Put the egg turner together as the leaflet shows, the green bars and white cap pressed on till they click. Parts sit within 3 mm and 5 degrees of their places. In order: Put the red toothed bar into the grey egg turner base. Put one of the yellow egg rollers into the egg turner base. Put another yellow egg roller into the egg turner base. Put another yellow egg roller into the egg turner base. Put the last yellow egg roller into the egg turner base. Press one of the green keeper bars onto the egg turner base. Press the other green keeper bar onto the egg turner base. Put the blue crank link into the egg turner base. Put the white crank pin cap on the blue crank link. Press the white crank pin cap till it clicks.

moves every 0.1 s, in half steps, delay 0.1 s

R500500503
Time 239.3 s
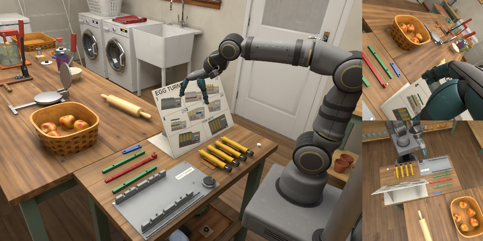C530 R514594454500600500418500557080t513490603i520589604m505590605e608551409

hold
Ri501500500
Rm501500500
Ri502500500m502500500
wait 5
R500494500
R500482500e500482500
R500462500e500464500
R500444503e500448500
R500434503e498442501
R500434503e498442501
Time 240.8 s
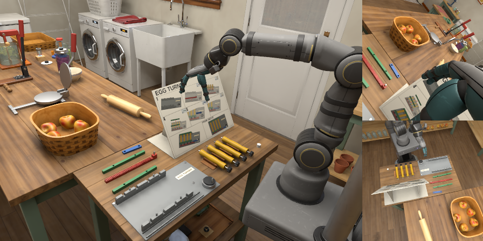C530 R514588453500600500418500557080t513490603i520589604m505590605e608545409

R500438503e500442500
R500440503e500442500
R500444503e500442500
R498454501e500442500
Re500458500
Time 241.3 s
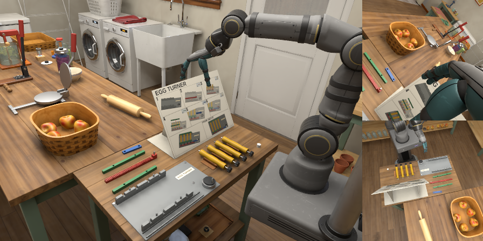C530 R514576454500600500418500557080t513490603i520589604m505590605e608534410

hold
hold
R501498502
hold
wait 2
R489520506500502500500t500505501i500492501m500494500
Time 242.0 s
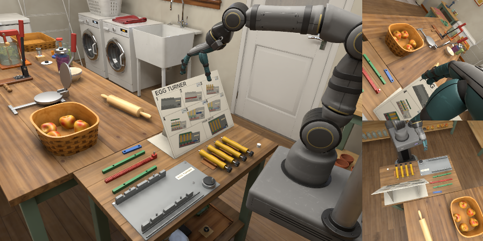C530 R514574453500600500418500557080t513490603i520589604m505590605e609531409

R477542513500504500500t500511501i500486501m500489500
R461574521499506498500t500512501i500487501m500488500
R449598529499508498500t500512500i500489500m500488500
R435620534500510500500t500511500i500489500m500488500
R426634536500512500500t500512500i500490500m500488500
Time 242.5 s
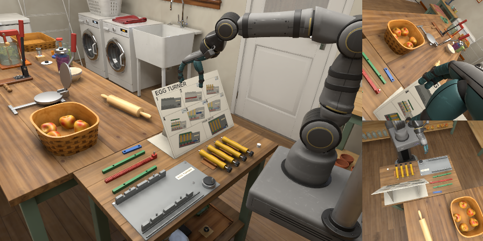C530 R508585457501600500420501560057t513504605i520572606m505575605e600531413

R422644540501514502500t500512500i500489500m500488500
R421648539500514503500t500511500i500495500m500489500
R423650539500514503500t500508500i500494500m500495500
R426652536500512503500t500503500m500496500
R431656535500512500500t500500499i500498500m500499500
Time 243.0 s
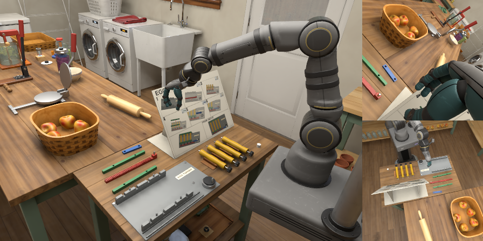C530 R493613464500600500426501567028t513519605i520560606m505560605e579536423

R434658533501510502500t501508498i500495498m500494498
R440660531501510502500t500502500i500499500m500499500
R447658527501510502500t500505499i500497499m500497499
R461644521t501510498i499495499m500495499
R471624515t500498500i500501500m500501500
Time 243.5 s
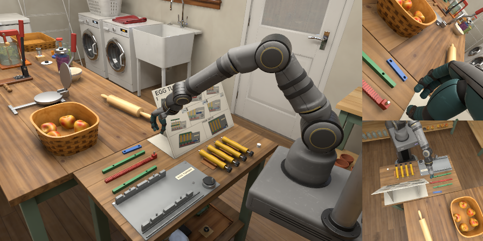C530 R480646470501600499431501572016t513526603i520554604m505555604e557552427

R485594510501502502500t499495501m500503501
R491566505
R497538503
hold
R500506503
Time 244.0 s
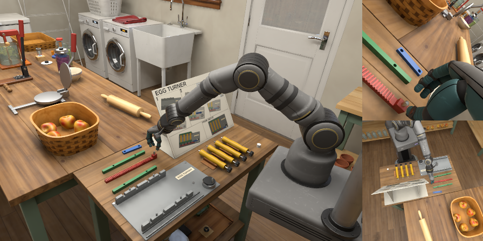C530 R478660471500600500432500573023t513521604i520557605m505557605e550561426

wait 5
R501498502
hold
hold
R501510502
R500526503
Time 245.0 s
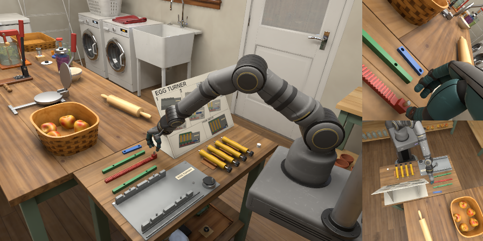C530 R478660471500600500432500573024t512521604i520557605m505558605e549562426

R500544503
R500556503
R500548503
R501536502
hold
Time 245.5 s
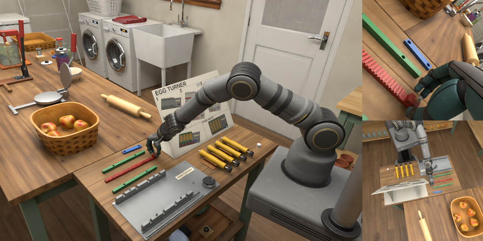C530 R478670472500600500432500573024t512521604i520557605m505558605e546568425

R501508502
hold
hold
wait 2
Rt500505500i500496500m500495500
hold
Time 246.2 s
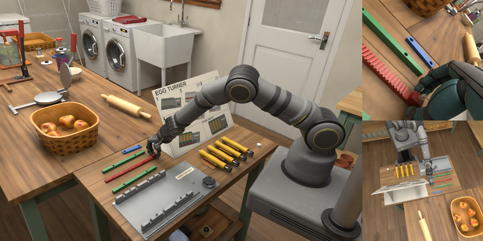C530 R478670472500600500432500573022t512522604i520557605m505557605e545569425

Ri500496500m500495500
Rt500504500i500496500m500495500
Rt500503500i500496500m500495500
Rt500504500i500496500m500495500
Rt500499500i500495500m500500499
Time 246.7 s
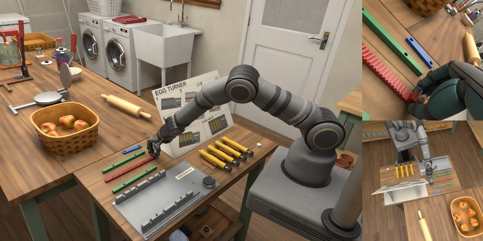C530 R478670472500600500432500573011t513526605i520550605m505550606e545569425

R500500500t500503499i500499500m500498499
Rt501511496i499497498m500495497
Rt502519494i499494497m500491497
R501488502t502520493i498492497m499491496
R501468502t502518494m499490496
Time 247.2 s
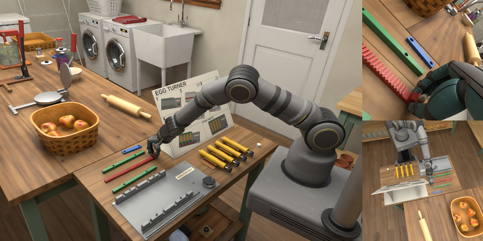C530 R478670472500600500432500573009t513528604i520550605m506549605e545569424

R501438502
R500408500i499491497
R500396500
R501400502
R501422502
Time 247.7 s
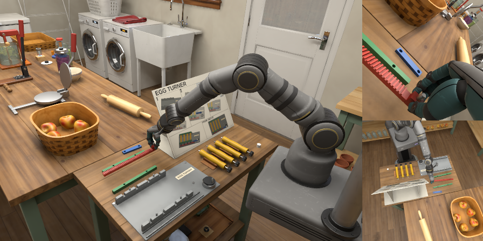C530 R478655472500600500432500573009t513528604i520550605m506549605e552558426

hold
hold
R501492502
hold
hold
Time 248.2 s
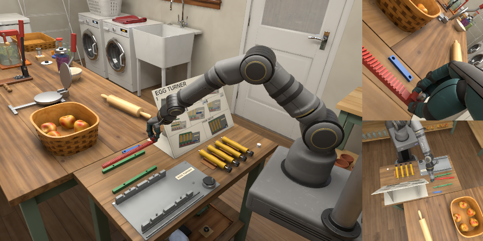C530 R478649472500600500432500573009t513528604i520550605m506549605e554555427

R498500494493500508500
R497500484490498516500
R501500453486492521500
R507500420488486520500
R527498388490482513500
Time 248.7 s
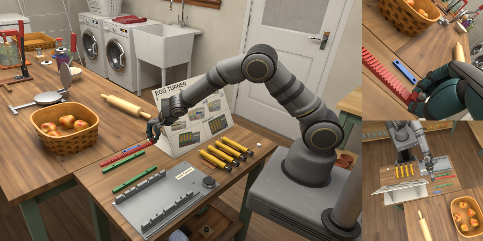C530 R477649466491599494429498571009t513528604i520550605m506549605e556553425

R553500372495482507500
R578498367497484503500t500517494
R592498369498486501500
R601498374500490500500
R604500377499490498500
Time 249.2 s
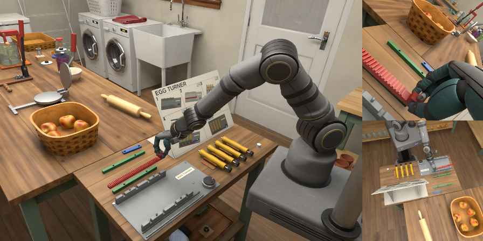C530 R492649438489599491422497562009t513528604i520549605m506549605e563546403

R604500377499492498500
R600500378
R586500387500496500500
R570498402
R549498424
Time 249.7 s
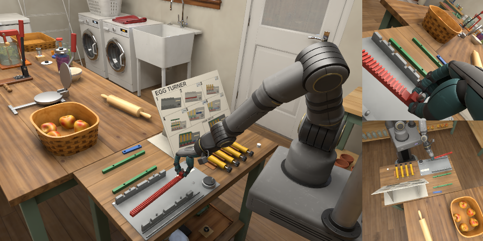C530 R510649416489599491420497560009t513528604i520549605m506549605e579543384

R534498447
R519500469
R509500485
hold
hold
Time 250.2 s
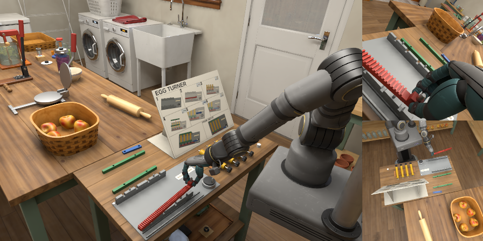C530 R513649410489599491420497560009t513528604i520549605m506549605e585543378

hold
B500500499
B497498489
B491495472
B485492454
B482490445
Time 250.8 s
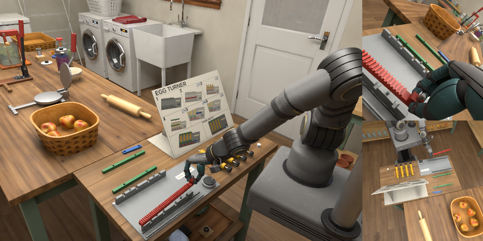C530 R517649417489599491424497565009t513528604i520549605m506549605e587543380

B482490445
B486492456
B492496475
hold
hold
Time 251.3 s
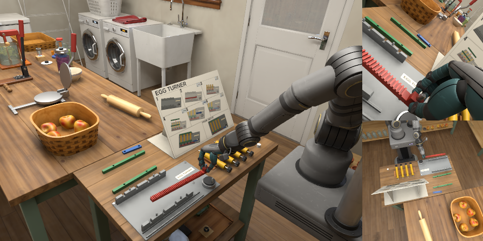C530 R526649428488599493433497574009t513528604i520549605m506549605e590543383

hold
hold
R493506482497494505500
R485516466492490509500
R479540455493486511500
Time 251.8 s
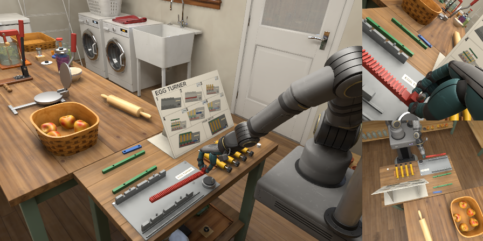C530 R524650425486598490430497572009t513528604i520549605m506549605e590544383

R480560460493488508500
R487566472
R496558485
R499538496498498501500
hold
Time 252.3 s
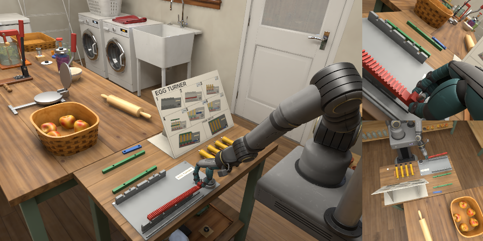C530 R522660420484598488427496569009t513528604i520549605m506549605e582552378

hold
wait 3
R501498502
R501502502
R501510502497504500500
R501520502496504501500
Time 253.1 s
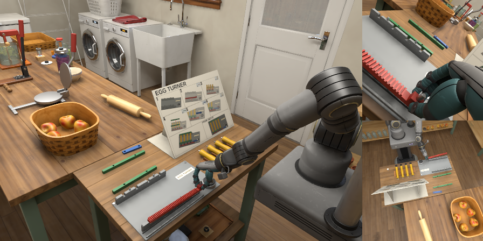C530 R522662420483598488427496568009t513528604i520549605m506549605e581553377

R500530503
R500532503
R500528503500502500500
R500520500502500499500
R500512500505500496500
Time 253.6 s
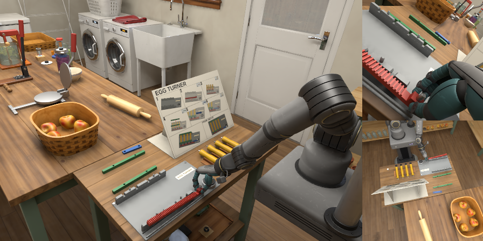C530 R522667420483598487429497570009t513528604i520549605m506549605e577558376

R500508500505500493500
R497504500508500491500
R497502500508500491500
R499500498508500491500
R500500500508500491500
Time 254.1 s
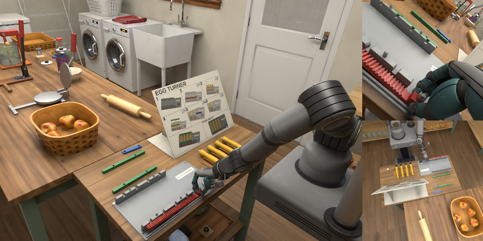C530 R522669420488599491428497570009t513528604i520549605m506549605e578559374

R497502500509500492500
R498502501508500494500
R498502501
hold
hold
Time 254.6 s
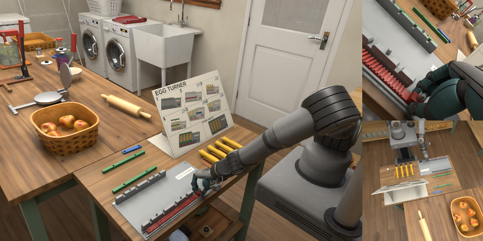C530 R522669420492600496428497570009t513528604i520549605m506549605e579560372

hold
R501498502t501509498i499496499m499495498
R501496502t501500500i500499500m500499500
Rt500499500i500501500m500501500
R500494503t500499500i500502500m500502500
R500476503500500497500t500499500i500503500m500503500
R500452503502500493500t500498500i500503500m500503500
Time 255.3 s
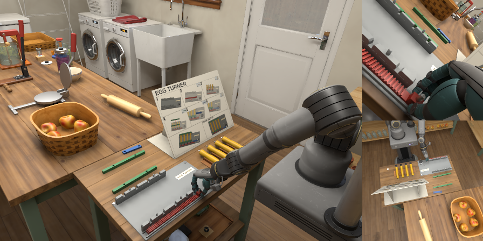C530 R522668419492600497428497570013t513525605i520551605m505551606e579560372

R502424512504492489500t500492500i500508500m500509500
R502408524506482488500t500491500i500510500m500511500
R506422549507464489500
R508448571505448493500i500505500
R512476585502438496500e483446632
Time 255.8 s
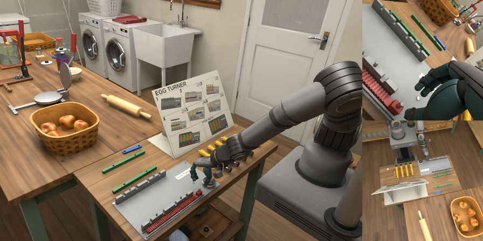C530 R523654425500600500418500558033t513516605i520562606m505563606e585545385

R512488591502432499500e477462637
R513494592500430500500e476478630
R512496591498428501500e475492615
R513498592498428501500
R516500593497428500500
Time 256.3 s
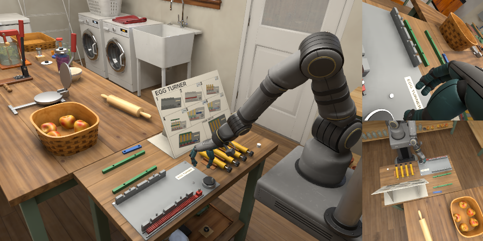C530 R524652441500600501402500519034t513516605i520563606m505563606e580541409

R519500593499430498500
R519502593499430498500
R519500593499430498500
R519502593500428500500
R516502593500428500500
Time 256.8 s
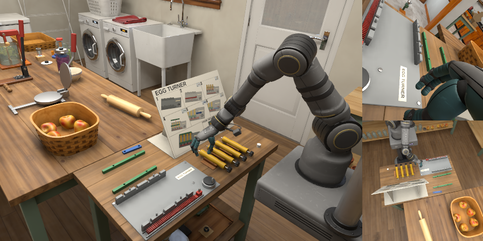C530 R527652459500600500404500472034t513516605i520563606m505563606e571548423

R516504590500430500500
R513518580499440498500
R513534564499450498500
R510544544500466500500
R506542526500480500500
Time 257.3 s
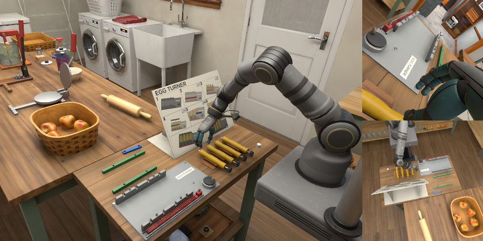C530 R529656475500600500426500433034t513516605i520563606m505563606e565561437

R503528513
hold
hold
hold
hold
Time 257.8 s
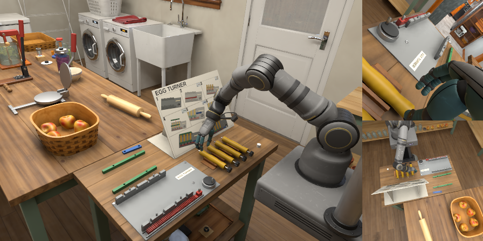C530 R530660477500600500428500430034t513516605i520563606m505563606e564565439

R501512502501500502500
R503524500e492516499
R503540500
R503548500
R500542500
R500532500
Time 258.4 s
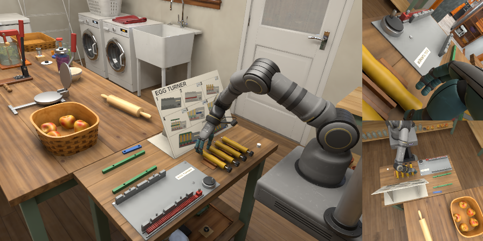C530 R530668477500600500428500430034t513516605i520563606m505563606e562569440

R500516500
hold
hold
hold
Rt500505500i500497500m500496500
Rt500507500i500494500m500494500
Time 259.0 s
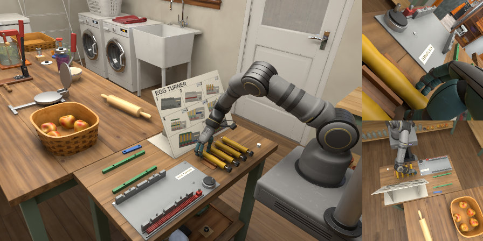C530 R530669477500600500428500430031t513518605i520562606m505561606e562570441

Rm500494500
Rt500506500i500494500m500494500
Rt500500499i500494500m500499500
Rt500503499i500498499m500498499
Rt501511497i499496499m500495498
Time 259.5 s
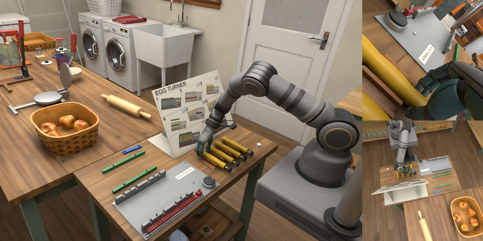C530 R530669477500600500428500430023t513521605i520556606m505557606e562570441

Rt502519495i499493498m500492497
R501496502t502521493i499491497m499491496
R501478502t502519494i499490497m499490496
R501454502
R500420500t501519494
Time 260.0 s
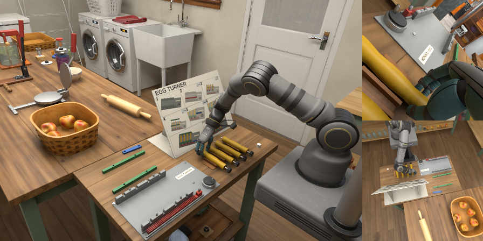C530 R530667477500600500428500430020t513523604i520556605m505556605e562569440

R500396500
R500412500
hold
R503478500
R501494502
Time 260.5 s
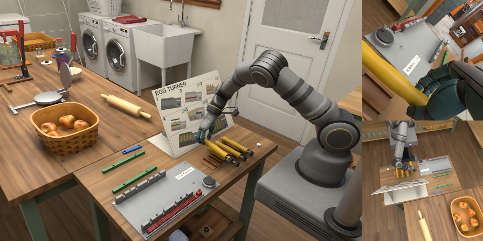C530 R530653477500600500428500430020t513523604i520556605m505556605e565561436

hold
hold
R491500492494500492500
R476500480487500487500
R452500457486500486500
R432500434487500490500
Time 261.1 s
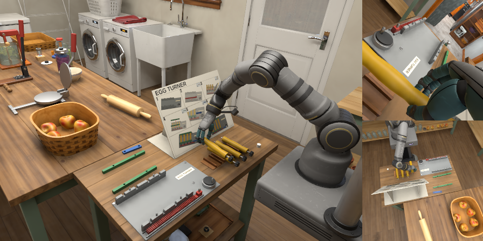C530 R527653474505600496428500430020t513523604i520556605m505556605e564562436

R411500412
R399498397
R391498390
R388498387
R387500386500500500500
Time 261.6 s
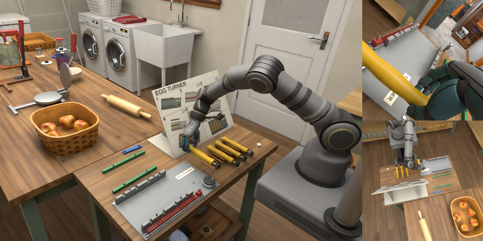C530 R508653455507599493428500430020t513523604i520556605m505556605e560563427

R392504389
R406518403
R428534424
R454542452
R473540473
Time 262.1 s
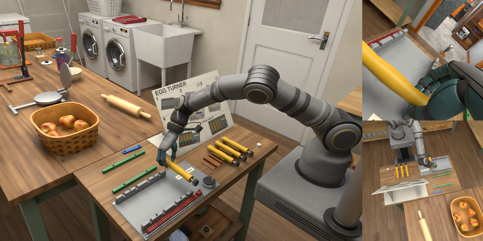C530 R490657437508599493428500430020t513523604i520556605m505556605e556569420

R488526489
hold
R500504500
hold
hold
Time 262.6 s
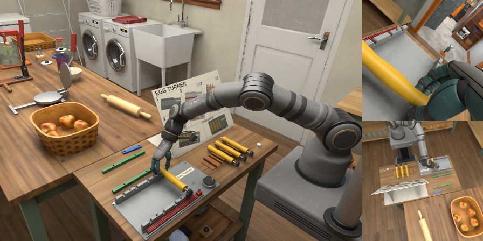C530 R489661435507599493428500430020t513523604i520556605m505556605e555572420

hold
R503504500
R502510499
R502516499499500498500
R500520500
R501520502
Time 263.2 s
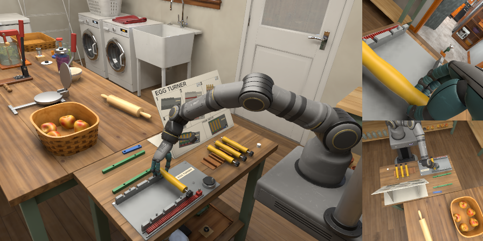C530 R489662435508599492428500430020t513523604i520556605m505556605e554573420

R501520502
R501520502
R501518502
R501516502
R501512502
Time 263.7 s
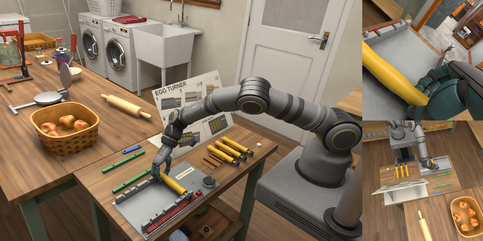C530 R489667435508599492428500430020t513523604i520556605m505556605e553576421

Ri498490497m500492497
hold
R501502502
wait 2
R501498502t501510498i500495499m500496499
R501496502t500501500i500500501m500500501
Rt500499500i500501500m500501500
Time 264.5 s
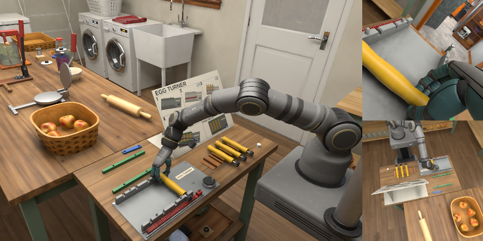C530 R489667435508599492428500430022t513522605i520557606m505557606e553577421

R501492502t500499500i500501500m500502500
R501476502503500503500t500498499i500502499m500502499
R504454502508500507500t500498500i500503500m500503500e511460478
R516430513512500511500t500495500i500505500m500505500e523436474
R531416526514500514500
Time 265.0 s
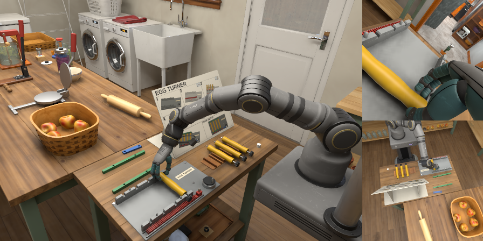C530 R490661436504600496428500430031t512518604i520561606m505561605e555572419

R558430556512500511500
R583452580
R599476600503500503500
R607490609
R609496610
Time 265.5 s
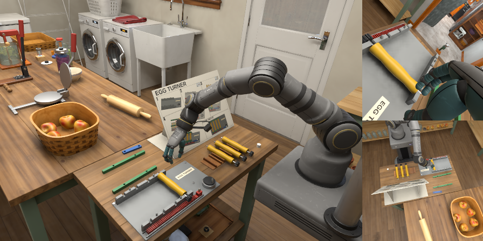C530 R506653452499600500428500430034t512516604i520563606m505563605e561560422

R611498611
R611498611
R611500611
R611502611e512514560
R607506607
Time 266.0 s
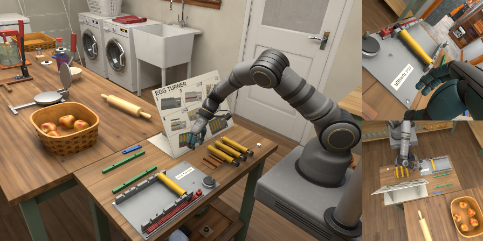C530 R525653472499600500428500430034t512516604i520563606m505563605e565560434

R591518591
R572534570
R548542546
R527540527
R514528514
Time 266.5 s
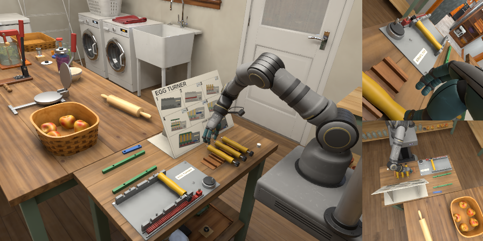C530 R539659485500600500428500430034t512516604i520563606m505563605e566566443

hold
hold
R500500500
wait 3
R500510500
R500522500
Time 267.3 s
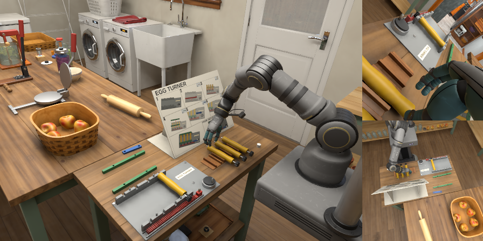C530 R539661486500600500428500430034t512516604i520563606m505563605e565567444

R501538502
R501548502
R501542502
R500532500
R500516500
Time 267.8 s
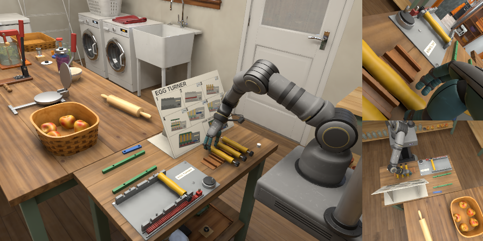C530 R539668486500600500428500430034t512516604i520563606m505563605e564572447

hold
hold
hold
Rt500504500i500496500m500497500
Rt500506500i500494500m500495500
Ri500494500m500495500
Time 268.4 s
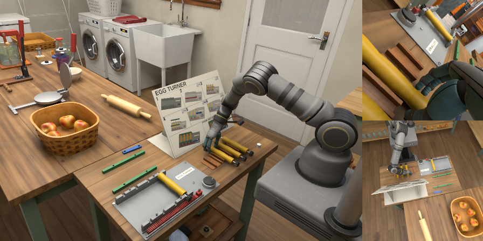C530 R539669486500600500428500430027t513520604i520559606m505560605e564572447

Rt500505500i500494500m500495500
Rt500504500i500494500m500495500
Rt500499500i500499500m500495500
Rt501505499i500497499m500498499
Rt501513497i499494498m500496498
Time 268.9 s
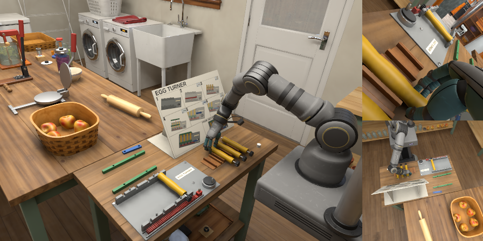C530 R539669486500600500428500430023t513520605i520556606m505556606e564572447

Rt502520494i499490497m500494497
Rt502520494m500493497
R500496500t502520494i498489497m499491497
R500478500
R500454500
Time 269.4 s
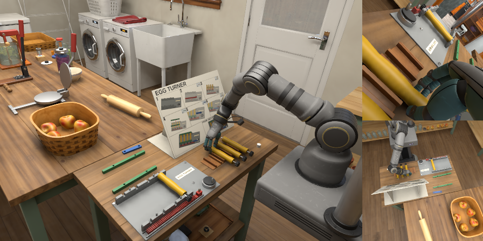C530 R539669486500600500428500430020t513522604i520555606m505555605e564572447

R500420500m500492497
R500398500
R501412502
R503446500
hold
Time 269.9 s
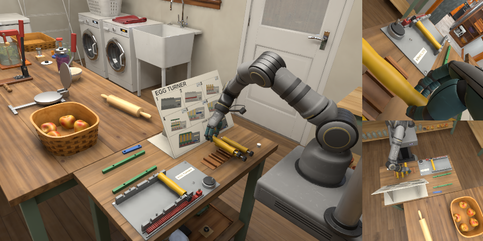C530 R539653486500600500428500430020t513522604i520555606m505555605e567563443

hold
R500498500
hold
R492498493499500498500
R478498479496500495500
R456500458492500493500
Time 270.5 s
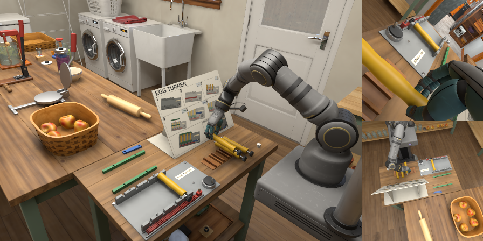C530 R538653485500600500428500430020t513522605i520555606m505555605e567562442

R436500436
R418500417495500497500
R405498405
R396498394499498498500e477496434
R391498390
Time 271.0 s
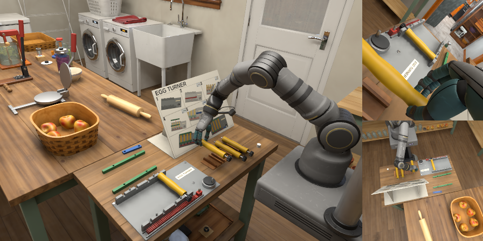C530 R523653469503600497428500430020t513522605i520555606m505555605e563561433

R389500389
R389500389
R391500388
R391498388
R391500388
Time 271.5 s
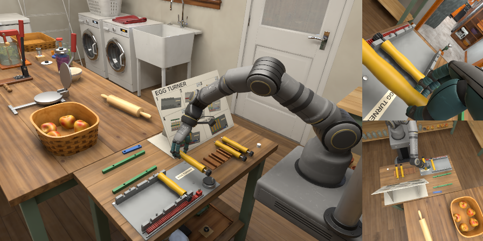C530 R499653445504600497429501430020t513522605i520555606m505555605e559563422

R389500389
R400508398t501520494i499489497
R416524416
R440534438
R461540462
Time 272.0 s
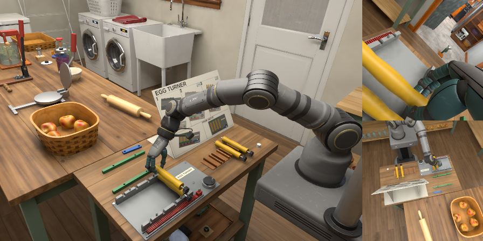C530 R482656429504600497429501430020t512522604i520555606m505555605e555571415

R481532479
R492520491
hold
hold
hold
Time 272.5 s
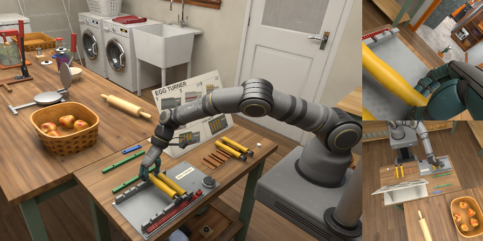C530 R479660426504600497429500430020t512522604i520555606m505555605e553574415

hold
R501510502500504500500
R501522502500508500500
R501528502
R501526502
R501522502
R501518502
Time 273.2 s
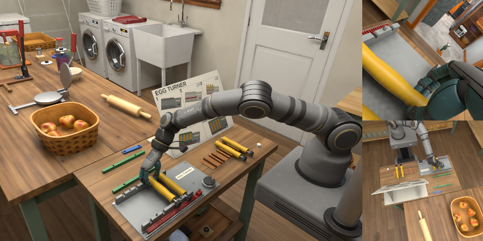C530 R479664426504600497426500432020t512522604i520555606m505555605e553576415

R501516502
R501512502
hold
hold
hold
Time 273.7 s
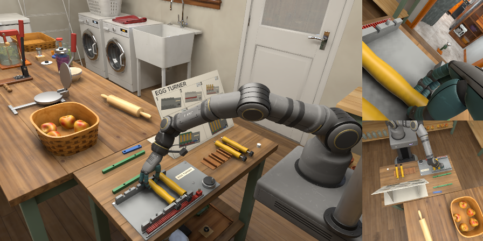C530 R479667426503600497426500432020t512522604i520555606m505555605e552578415

R501498502t501510498i499495499m500496499
R501496502t500499500i500499500m500499500
R501494502i500501500m500501500
R501492502t500499500i500502500m500502500
R501474502501500502500t500499500i500502500m500503500
R505452503504500505500t500498500i500503500m500503500
R524428517505500506500t500494500i500507500m500506500
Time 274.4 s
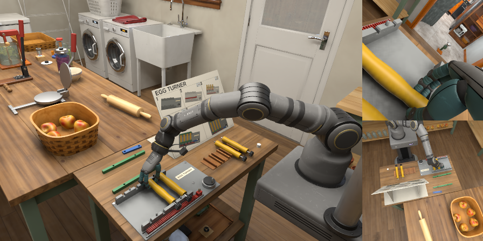C530 R479664426503600497426500432026t512519605i520558606m506559605e553576414

R549420532505498506500t501496500m500504500
R582434557504498505500i500504499m500503500
R610458576i500501499e538428513
R627482590
R638494597502498499500
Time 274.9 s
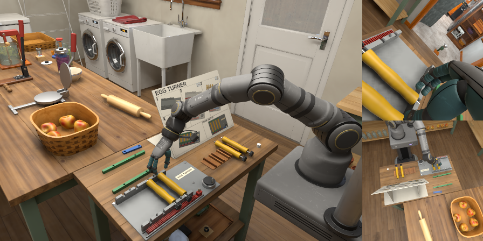C530 R492653434499600500427500432035t512515605i520563605m506563605e560561415

R639498599
R642500599
R640500600499498498500
R640500597
R639500599499498498500
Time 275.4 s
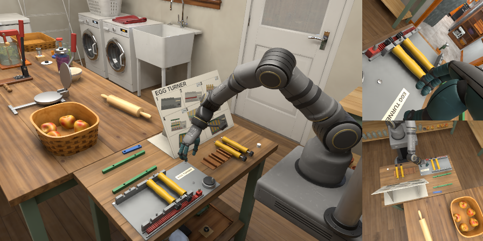C530 R521653455499600500428500431035t513515605i520563605m506563605e566554424

R636500595e517498553
R623500586500498500500e513504548
R605500572
R577500554
R554498538
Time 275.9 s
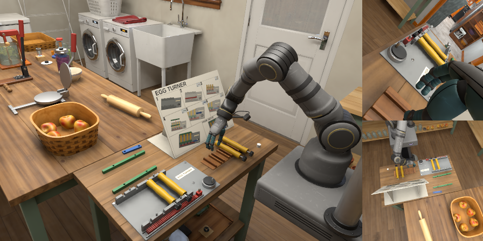C530 R544653471499600500428499430035t513515605i520563605m506563605e569554434

R532498523
hold
hold
hold
hold
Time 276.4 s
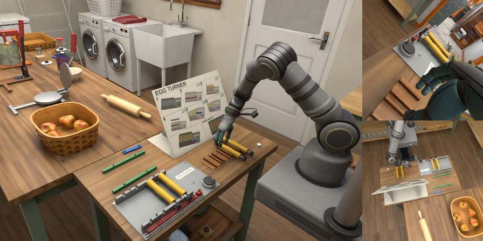C530 R548653474499600500429500430035t513515605i520563605m506563605e570555436

hold
B507493500
B518482500
B529471499
B533467499
B530470500
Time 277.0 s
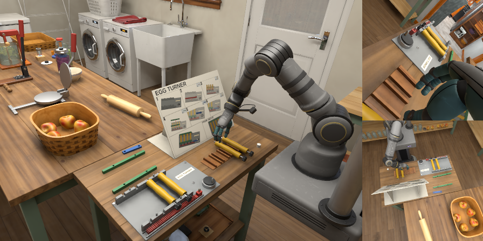C530 R548653490499600500428500430035t513515605i520563605m506563605e570555449

B521479500
hold
hold
hold
hold
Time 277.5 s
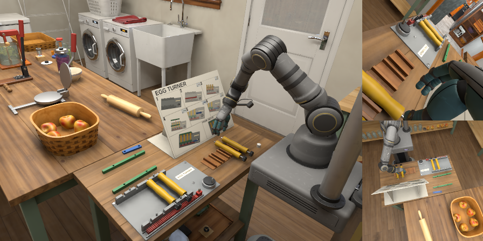C530 R548653495499600500428500430035t513515605i520563605m506563605e570555457

hold
hold
hold
R500520500
R501544502
R501574502
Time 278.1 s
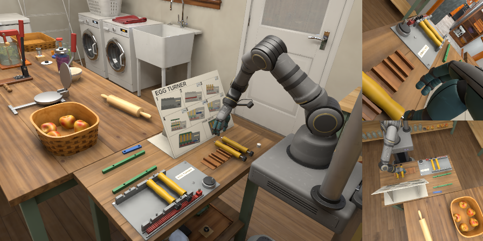C530 R548655495499600500428500430035t513515605i520563605m506563605e569556457

R501590502
R500580500
R500558500
R500532500
hold
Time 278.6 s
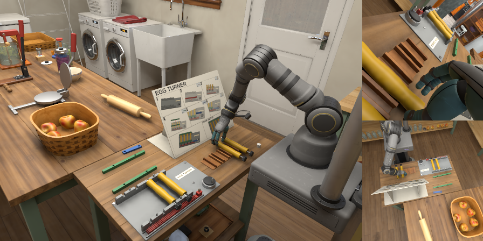C530 R548668495500600500428500430035t513515605i520563605m506563605e566565462

hold
hold
hold
Rt500506500i500495500m500495500
hold
Rt500506500m500495500
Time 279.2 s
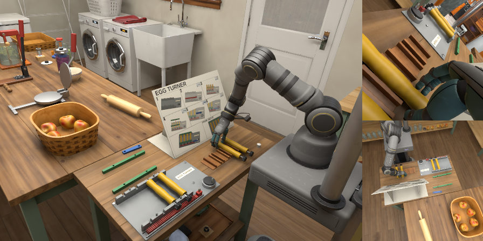C530 R548669495499600500428500430028t513519605i520560605m506560606e565565463

Rt500505500i500495500m500494500
Rt500505500m500494500
Rt500500499i500495500m500499499
Rt500506498i500499499m500498498
Rt501514496i499496498m499495497
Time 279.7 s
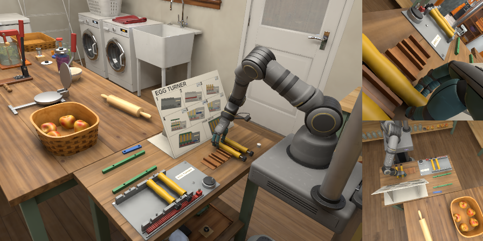C530 R548669495499600500428500430023t513521604i520556605m506557605e565565463

Rt502521494i499494498m499491497
Ri499492498
R501488502m500490497
R500468500
R500436500
R502402499
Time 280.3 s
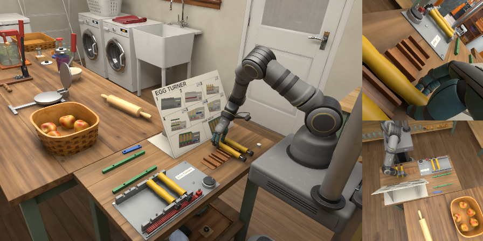C530 R548666495499600500428500430020t513523604i520557605m506556605e566562461

R503400500
R503428500
hold
R501488502
hold
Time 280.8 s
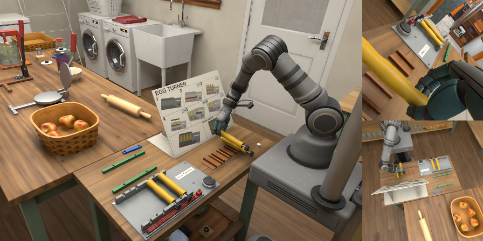C530 R549653495499600500428500430020t513523604i520557605m506556605e570554457

hold
R484498487496500495500
R465500469492500493500
R440500445491500492500e481502464
R425500427
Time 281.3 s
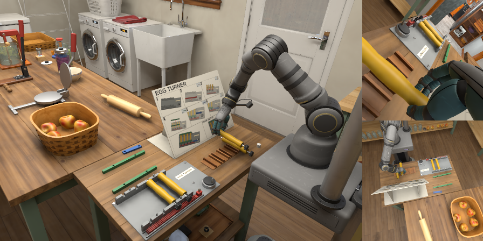C530 R546653492502600498428500430020t513523604i520557605m506556605e569555455

R409500409496500495500
R397498398
R391498390
R389498389
R388498387
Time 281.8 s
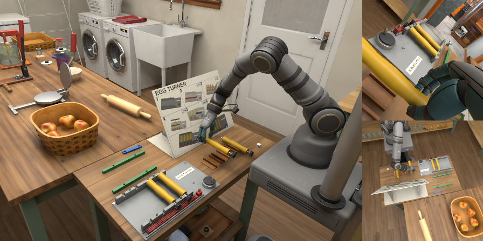C530 R525653472505600496428500430020t513523604i520557605m506556605e567553444

R388498387
R388500387e483518444
R388500387e479524445
R388500387
R387498389
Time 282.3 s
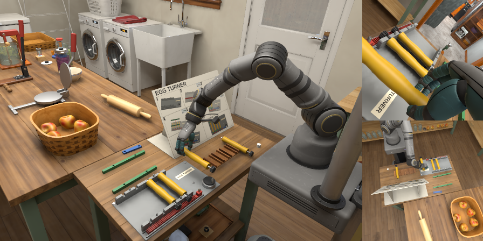C530 R503653450505600496428501430020t513523604i520557605m506556605e563557433

R388498387
R387498389
R388500387
R391504390
R406518406
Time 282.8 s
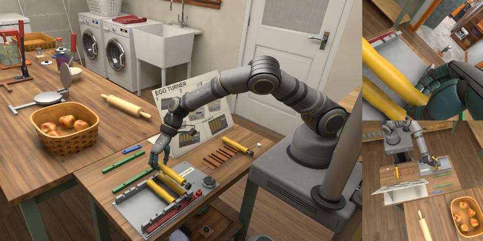C530 R483653430505600496428501430020t513523604i520557605m506556605e558567425

R426532428
R452540454
R473540476
R487528490
hold
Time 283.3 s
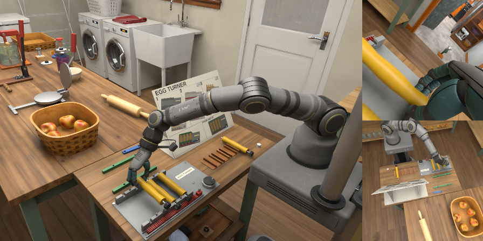C530 R470659417505600496428501430020t513523604i520557605m506556605e553578423

hold
hold
hold
R503504500
R503510500
R503516500
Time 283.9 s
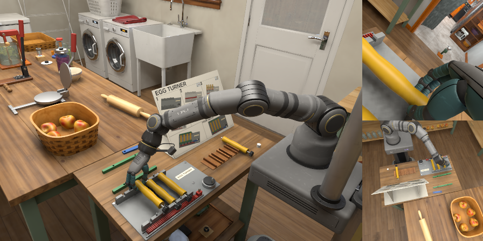C530 R470661417504600496428500430020t513523604i520557605m506556605e553579423

R501518502
R501518502
R501520502
R501518502
R501518502
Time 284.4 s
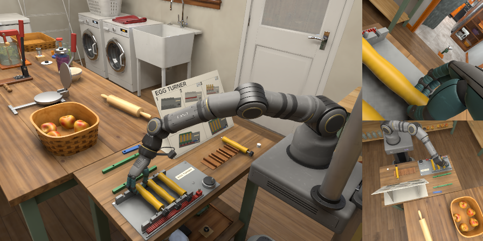C530 R470665417504600496428500430020t513523604i520557605m506556605e552582424

R503514503
R503512503
R501508502
hold
hold
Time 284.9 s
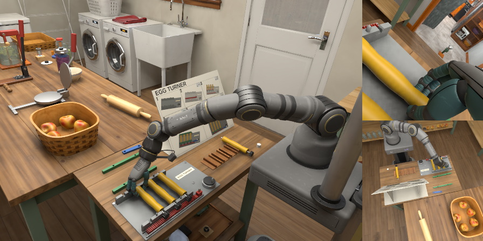C530 R470667417504600496428500430020t513523604i520556605m506556605e552583424

R501500502
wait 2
R501498502t501509498i499496499m500495499
R501494502t500499500i500499500m500499500
Ri500501500m500501500
R501492502t500499500i500502500m500502500
R501472502503500503500t500499500i500503500m500502500
R505450506504500505500t500498500i500503500m500503500
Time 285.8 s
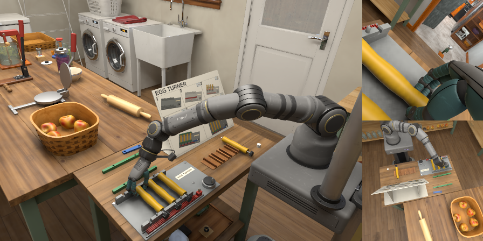C530 R470666417504600496428500430025t513521605i520559605m506559606e552582424

R521426519506500508500t500495500i500504500m500505500
R543416540506500508500
R572432570
R598458596504500502500
R616482615
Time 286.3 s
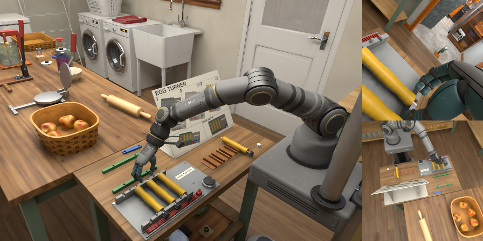C530 R479653426499600500428499430034t513516605i520563605m506563606e558565424

R624494621e535436536
R626498624e531448542
R626500624e528458544
R626500624e525466550
R625500625e522474552
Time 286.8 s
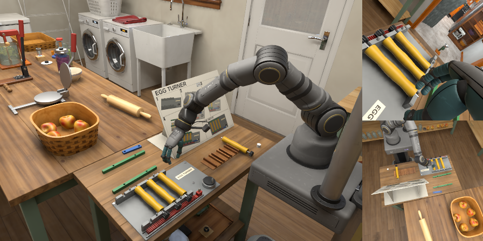C530 R503653449499600500428500430034t513516605i520563605m506564606e565554432

R625500625
R625500625
R626500624
R626500624
R625500623
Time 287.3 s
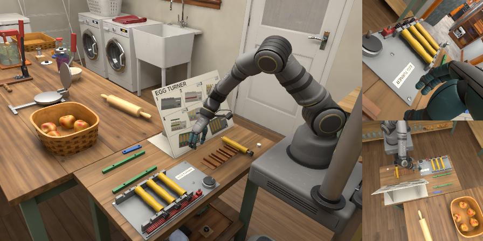C530 R529653476499600500428500430034t513516605i520563605m506564606e568551443

R623500624
R623500624e505524576
R621504621e505532579
R604518603
R584532581
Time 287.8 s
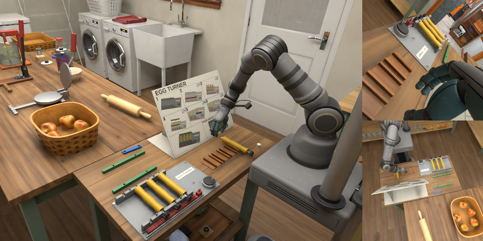C530 R552654498500600500428500430034t513516605i520563605m506564606e570556458

R557542554
R535540534
R517530517500500500500
hold
hold
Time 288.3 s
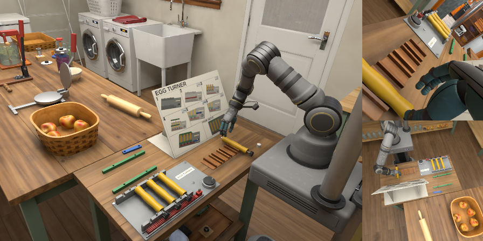C530 R558660504500600500428500430034t513516605i520563605m506564606e570562466

hold
hold
R500510500
R500524497
R500540497
R500548500
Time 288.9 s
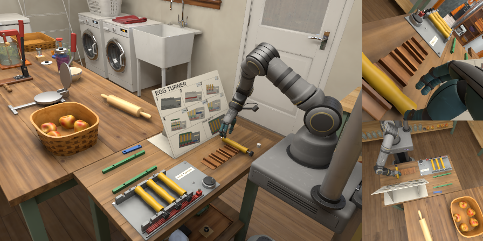C530 R558663504500600500428500430034t513516605i520563605m506564606e569564467

R500542500
R498532501
hold
hold
hold
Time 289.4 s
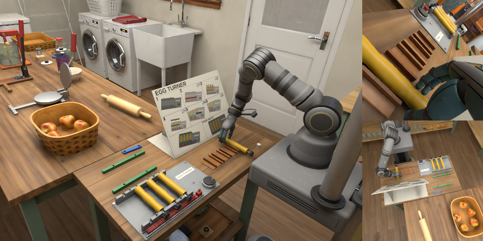C530 R558669504500600500428500430034t513516605i520563605m506564606e568568469

hold
Rt500504500i500498500m499496499
Rt500506500i500496500m499494499
Rt500506500i500496500
Rt500505500i500496500m500495500
Rt500505500i500496500m500496500
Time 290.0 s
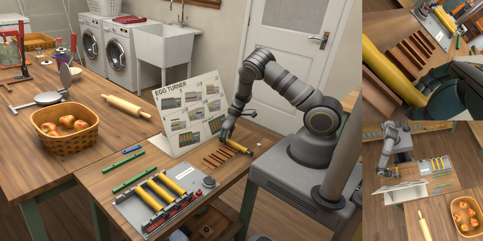C530 R558669504500600500428500430024t513521605i520559605m505558605e568568469

Rt500499500i500496500m500501500
Rt500502499i499500500m500499500
Rt501509497i499497499m500496498
Rt502517495i499494498m500492497
Rt502520494i499491498m500490497
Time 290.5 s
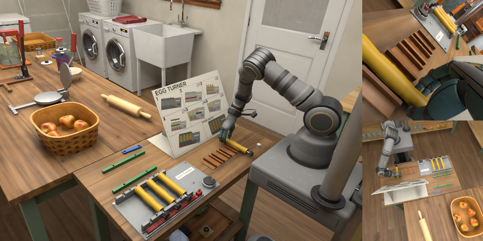C530 R558669504500600500428500430021t513523604i520557605m505557605e568568469

R501496502t502518495
R503478500
R503454500
R500418500t501518494
R500396500
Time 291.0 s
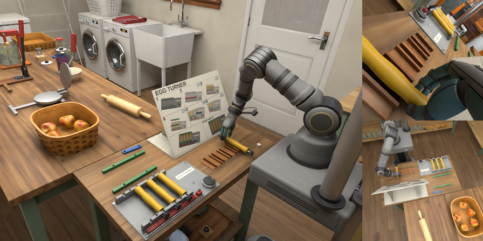C530 R558662504500600500428500430020t513524604i520557605m506557605e569564467

R500412500
hold
R501478502
hold
hold
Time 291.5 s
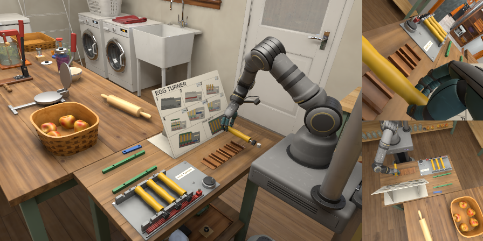C530 R558653504500600500428500430020t513524604i520557605m506557605e572557464

hold
B500503500
R500500500 B500511500
B500524500
B500538500
B500549500
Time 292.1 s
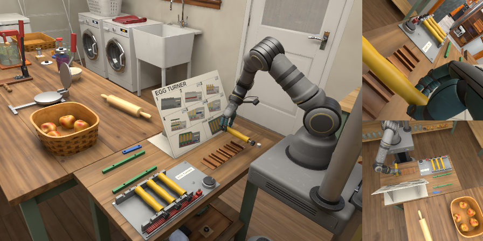C530 R552653498499600500428500430020t513524604i520557605m506557605e566557458

B500558500
B500564500
B500568499
B500570499
B500568500
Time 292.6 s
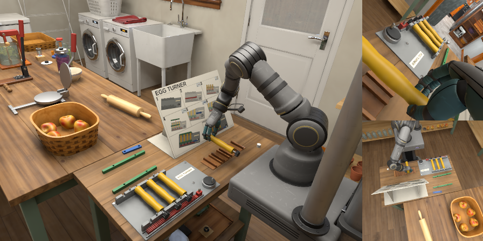C530 R529653476500600500428500430020t513524604i520557605m506557605e543557436

B500564500
B500556500
B500548500
B500536500
B500524500
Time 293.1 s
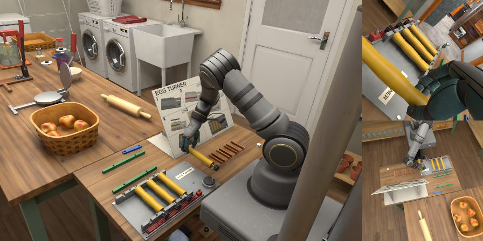C530 R511653458500600500428500430020t513524604i520557605m506557605e524557417

hold
hold
hold
hold
hold
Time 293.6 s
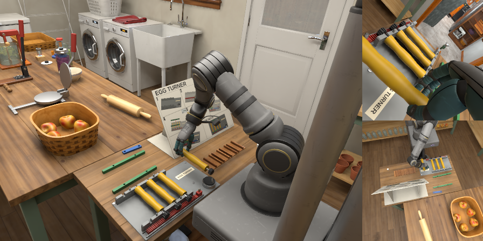C530 R508653456500600500428500430020t513524604i520557605m506557605e522557415

hold
hold
R487500487497500497500t501517495m499490496
R470500470496500495500
R448498449495500497500
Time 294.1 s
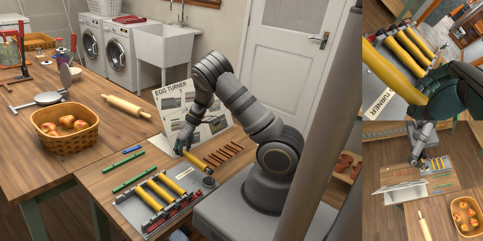C530 R507653454501600499428500430020t513523604i520557605m505557605e521557414

R432498432495500497500
R418498417
R406498406
R400500398
R399500397
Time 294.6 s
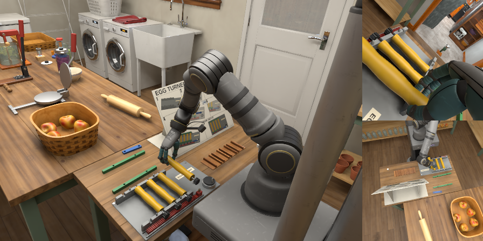C530 R491653438502600497428500430020t513523604i520557605m505556605e519553404

R397500395
R396498397e488496438
R397500395
R400504398
R417518413
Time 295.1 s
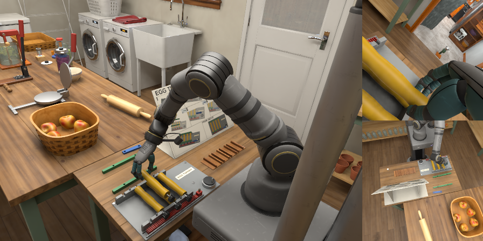C530 R470653418503600497428500430020t513523604i520557605m505556605e517553392

R436532434
R458540457
R474538475
R488526489
hold
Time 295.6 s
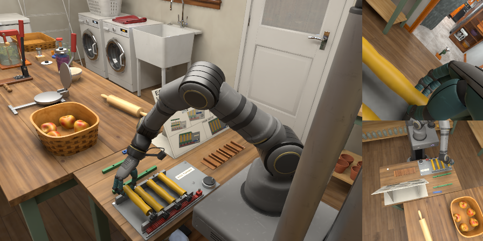C530 R461660408502600497428500430020t513523604i520557605m505556605e513557389

hold
hold
hold
R501510502499498498500
R501520502
R501526502
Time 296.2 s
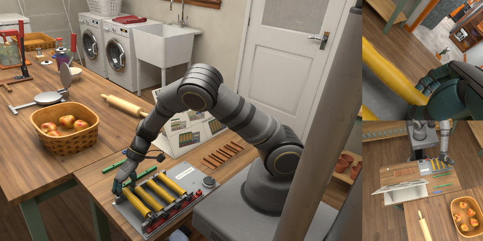C530 R461662408503600497429500430020t513523604i520557605m505556605e512559390

R500524503
R500520503
R500518503
R501516502
R501514502
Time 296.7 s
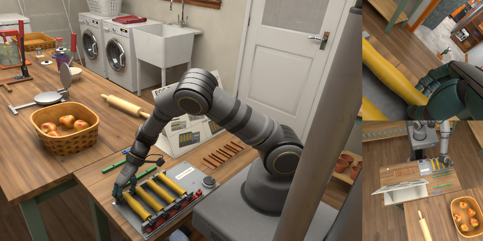C530 R461666408503600497429500430020t513523604i520557605m505556605e510562391

hold
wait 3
R501496502t500509498i500496499m500495499
Rt500501500i500499500m500499500
R501494502t500499500i500501500m500501500
R501492502t500499500i500502500m500502500
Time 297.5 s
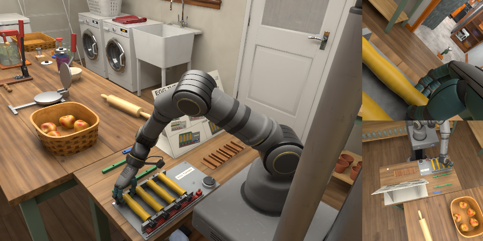C530 R461667408503600497429500430022t513522605i520557606m505557606e510562391

R503474500t500498500i500502500m500502500
R503454503503502503500t500498500i500503500m500503500
R505430509505512503500t500495500i500504500m500504500
R504418517507526505500t500496500i500502500m500502500
R504434530505544503500
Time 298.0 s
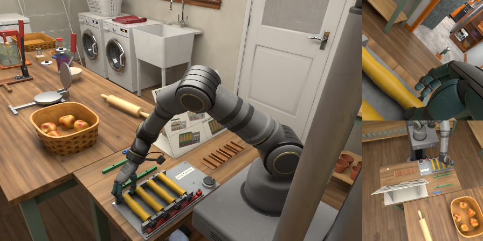C530 R461660409502600498427500432031t513518605i520562606m505562606e515555389

R503458539503558503500e534460485
R504482546501566502500
R505494547500570500500
R506498549500572500500
R506500549500572500500
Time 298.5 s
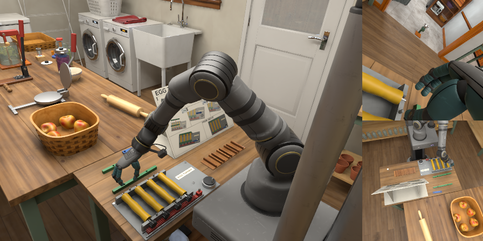C530 R462653417500600500405500470032t512517605i520562606m505562606e520549387

R506500549500572500500
R505498547500570500500
R505498547500570500500e506494485
R505498547502570499500
R503500549502572499500
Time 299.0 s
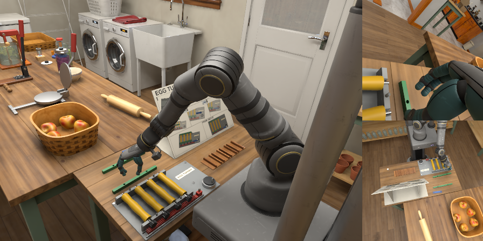C530 R462653426500600500402500518032t512517605i520562606m505562606e522547385

R505500550502572499500
R503504549500572500500
R505510547500568500500
R503532539501558502500
R504554530501544502500
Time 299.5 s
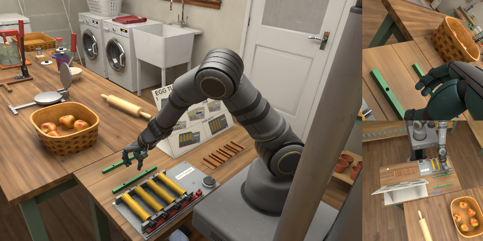C530 R463654435500600500418500557032t512517605i520562606m505562606e520549384

R502560519
R500552510500512500500
R499534506500504500500
hold
R501506502
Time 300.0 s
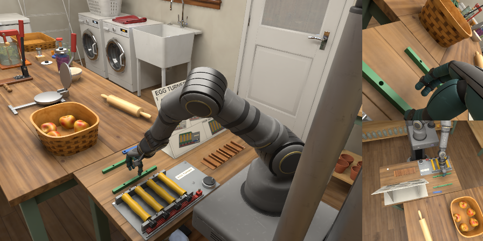C530 R463663438500600500428500569032t512517605i520562606m505562606e513558379

hold
hold
hold
R501520502t500506500i500494500m500494500e485526484
R501540502t501507499i500497499m500497499e474546477
R501550502t500503500i500497500m500498500e470554475
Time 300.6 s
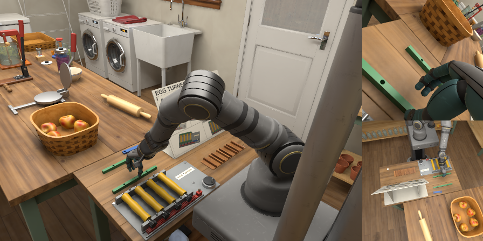C530 R463666438500600500428500569025t513521605i520558605m505558605e511560378

R501542502t500503499i500498499m500498499e476546480
R501526502t501509498i499494499m500495499e486528489
Rt500501500i500499500m500499500e493514495
Rt500506499i500497500m500497499
Rt499496501i500502501m500501501
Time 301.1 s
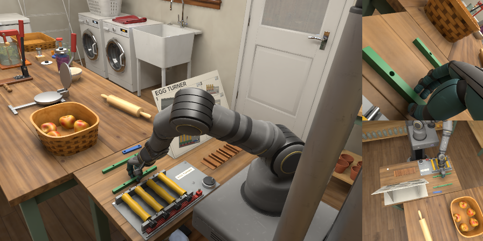C530 R463672438500600500428500569017t513526604i520555605m505556605e508566375

R501500502
hold
Rt500503501i500495500m500495500
hold
Rt500505500i500494500m500495500
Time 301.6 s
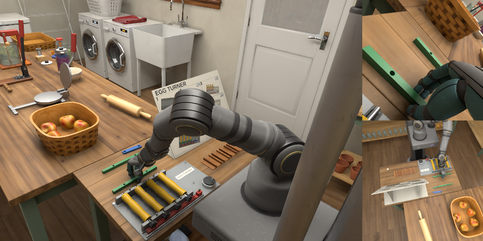C530 R463672438500600500428500569013t513526605i520552606m505552605e508566375

Rt500506500i500494500m500495500
Rt500506500i500494500m500495500
Rt500501500i500499500m500497500
Rt501507497i499497498m500498498
Rt501513495i499494497m500496497
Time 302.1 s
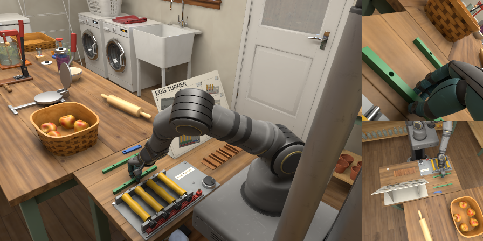C530 R463672438500600500428500569008t513528605i520549606m505549606e508566375

Rt502517493i499492497m500494496
Rt502515494
Rm499493497
Ri498492497e498508488
Re498512478
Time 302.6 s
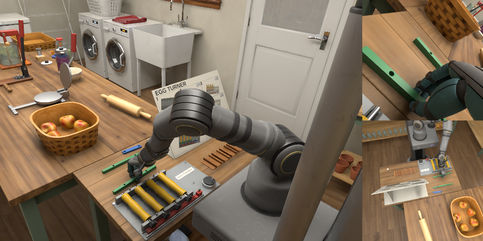C530 R463672438500600500428500569006t513530604i521549605m505549605e508567375

R500484500
R500462500
R502432496500502500500
R504408492500504500500e557406523
R510404461500512500500
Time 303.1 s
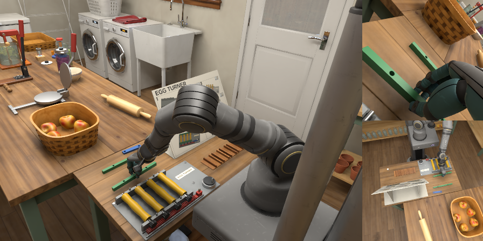C530 R463664437500600500428500570006t513530604i520549605m505549605e512560375

R517418422500522500500
R524444383500526500500
R529472361500526500500
R533488353499520498500
R533498350
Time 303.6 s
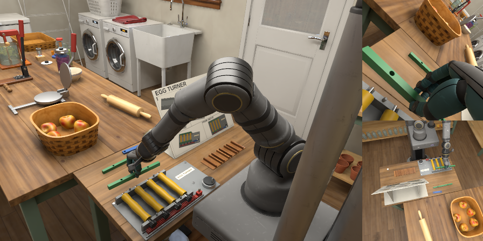C530 R468653414500600500440500580006t513530604i520549605m505549605e527547366

R532500348499500498500e565484440
R533500350500490500500e564486446
R530500362500484500500
R527500381500480500500
R519500410499480498500
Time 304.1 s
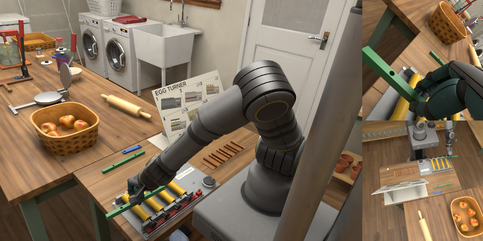C530 R473653388500600500436500577006t513530604i520549605m505549605e539544355

R514500435499484498500
R509500460
R505500481500494500500
hold
hold
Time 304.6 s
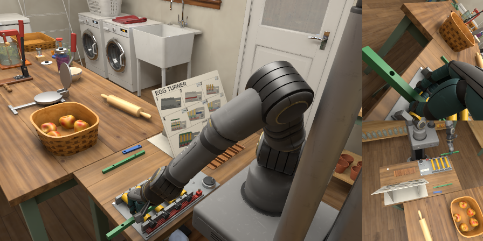C530 R475653379500600500430500572006t513530604i520549605m505549605e542544353

hold
hold
hold
hold
R500498503
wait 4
Re496496511
hold
hold
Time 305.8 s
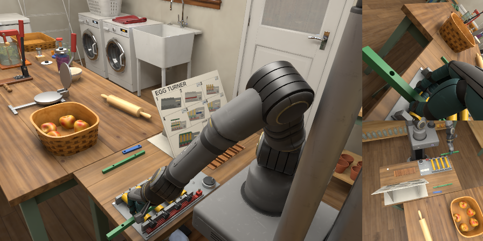C530 R475653379500600500430500571006t513530604i520549605m505549605e542543354

hold
hold
hold
B500493500
B500479500
B500462500
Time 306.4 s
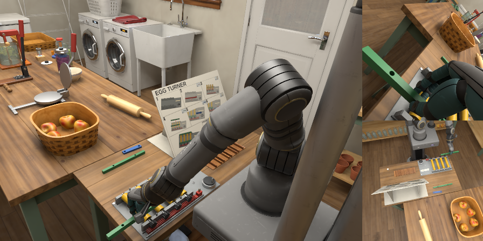C530 R476653380500600500430500571006t513530604i520549605m505549605e544543357

B500449500
B501445500
B501448500
B500459501
B500476501
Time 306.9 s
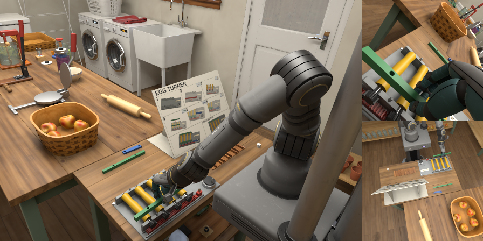C530 R495653399500600500430500571006t513530604i520549605m505549605e562543374

hold
hold
Rt501514496i498491497
hold
hold
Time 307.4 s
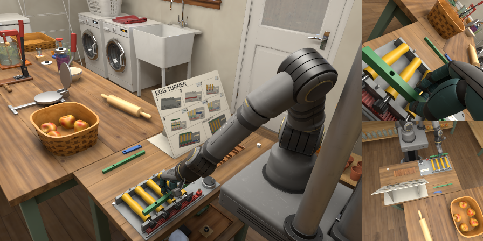C530 R496653400500600500430500571007t512529604i520548605m505549605e563543375

hold
hold
hold
Re493494516
Re488490530
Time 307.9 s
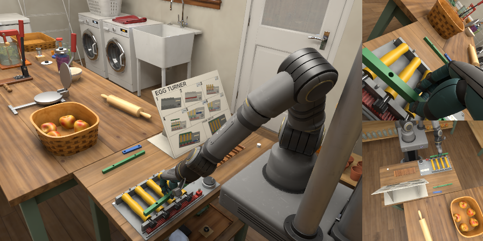C530 R496653400500600500430500571007t512529605i520548605m505549605e563543375

Re485486538
R500508503498502501500
R501522502498504504500
R503536500498504504500e484528467
R504542502499506506500e485538453
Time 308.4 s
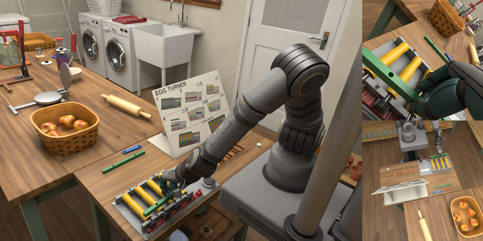C530 R496656400498600500431499573007t512529605i520548605m505549605e560544377

R504538502e488536456
R503528503t503515495e492528465
R501520502e495520475
R501514502e496516483
R501512502e497514484
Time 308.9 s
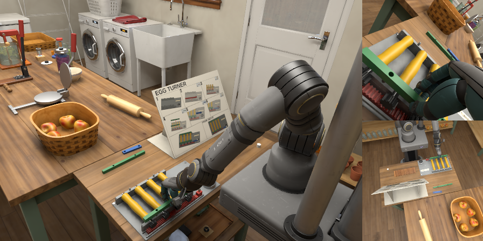C530 R496662400497600500432498574007t513529605i520548605m505549605e558549371

R501512502e497514484
Re497512487
R501506502498500501500
hold
hold
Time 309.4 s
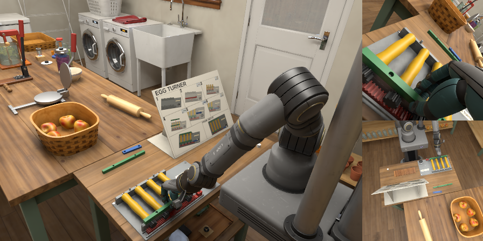C530 R496663400497600499432498574006t513529605i520548606m505549605e558551368

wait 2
R501504502t502518493i498490496m500492497
R500508503t504526487i497485493m500488494
R500516503t504528487m499487494
R500522503i497484493
R501526502t504528486e492528478
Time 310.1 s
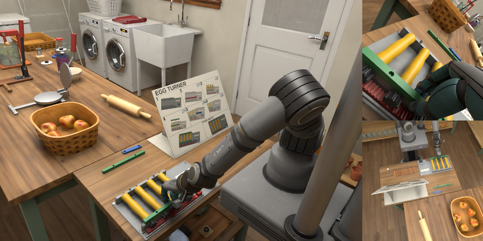C530 R496664400496600499432498574005t512530604i518548605m504548605e558552367

R501530502t504529486i499485494m500487493e493532475
R503532503e493532475
Re494532474
R500520500
R502508499
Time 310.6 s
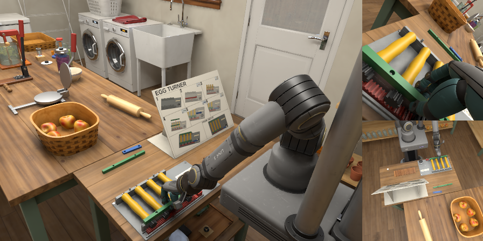C530 R496665400496600499433498574005t513529604i522546605m505547603e557554366

R502500499
R502494499
hold
hold
hold
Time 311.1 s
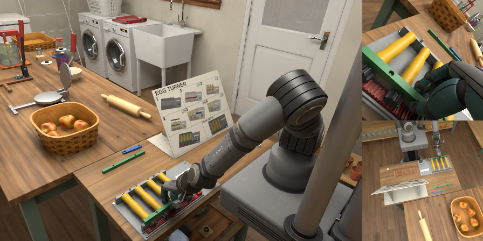C530 R496664400497600499433498574005t513529604i522547605m505548604e557552368

R500498500500500500500
hold
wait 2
R500496500t502516494i497493497m500493497
R500494500t501500500i500499500m500499500
Rt500499500i500501500m500501500
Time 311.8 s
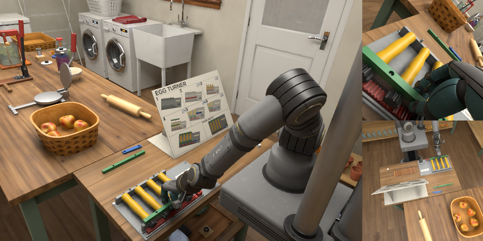C530 R496664400497600500433498574007t513528605i522548606m505548604e557551368

R500492500t500499500i501501500m500501500
R500474503500502497500t500499499i500502499m500502499
R493454511500506497500t500498499i500502499m500502499
R476440534501518494500t500494500i500508500m500507500
R455438562501532494500t500495500i498507500
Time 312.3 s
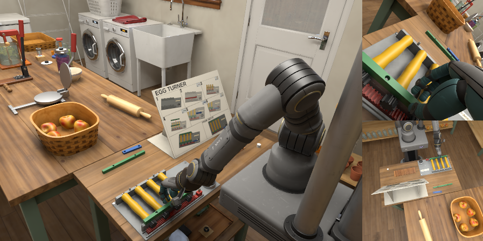C530 R495658401498600500435499576015t513525604i523552605m505553604e557546376

R431454592501544494500t500497500i498504500m500503501
R413474615500548497500
R404490629499542498500i499500500
R401498635500532500500
R400500637
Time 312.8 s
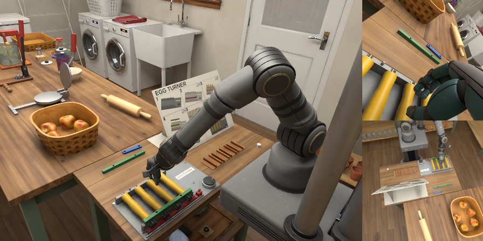C530 R479653421500600500458500591021t513522604i520556605m505556605e545548389

R400500637500504500500
R399500636498486501500
R397500637500472503500
R399502636500456503500
R402510630501446502500
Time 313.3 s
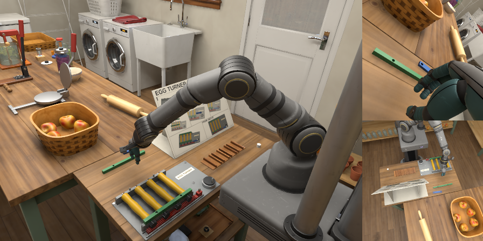C530 R459653447501600500451501587021t513522604i520556605m505556605e533558406

R422532607501448502500
R443552579501458502500
R468560546500474503500
R484552521
R495534507500494503500
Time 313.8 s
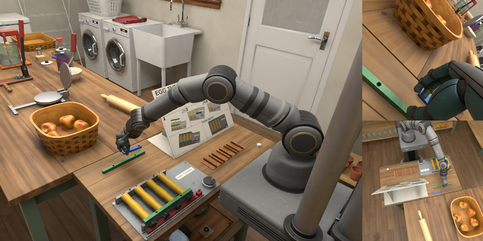C530 R448661463501600500431501572021t513522604i520556605m505556605e529570422

hold
R500506500
hold
hold
hold
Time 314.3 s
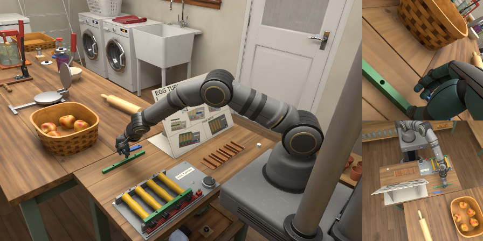C530 R448664463500600500430500572021t513522604i520556605m505556605e528572422

hold
hold
R503498500
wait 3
R503522500
R501542502
R501550502
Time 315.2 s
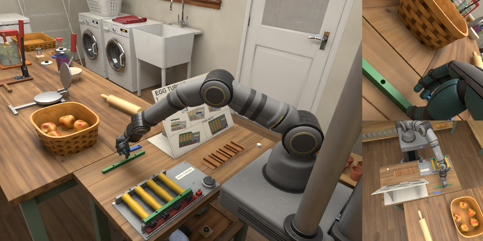C530 R448666463500600500430500572021t513522604i520556605m505556605e527573422

R500542500
hold
R502512499
hold
hold
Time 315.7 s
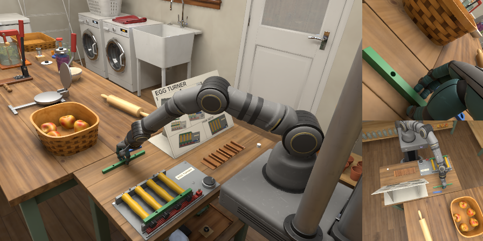C530 R448672462500600500430500572021t513522604i520556605m505556605e526577421

hold
Rt500502500i500498500m500498500
Rt500504500i500496500m500496500
Ri500496500m500496500
Rt500504500i500496500m500496500
Rt500503500i500495500m500496500
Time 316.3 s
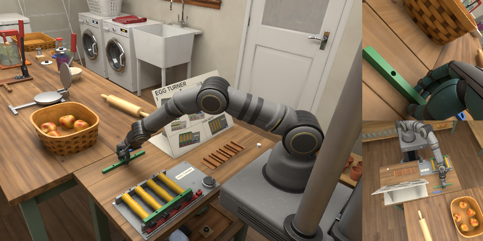C530 R448672462500600500430500572013t513526604i520552605m505552605e526577421

Rt500503500m500495500
Rt500503500i500495500m500495500
Rt500499500m501500500
Rt500505499i499498499m500498499
Rt501512496i498496498m500496497
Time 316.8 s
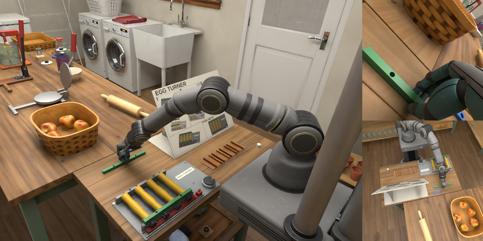C530 R448672462500600500430500572009t513527605i520548605m505548605e526577421

R501496502t502516495i498495498m499494497
R501478502i499494498
R501454502t501514495i499493497m500493497
R503424497500498500500m500493497
R508404488500494500500
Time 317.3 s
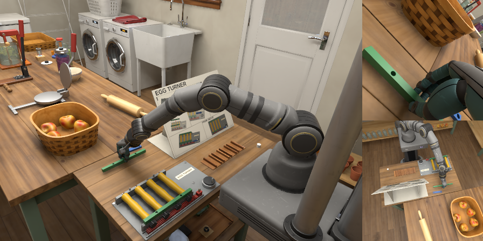C530 R448665462500600500430500572007t513529604i520548605m506548605e527573422

R527408457500484500500
R548424425500474500500
R565452396500474500500
R576474381500480500500
R580492373499494498500
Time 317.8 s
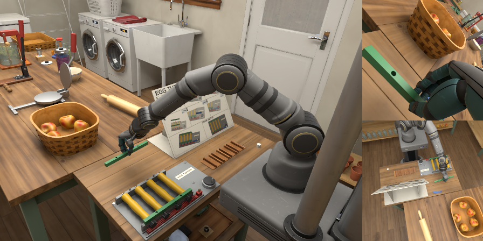C530 R458653446499600501421499561007t513529604i520548605m505548605e535556413

R579500375499508498500
R570512389499518498500
R558522412500524500500e521500396
R542528440500520500500e511512424
R527528463500516500500
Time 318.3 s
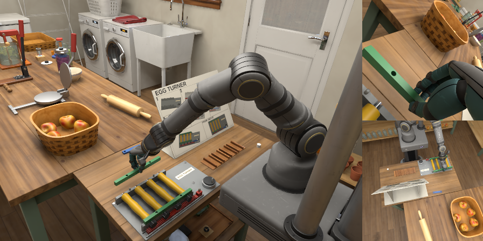C530 R469656428500600500427500569007t513529604i520548605m505548605e540552391

R515520480
hold
hold
hold
hold
R500508503503498500500
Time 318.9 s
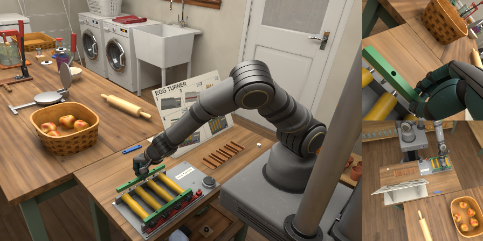C530 R471658425500600500430500571007t513529604i520548605m505548605e540554387

R500514503506498501500
R500516503
R500514503504498502500
R500512503
R500512503
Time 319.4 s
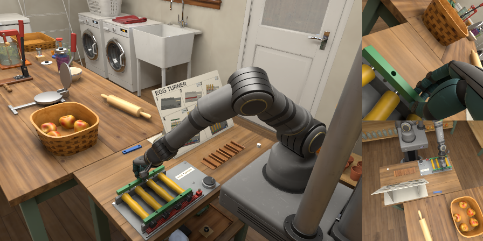C530 R471661425499600503429497570007t513529604i520548605m505548605e539557383

R501512502
R501512502
hold
hold
hold
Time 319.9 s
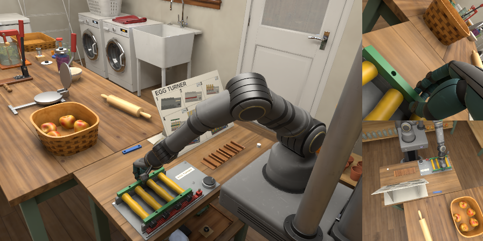C530 R471663425499600503429497570007t513529604i520548605m505548605e538559382

hold
hold
hold
R500502503
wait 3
R501504502t501521491i498490496m499490495
R501508502t502526488i498487495m499487493
R501516502t503527487
R500522503
R500528503
R500532503
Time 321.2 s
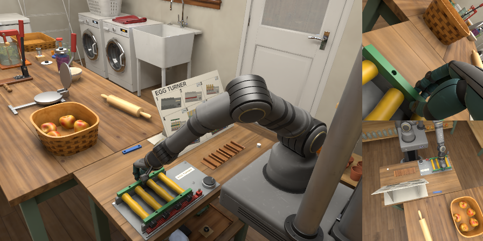C530 R471664425498600503429497570005t513529604i521547605m506547604e538560381

R501534502
hold
R501524502
R501512502
R501504502
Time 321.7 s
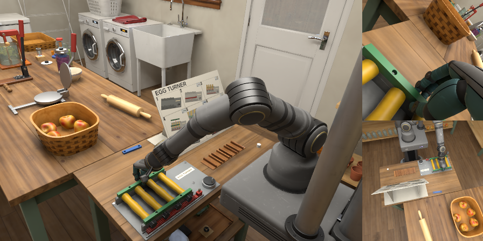C530 R471664425498600503429497570005t513529604i521547605m506547603e537561381

R501498502
R501498502
R501498502
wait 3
R501498502t501514495i498493497m499494497
R500496503t500499500i500499500m500499500
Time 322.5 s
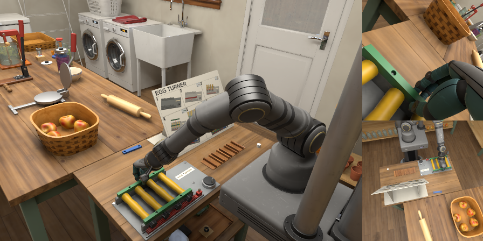C530 R471664425499600503429497570006t513528604i521547605m506547604e538560381

Ri500501500m500501500
R500494503t500499500i500502500m500502500
R499476506t500499500i500502500m500502500
R497456513497500500500t500498500i500503500m500503500
R489442537496502498500t500492500i500509500m500509500
R480440568493504498500t500492500i499509500
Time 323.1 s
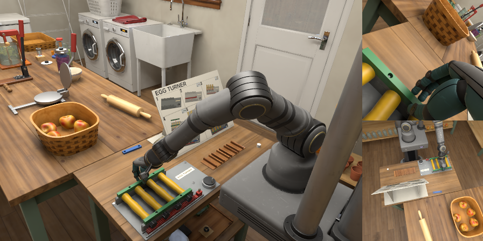C530 R470659427499600502429498570016t513523604i522552605m506552604e540555386

R468454603496506498500t500496500m499507501
R459472631497506500500
R453488646500508500500
R452496654500508500500
R452498654498508501500
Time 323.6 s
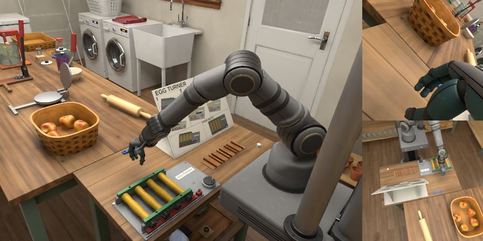C530 R462653450501600501432500574027t513519604i521559605m505559605e536555408

R454500656498508501500
R454506656500508503500
R456516649501508502500
R466538620
R477556583500506503500
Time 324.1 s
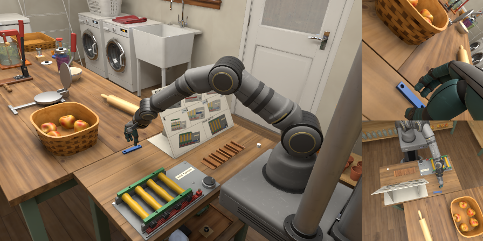C530 R453655479501600500436500577027t513519604i521559605m505559605e532568430

R488562546
R495554519
R499534508
R501518502500500500500
hold
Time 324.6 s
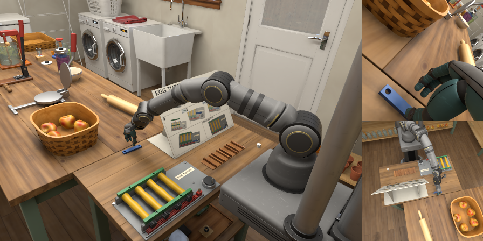C530 R452664485500600500437500578027t513519604i521559605m505559605e530578434

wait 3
R501498502
hold
R501496502
hold
hold
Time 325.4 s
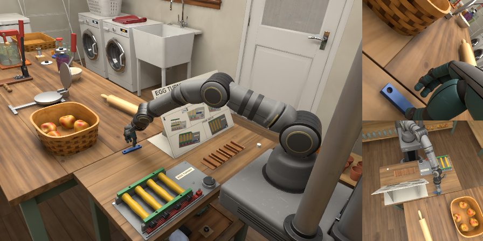C530 R452664485500600500437500578027t513519604i521559605m505559605e530578434

hold
R502520499
R502538499
R502546499
R501540502
R501524502
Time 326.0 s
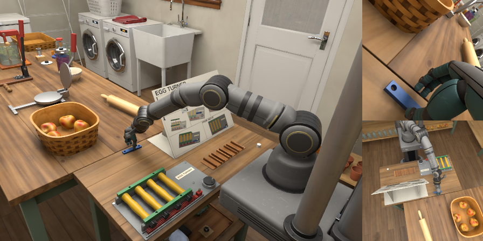C530 R452669484500600500437500578027t513519604i521559605m505559605e529582434

hold
hold
hold
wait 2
Rt500503500i499498500m500497500
Rt500505500i499495500m500495500
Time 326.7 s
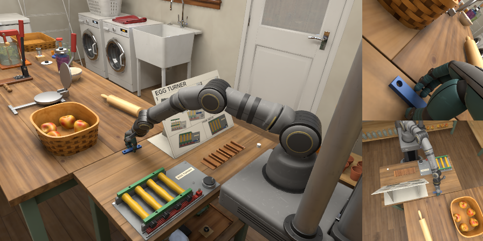C530 R452672485500600500437500578025t513520604i520558605m505558605e529583434

Rm500495500
Rt500504500i500495500m500495500
Rt500503500i500495500m500495500
Rt500503500i500495500m500494500
Rt499500500i500499500m500499500
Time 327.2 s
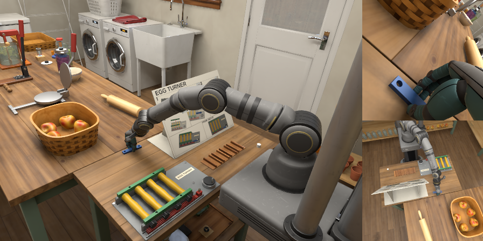C530 R452672485500600500437500578015t513523605i520552606m506551606e529583434

Rt500506498i500498499m500498498
Rt501512496i499496498m500496497
Rt502516495i499494498m499493497
R501496502t501514496
R501478502i499493498
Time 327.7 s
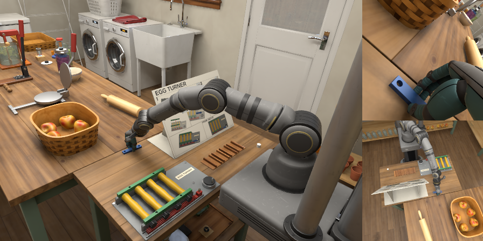C530 R452672485500600500437500578013t513526604i520552605m505552605e529583434

R502454499m500493497
R505422493
R512400483
R533406455500498500500e532394469
R556424423500496500500
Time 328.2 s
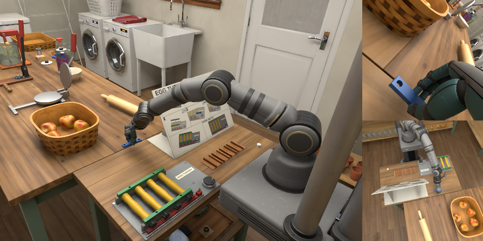C530 R454657481500600500437500578013t513526604i520552605m506551605e531571432

R577454394500494500500
R588476377500494500500
R595492372499494498500
R596498371499494498500
R596500371
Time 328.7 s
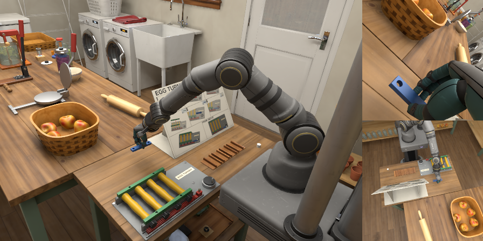C530 R469653460500600501434499575013t513526604i520551605m506551605e538553412

R596500371499496498500
R595500369499496498500
R593498373500494500500
R583498386
R571498407500496500500
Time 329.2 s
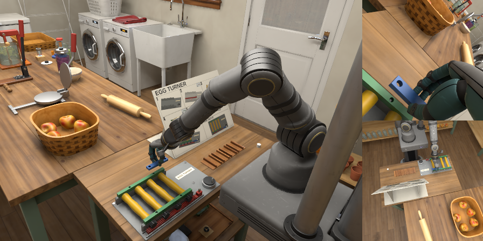C530 R487653434500600500431499572013t513526604i520551605m506551605e548548385

R553500432
R538500451
R521500472
R510500487502498499500
hold
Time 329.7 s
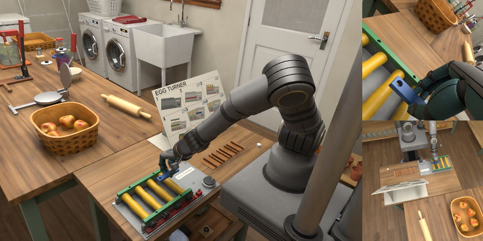C530 R494653424500600500430499572013t513526604i520551605m506551605e555547376

hold
R501498502
hold
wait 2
B497497500
B490489500
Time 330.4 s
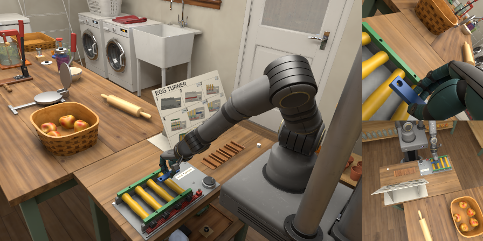C530 R495653424500600501430499571013t513526604i520551605m506551605e556547375

B479477499
B469465499
B462458499
B461457499
B465462499
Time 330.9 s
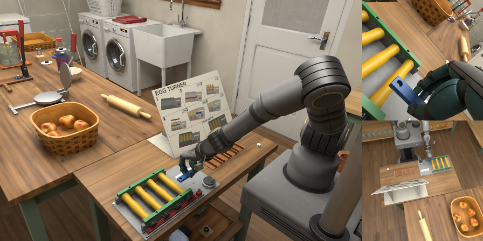C530 R517653425500600501430499572013t513526604i520551605m506551605e578547376

B473470500
B484482500
hold
hold
hold
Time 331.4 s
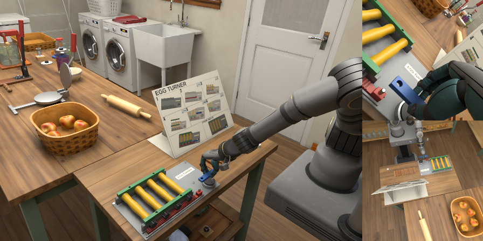C530 R528653426500600501430499572013t513526604i520551605m506551605e589547377

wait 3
R500500503
hold
hold
R501524502
R500548500498500501500
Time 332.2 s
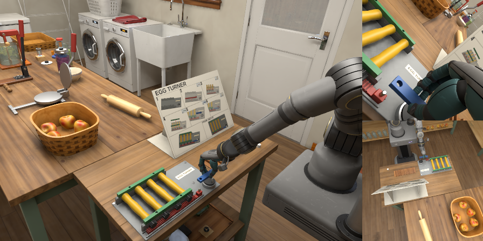C530 R528653426500600501430499572013t513526604i520551605m506551605e589548377

R500554500
R500542500
R500528503
R500520503
R500520503
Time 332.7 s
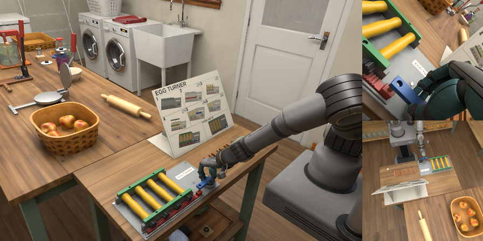C530 R528661425500600500430499572013t513526604i520551605m506551605e583555372

R501520502
R501520502
R501518502
hold
hold
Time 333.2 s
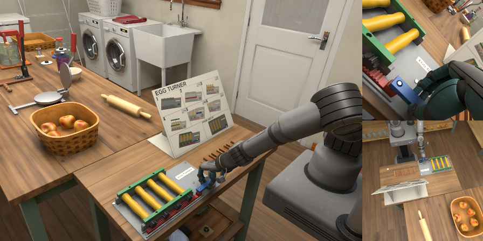C530 R528665425500600500430499572013t513526604i520551605m506551605e581559370

hold
hold
Rt501507498i500497499m500497499
R501496502t500499500i500499500m500499500
Ri500501500m500501500
R500492503t500499500i500502500m500502500
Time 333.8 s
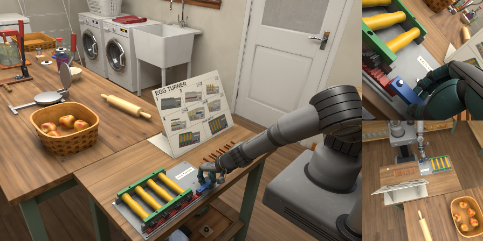C530 R528665425499600500430499572016t513524604i520552605m506552606e581559370

R501476504t500499500i500503500m500503500
R505454509500504500500t500498500i500503500m500503500
R520436525500514500500t500495500i500505500m500505500
R538428544500528500500t500497500
R563446568499544498500
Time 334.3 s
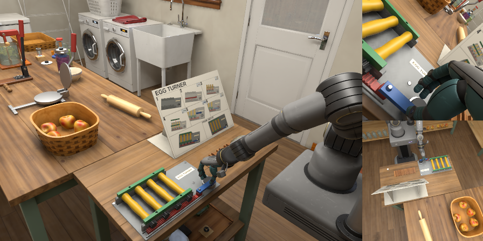C530 R531655429499600501436499577025t513520604i520558605m506558606e586551374

R580468587499558498500
R591488599499566498500
R594496604500570500500
R596498605500572500500
R596498605500572500500
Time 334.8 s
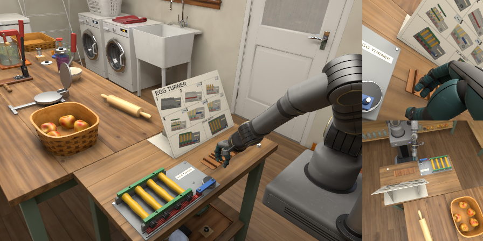C530 R548653448499600500476500597026t513520604i520559605m506559606e587546381

R597500607500572500500
R597500607500570500500e464500560
R596500605502570499500e463502569
R594500607502570499500e464504576
R594500607502572499500
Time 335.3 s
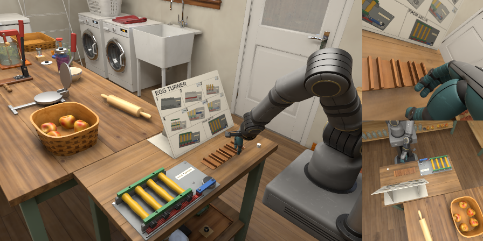C530 R567653469500600500524500597026t513520604i520559605m506559606e580546392

R594500607500572500500
R596498605500570500500
R596500605500570500500
R596502605500570500500
R593510602500568500500
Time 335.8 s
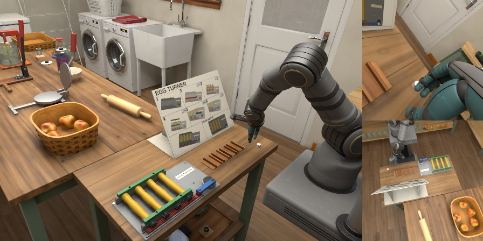C530 R583653487499600500562500578026t513520604i520559605m506559606e575549411

R579530585500558500500
R560550565500544500500
R537556539502526499500
R519550521502514499500
R508532509
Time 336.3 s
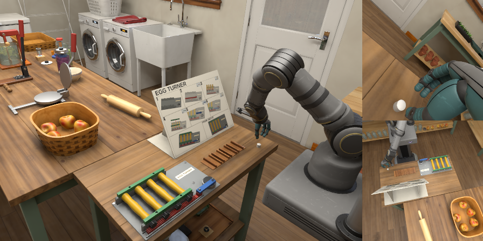C530 R595661500500600500582500557026t513520604i520559605m506559606e570558427

R503516503
hold
hold
hold
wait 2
R502522499
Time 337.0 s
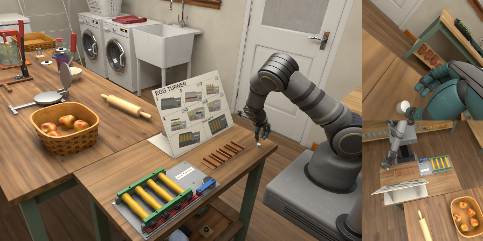C530 R595663500500600501583499556026t513520604i520559605m506559606e569560428

R500542497
R500550497
R500542500
R500526500
hold
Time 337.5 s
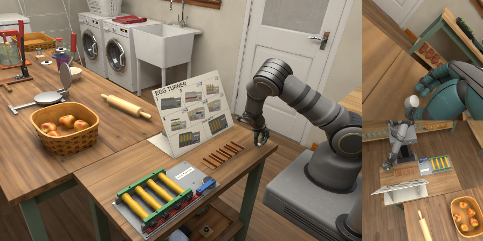C530 R595670500500600501582499557026t513520604i520559605m506559606e567566430

R503504500498500501500
hold
hold
R500500500
hold
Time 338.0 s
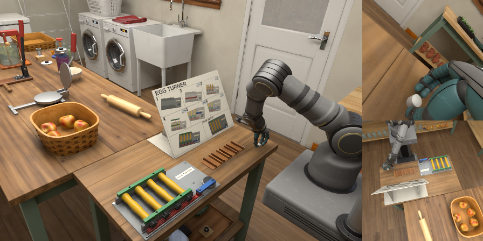C530 R595671499500600500582500557026t513520604i520559605m506559606e567566431

hold
R497500500
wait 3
R501500502
hold
hold
Rt500505500i500495500m500494500
hold
R500500500i500495500m500494499
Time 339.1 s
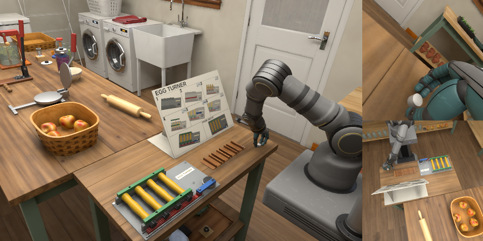C530 R595671499500600500582500557021t513522604i520556605m506556606e567566430

Rt500504500i500495500m500494499
Ri500495500m500494500
Rt500499500i500495500m499500500
Ri500496500
Rt500506499i499498499m500497499
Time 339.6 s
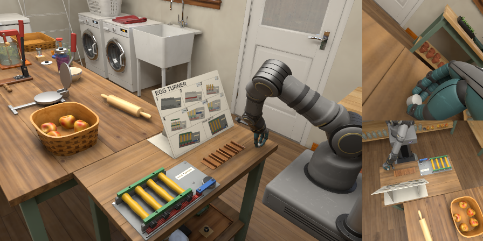C530 R595671499500600500582500557014t513524605i520550606m505551606e567566430

Rt501512497i499497498m500494498
Rt501508498i499499499m500496499
R501488502t501508498i499497499
R501466502t501508498i499496499m500496498
R497436497500498500500t500509498m500495498
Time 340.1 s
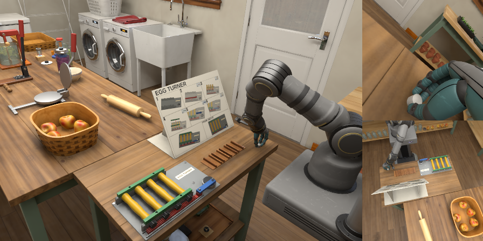C530 R595670499500600500582500557012t513526604i520550605m505550605e567565430

R490408488500494500500
R470404466500484500500
R442422434500470500500i500495498
R415452404500458500500t500511497i499494498m499494498
R398476387500450500500t500512496m499494497
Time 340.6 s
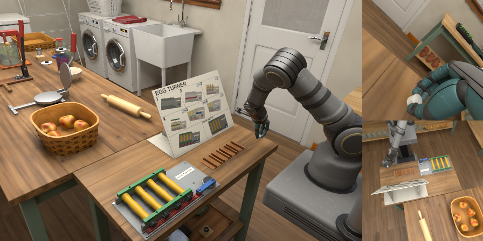C530 R589655493499600500577500564011t513526604i520550605m506550605e572552416

R393492378499448498500t501513496e525470387
R392498376499446498500m500494497
R389500376500446500500i499494498
R389500376500444500500t500510497i499495498m500495498
R389500376498444501500t500508498i500496499m500496499
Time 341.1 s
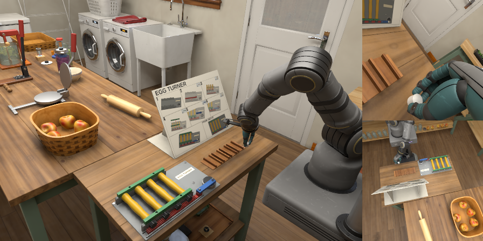C530 R568653470500600501549499587010t513526604i520550605m505549605e578548394

R391500375497444500500t500509497m500496498
R389500376497444500500m500495498
R389500376500444500500t500508498
R397504385500448500500
R412512401500456500500
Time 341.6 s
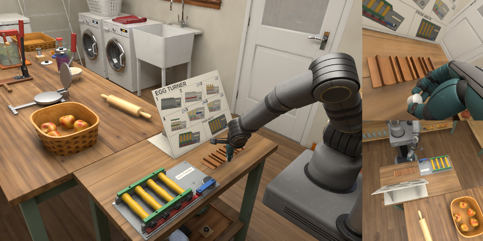C530 R544653443500600501510499600011t513526604i521550605m505549605e584548381

R433520423498466501500
R452522447498476501500
R471520467498484501500
R485512484
hold
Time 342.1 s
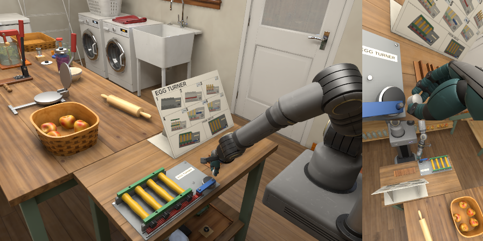C530 R535656432500600500493500600011t513526604i521550605m505549605e583551377

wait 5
R503498503
hold
hold
hold
R501508504497500503500
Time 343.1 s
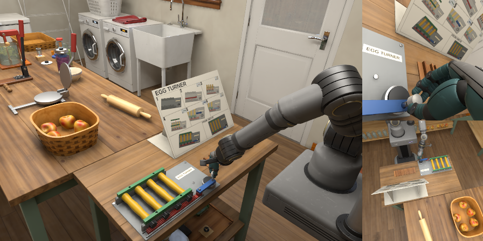C530 R534657431500600500492500600011t513526604i521550605m505549605e583551377

R501516504495500504500
R501522504
R500520503497500503500
R500520503
R500518503
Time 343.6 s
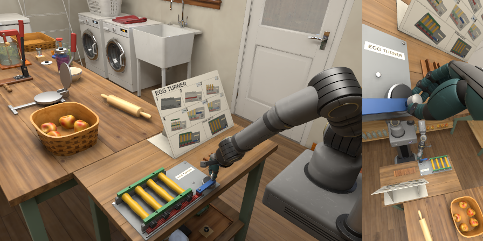C530 R534661432498600498492502600011t513526604i521550605m505549605e581553377

R501514502
R501508502
hold
hold
R500498503t500507498i499497499m500497499
R500496503t500502500i500499500m500499500
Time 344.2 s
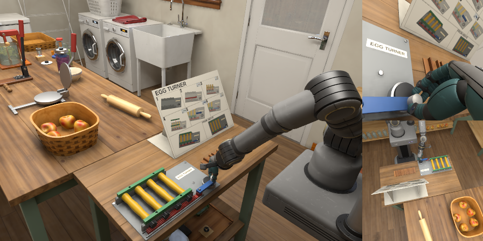C530 R534662432498600498492502600011t513526604i521550605m505549605e580554377

Rt500499500i500501500m500501500
R501494502t500499500i500501500m500501500
R501486502502500499500t500498500i500502500m500502500
R501476504505500496500t500498500i500503500m500503500
R500476516t500495500i500507500m500507500
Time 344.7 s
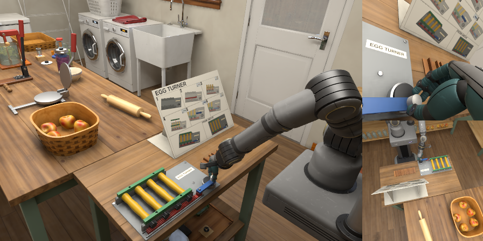C530 R534661432498600498492502600015t513523605i521551606m505551606e581553377

R498484530t500497500
R498494532
R499504527
R500512516
R501518507i499500500
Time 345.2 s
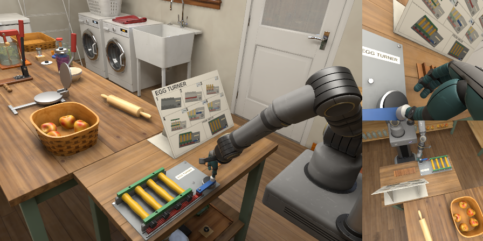C530 R534659436500600500492500600025t513520605i521558606m505558606e580553379

R501522504t500501500
R501526504
R501526504
Rt500503500
R503518503
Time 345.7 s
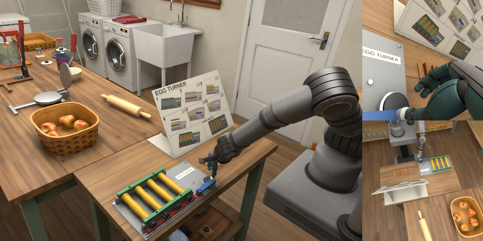C530 R534659436499600499492501600027t512518604i520558606m505558606e579553380

R503508503t500504500
R503500500t500505500
R503494500t500505500
R501492502t500505500
hold
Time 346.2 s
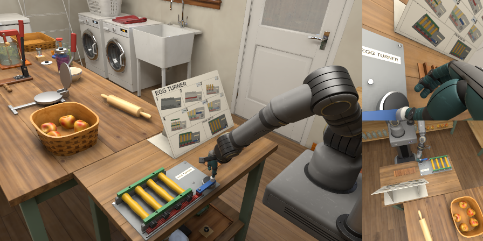C530 R534659436500600499492501600024t513521605i520558606m505558606e580553379

Rt500499500
R501498502
hold
hold
R501486502t500495500i500505500m500505500
R501468502t500489500i500510500m500510500
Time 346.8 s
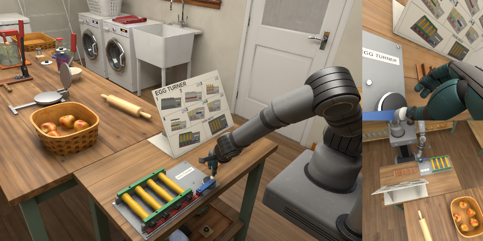C530 R534658436500600500492500600026t512520605i520559606m505559606e580553379

R501442502t500489500i500511500m500511500e536458522
R503416500
R509390492
R517374483
R525380477
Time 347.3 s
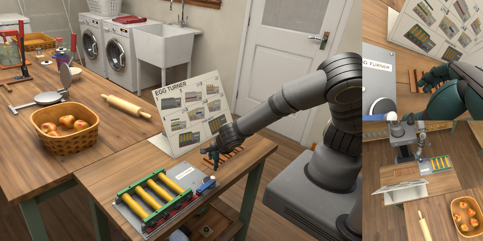C530 R535642435499600500492500600047t512510605i520570606m505570606e592542384

R527398476
R523424481
R517448486
R512470493
hold
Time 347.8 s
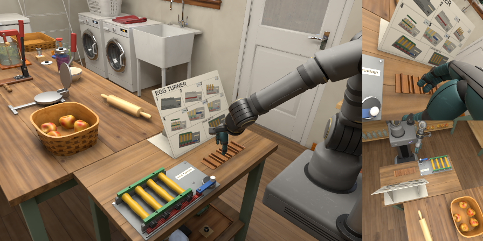C530 R539626431499600500492500600047t512509605i520570606m505570606e606533394

R503494500
hold
hold
hold
hold
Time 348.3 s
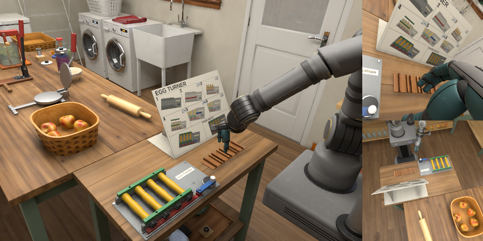C530 R539626431500600500492500600047t512509605i520570606m505570606e607533395

hold
hold
hold
hold
hold
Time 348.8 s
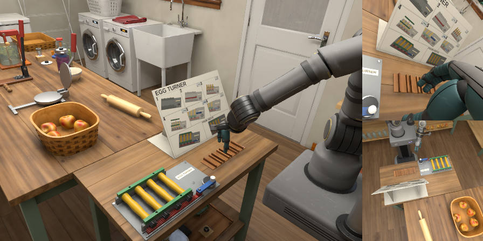C530 R539626431500600500492500600047t512509605i520570606m505570606e607533395

done
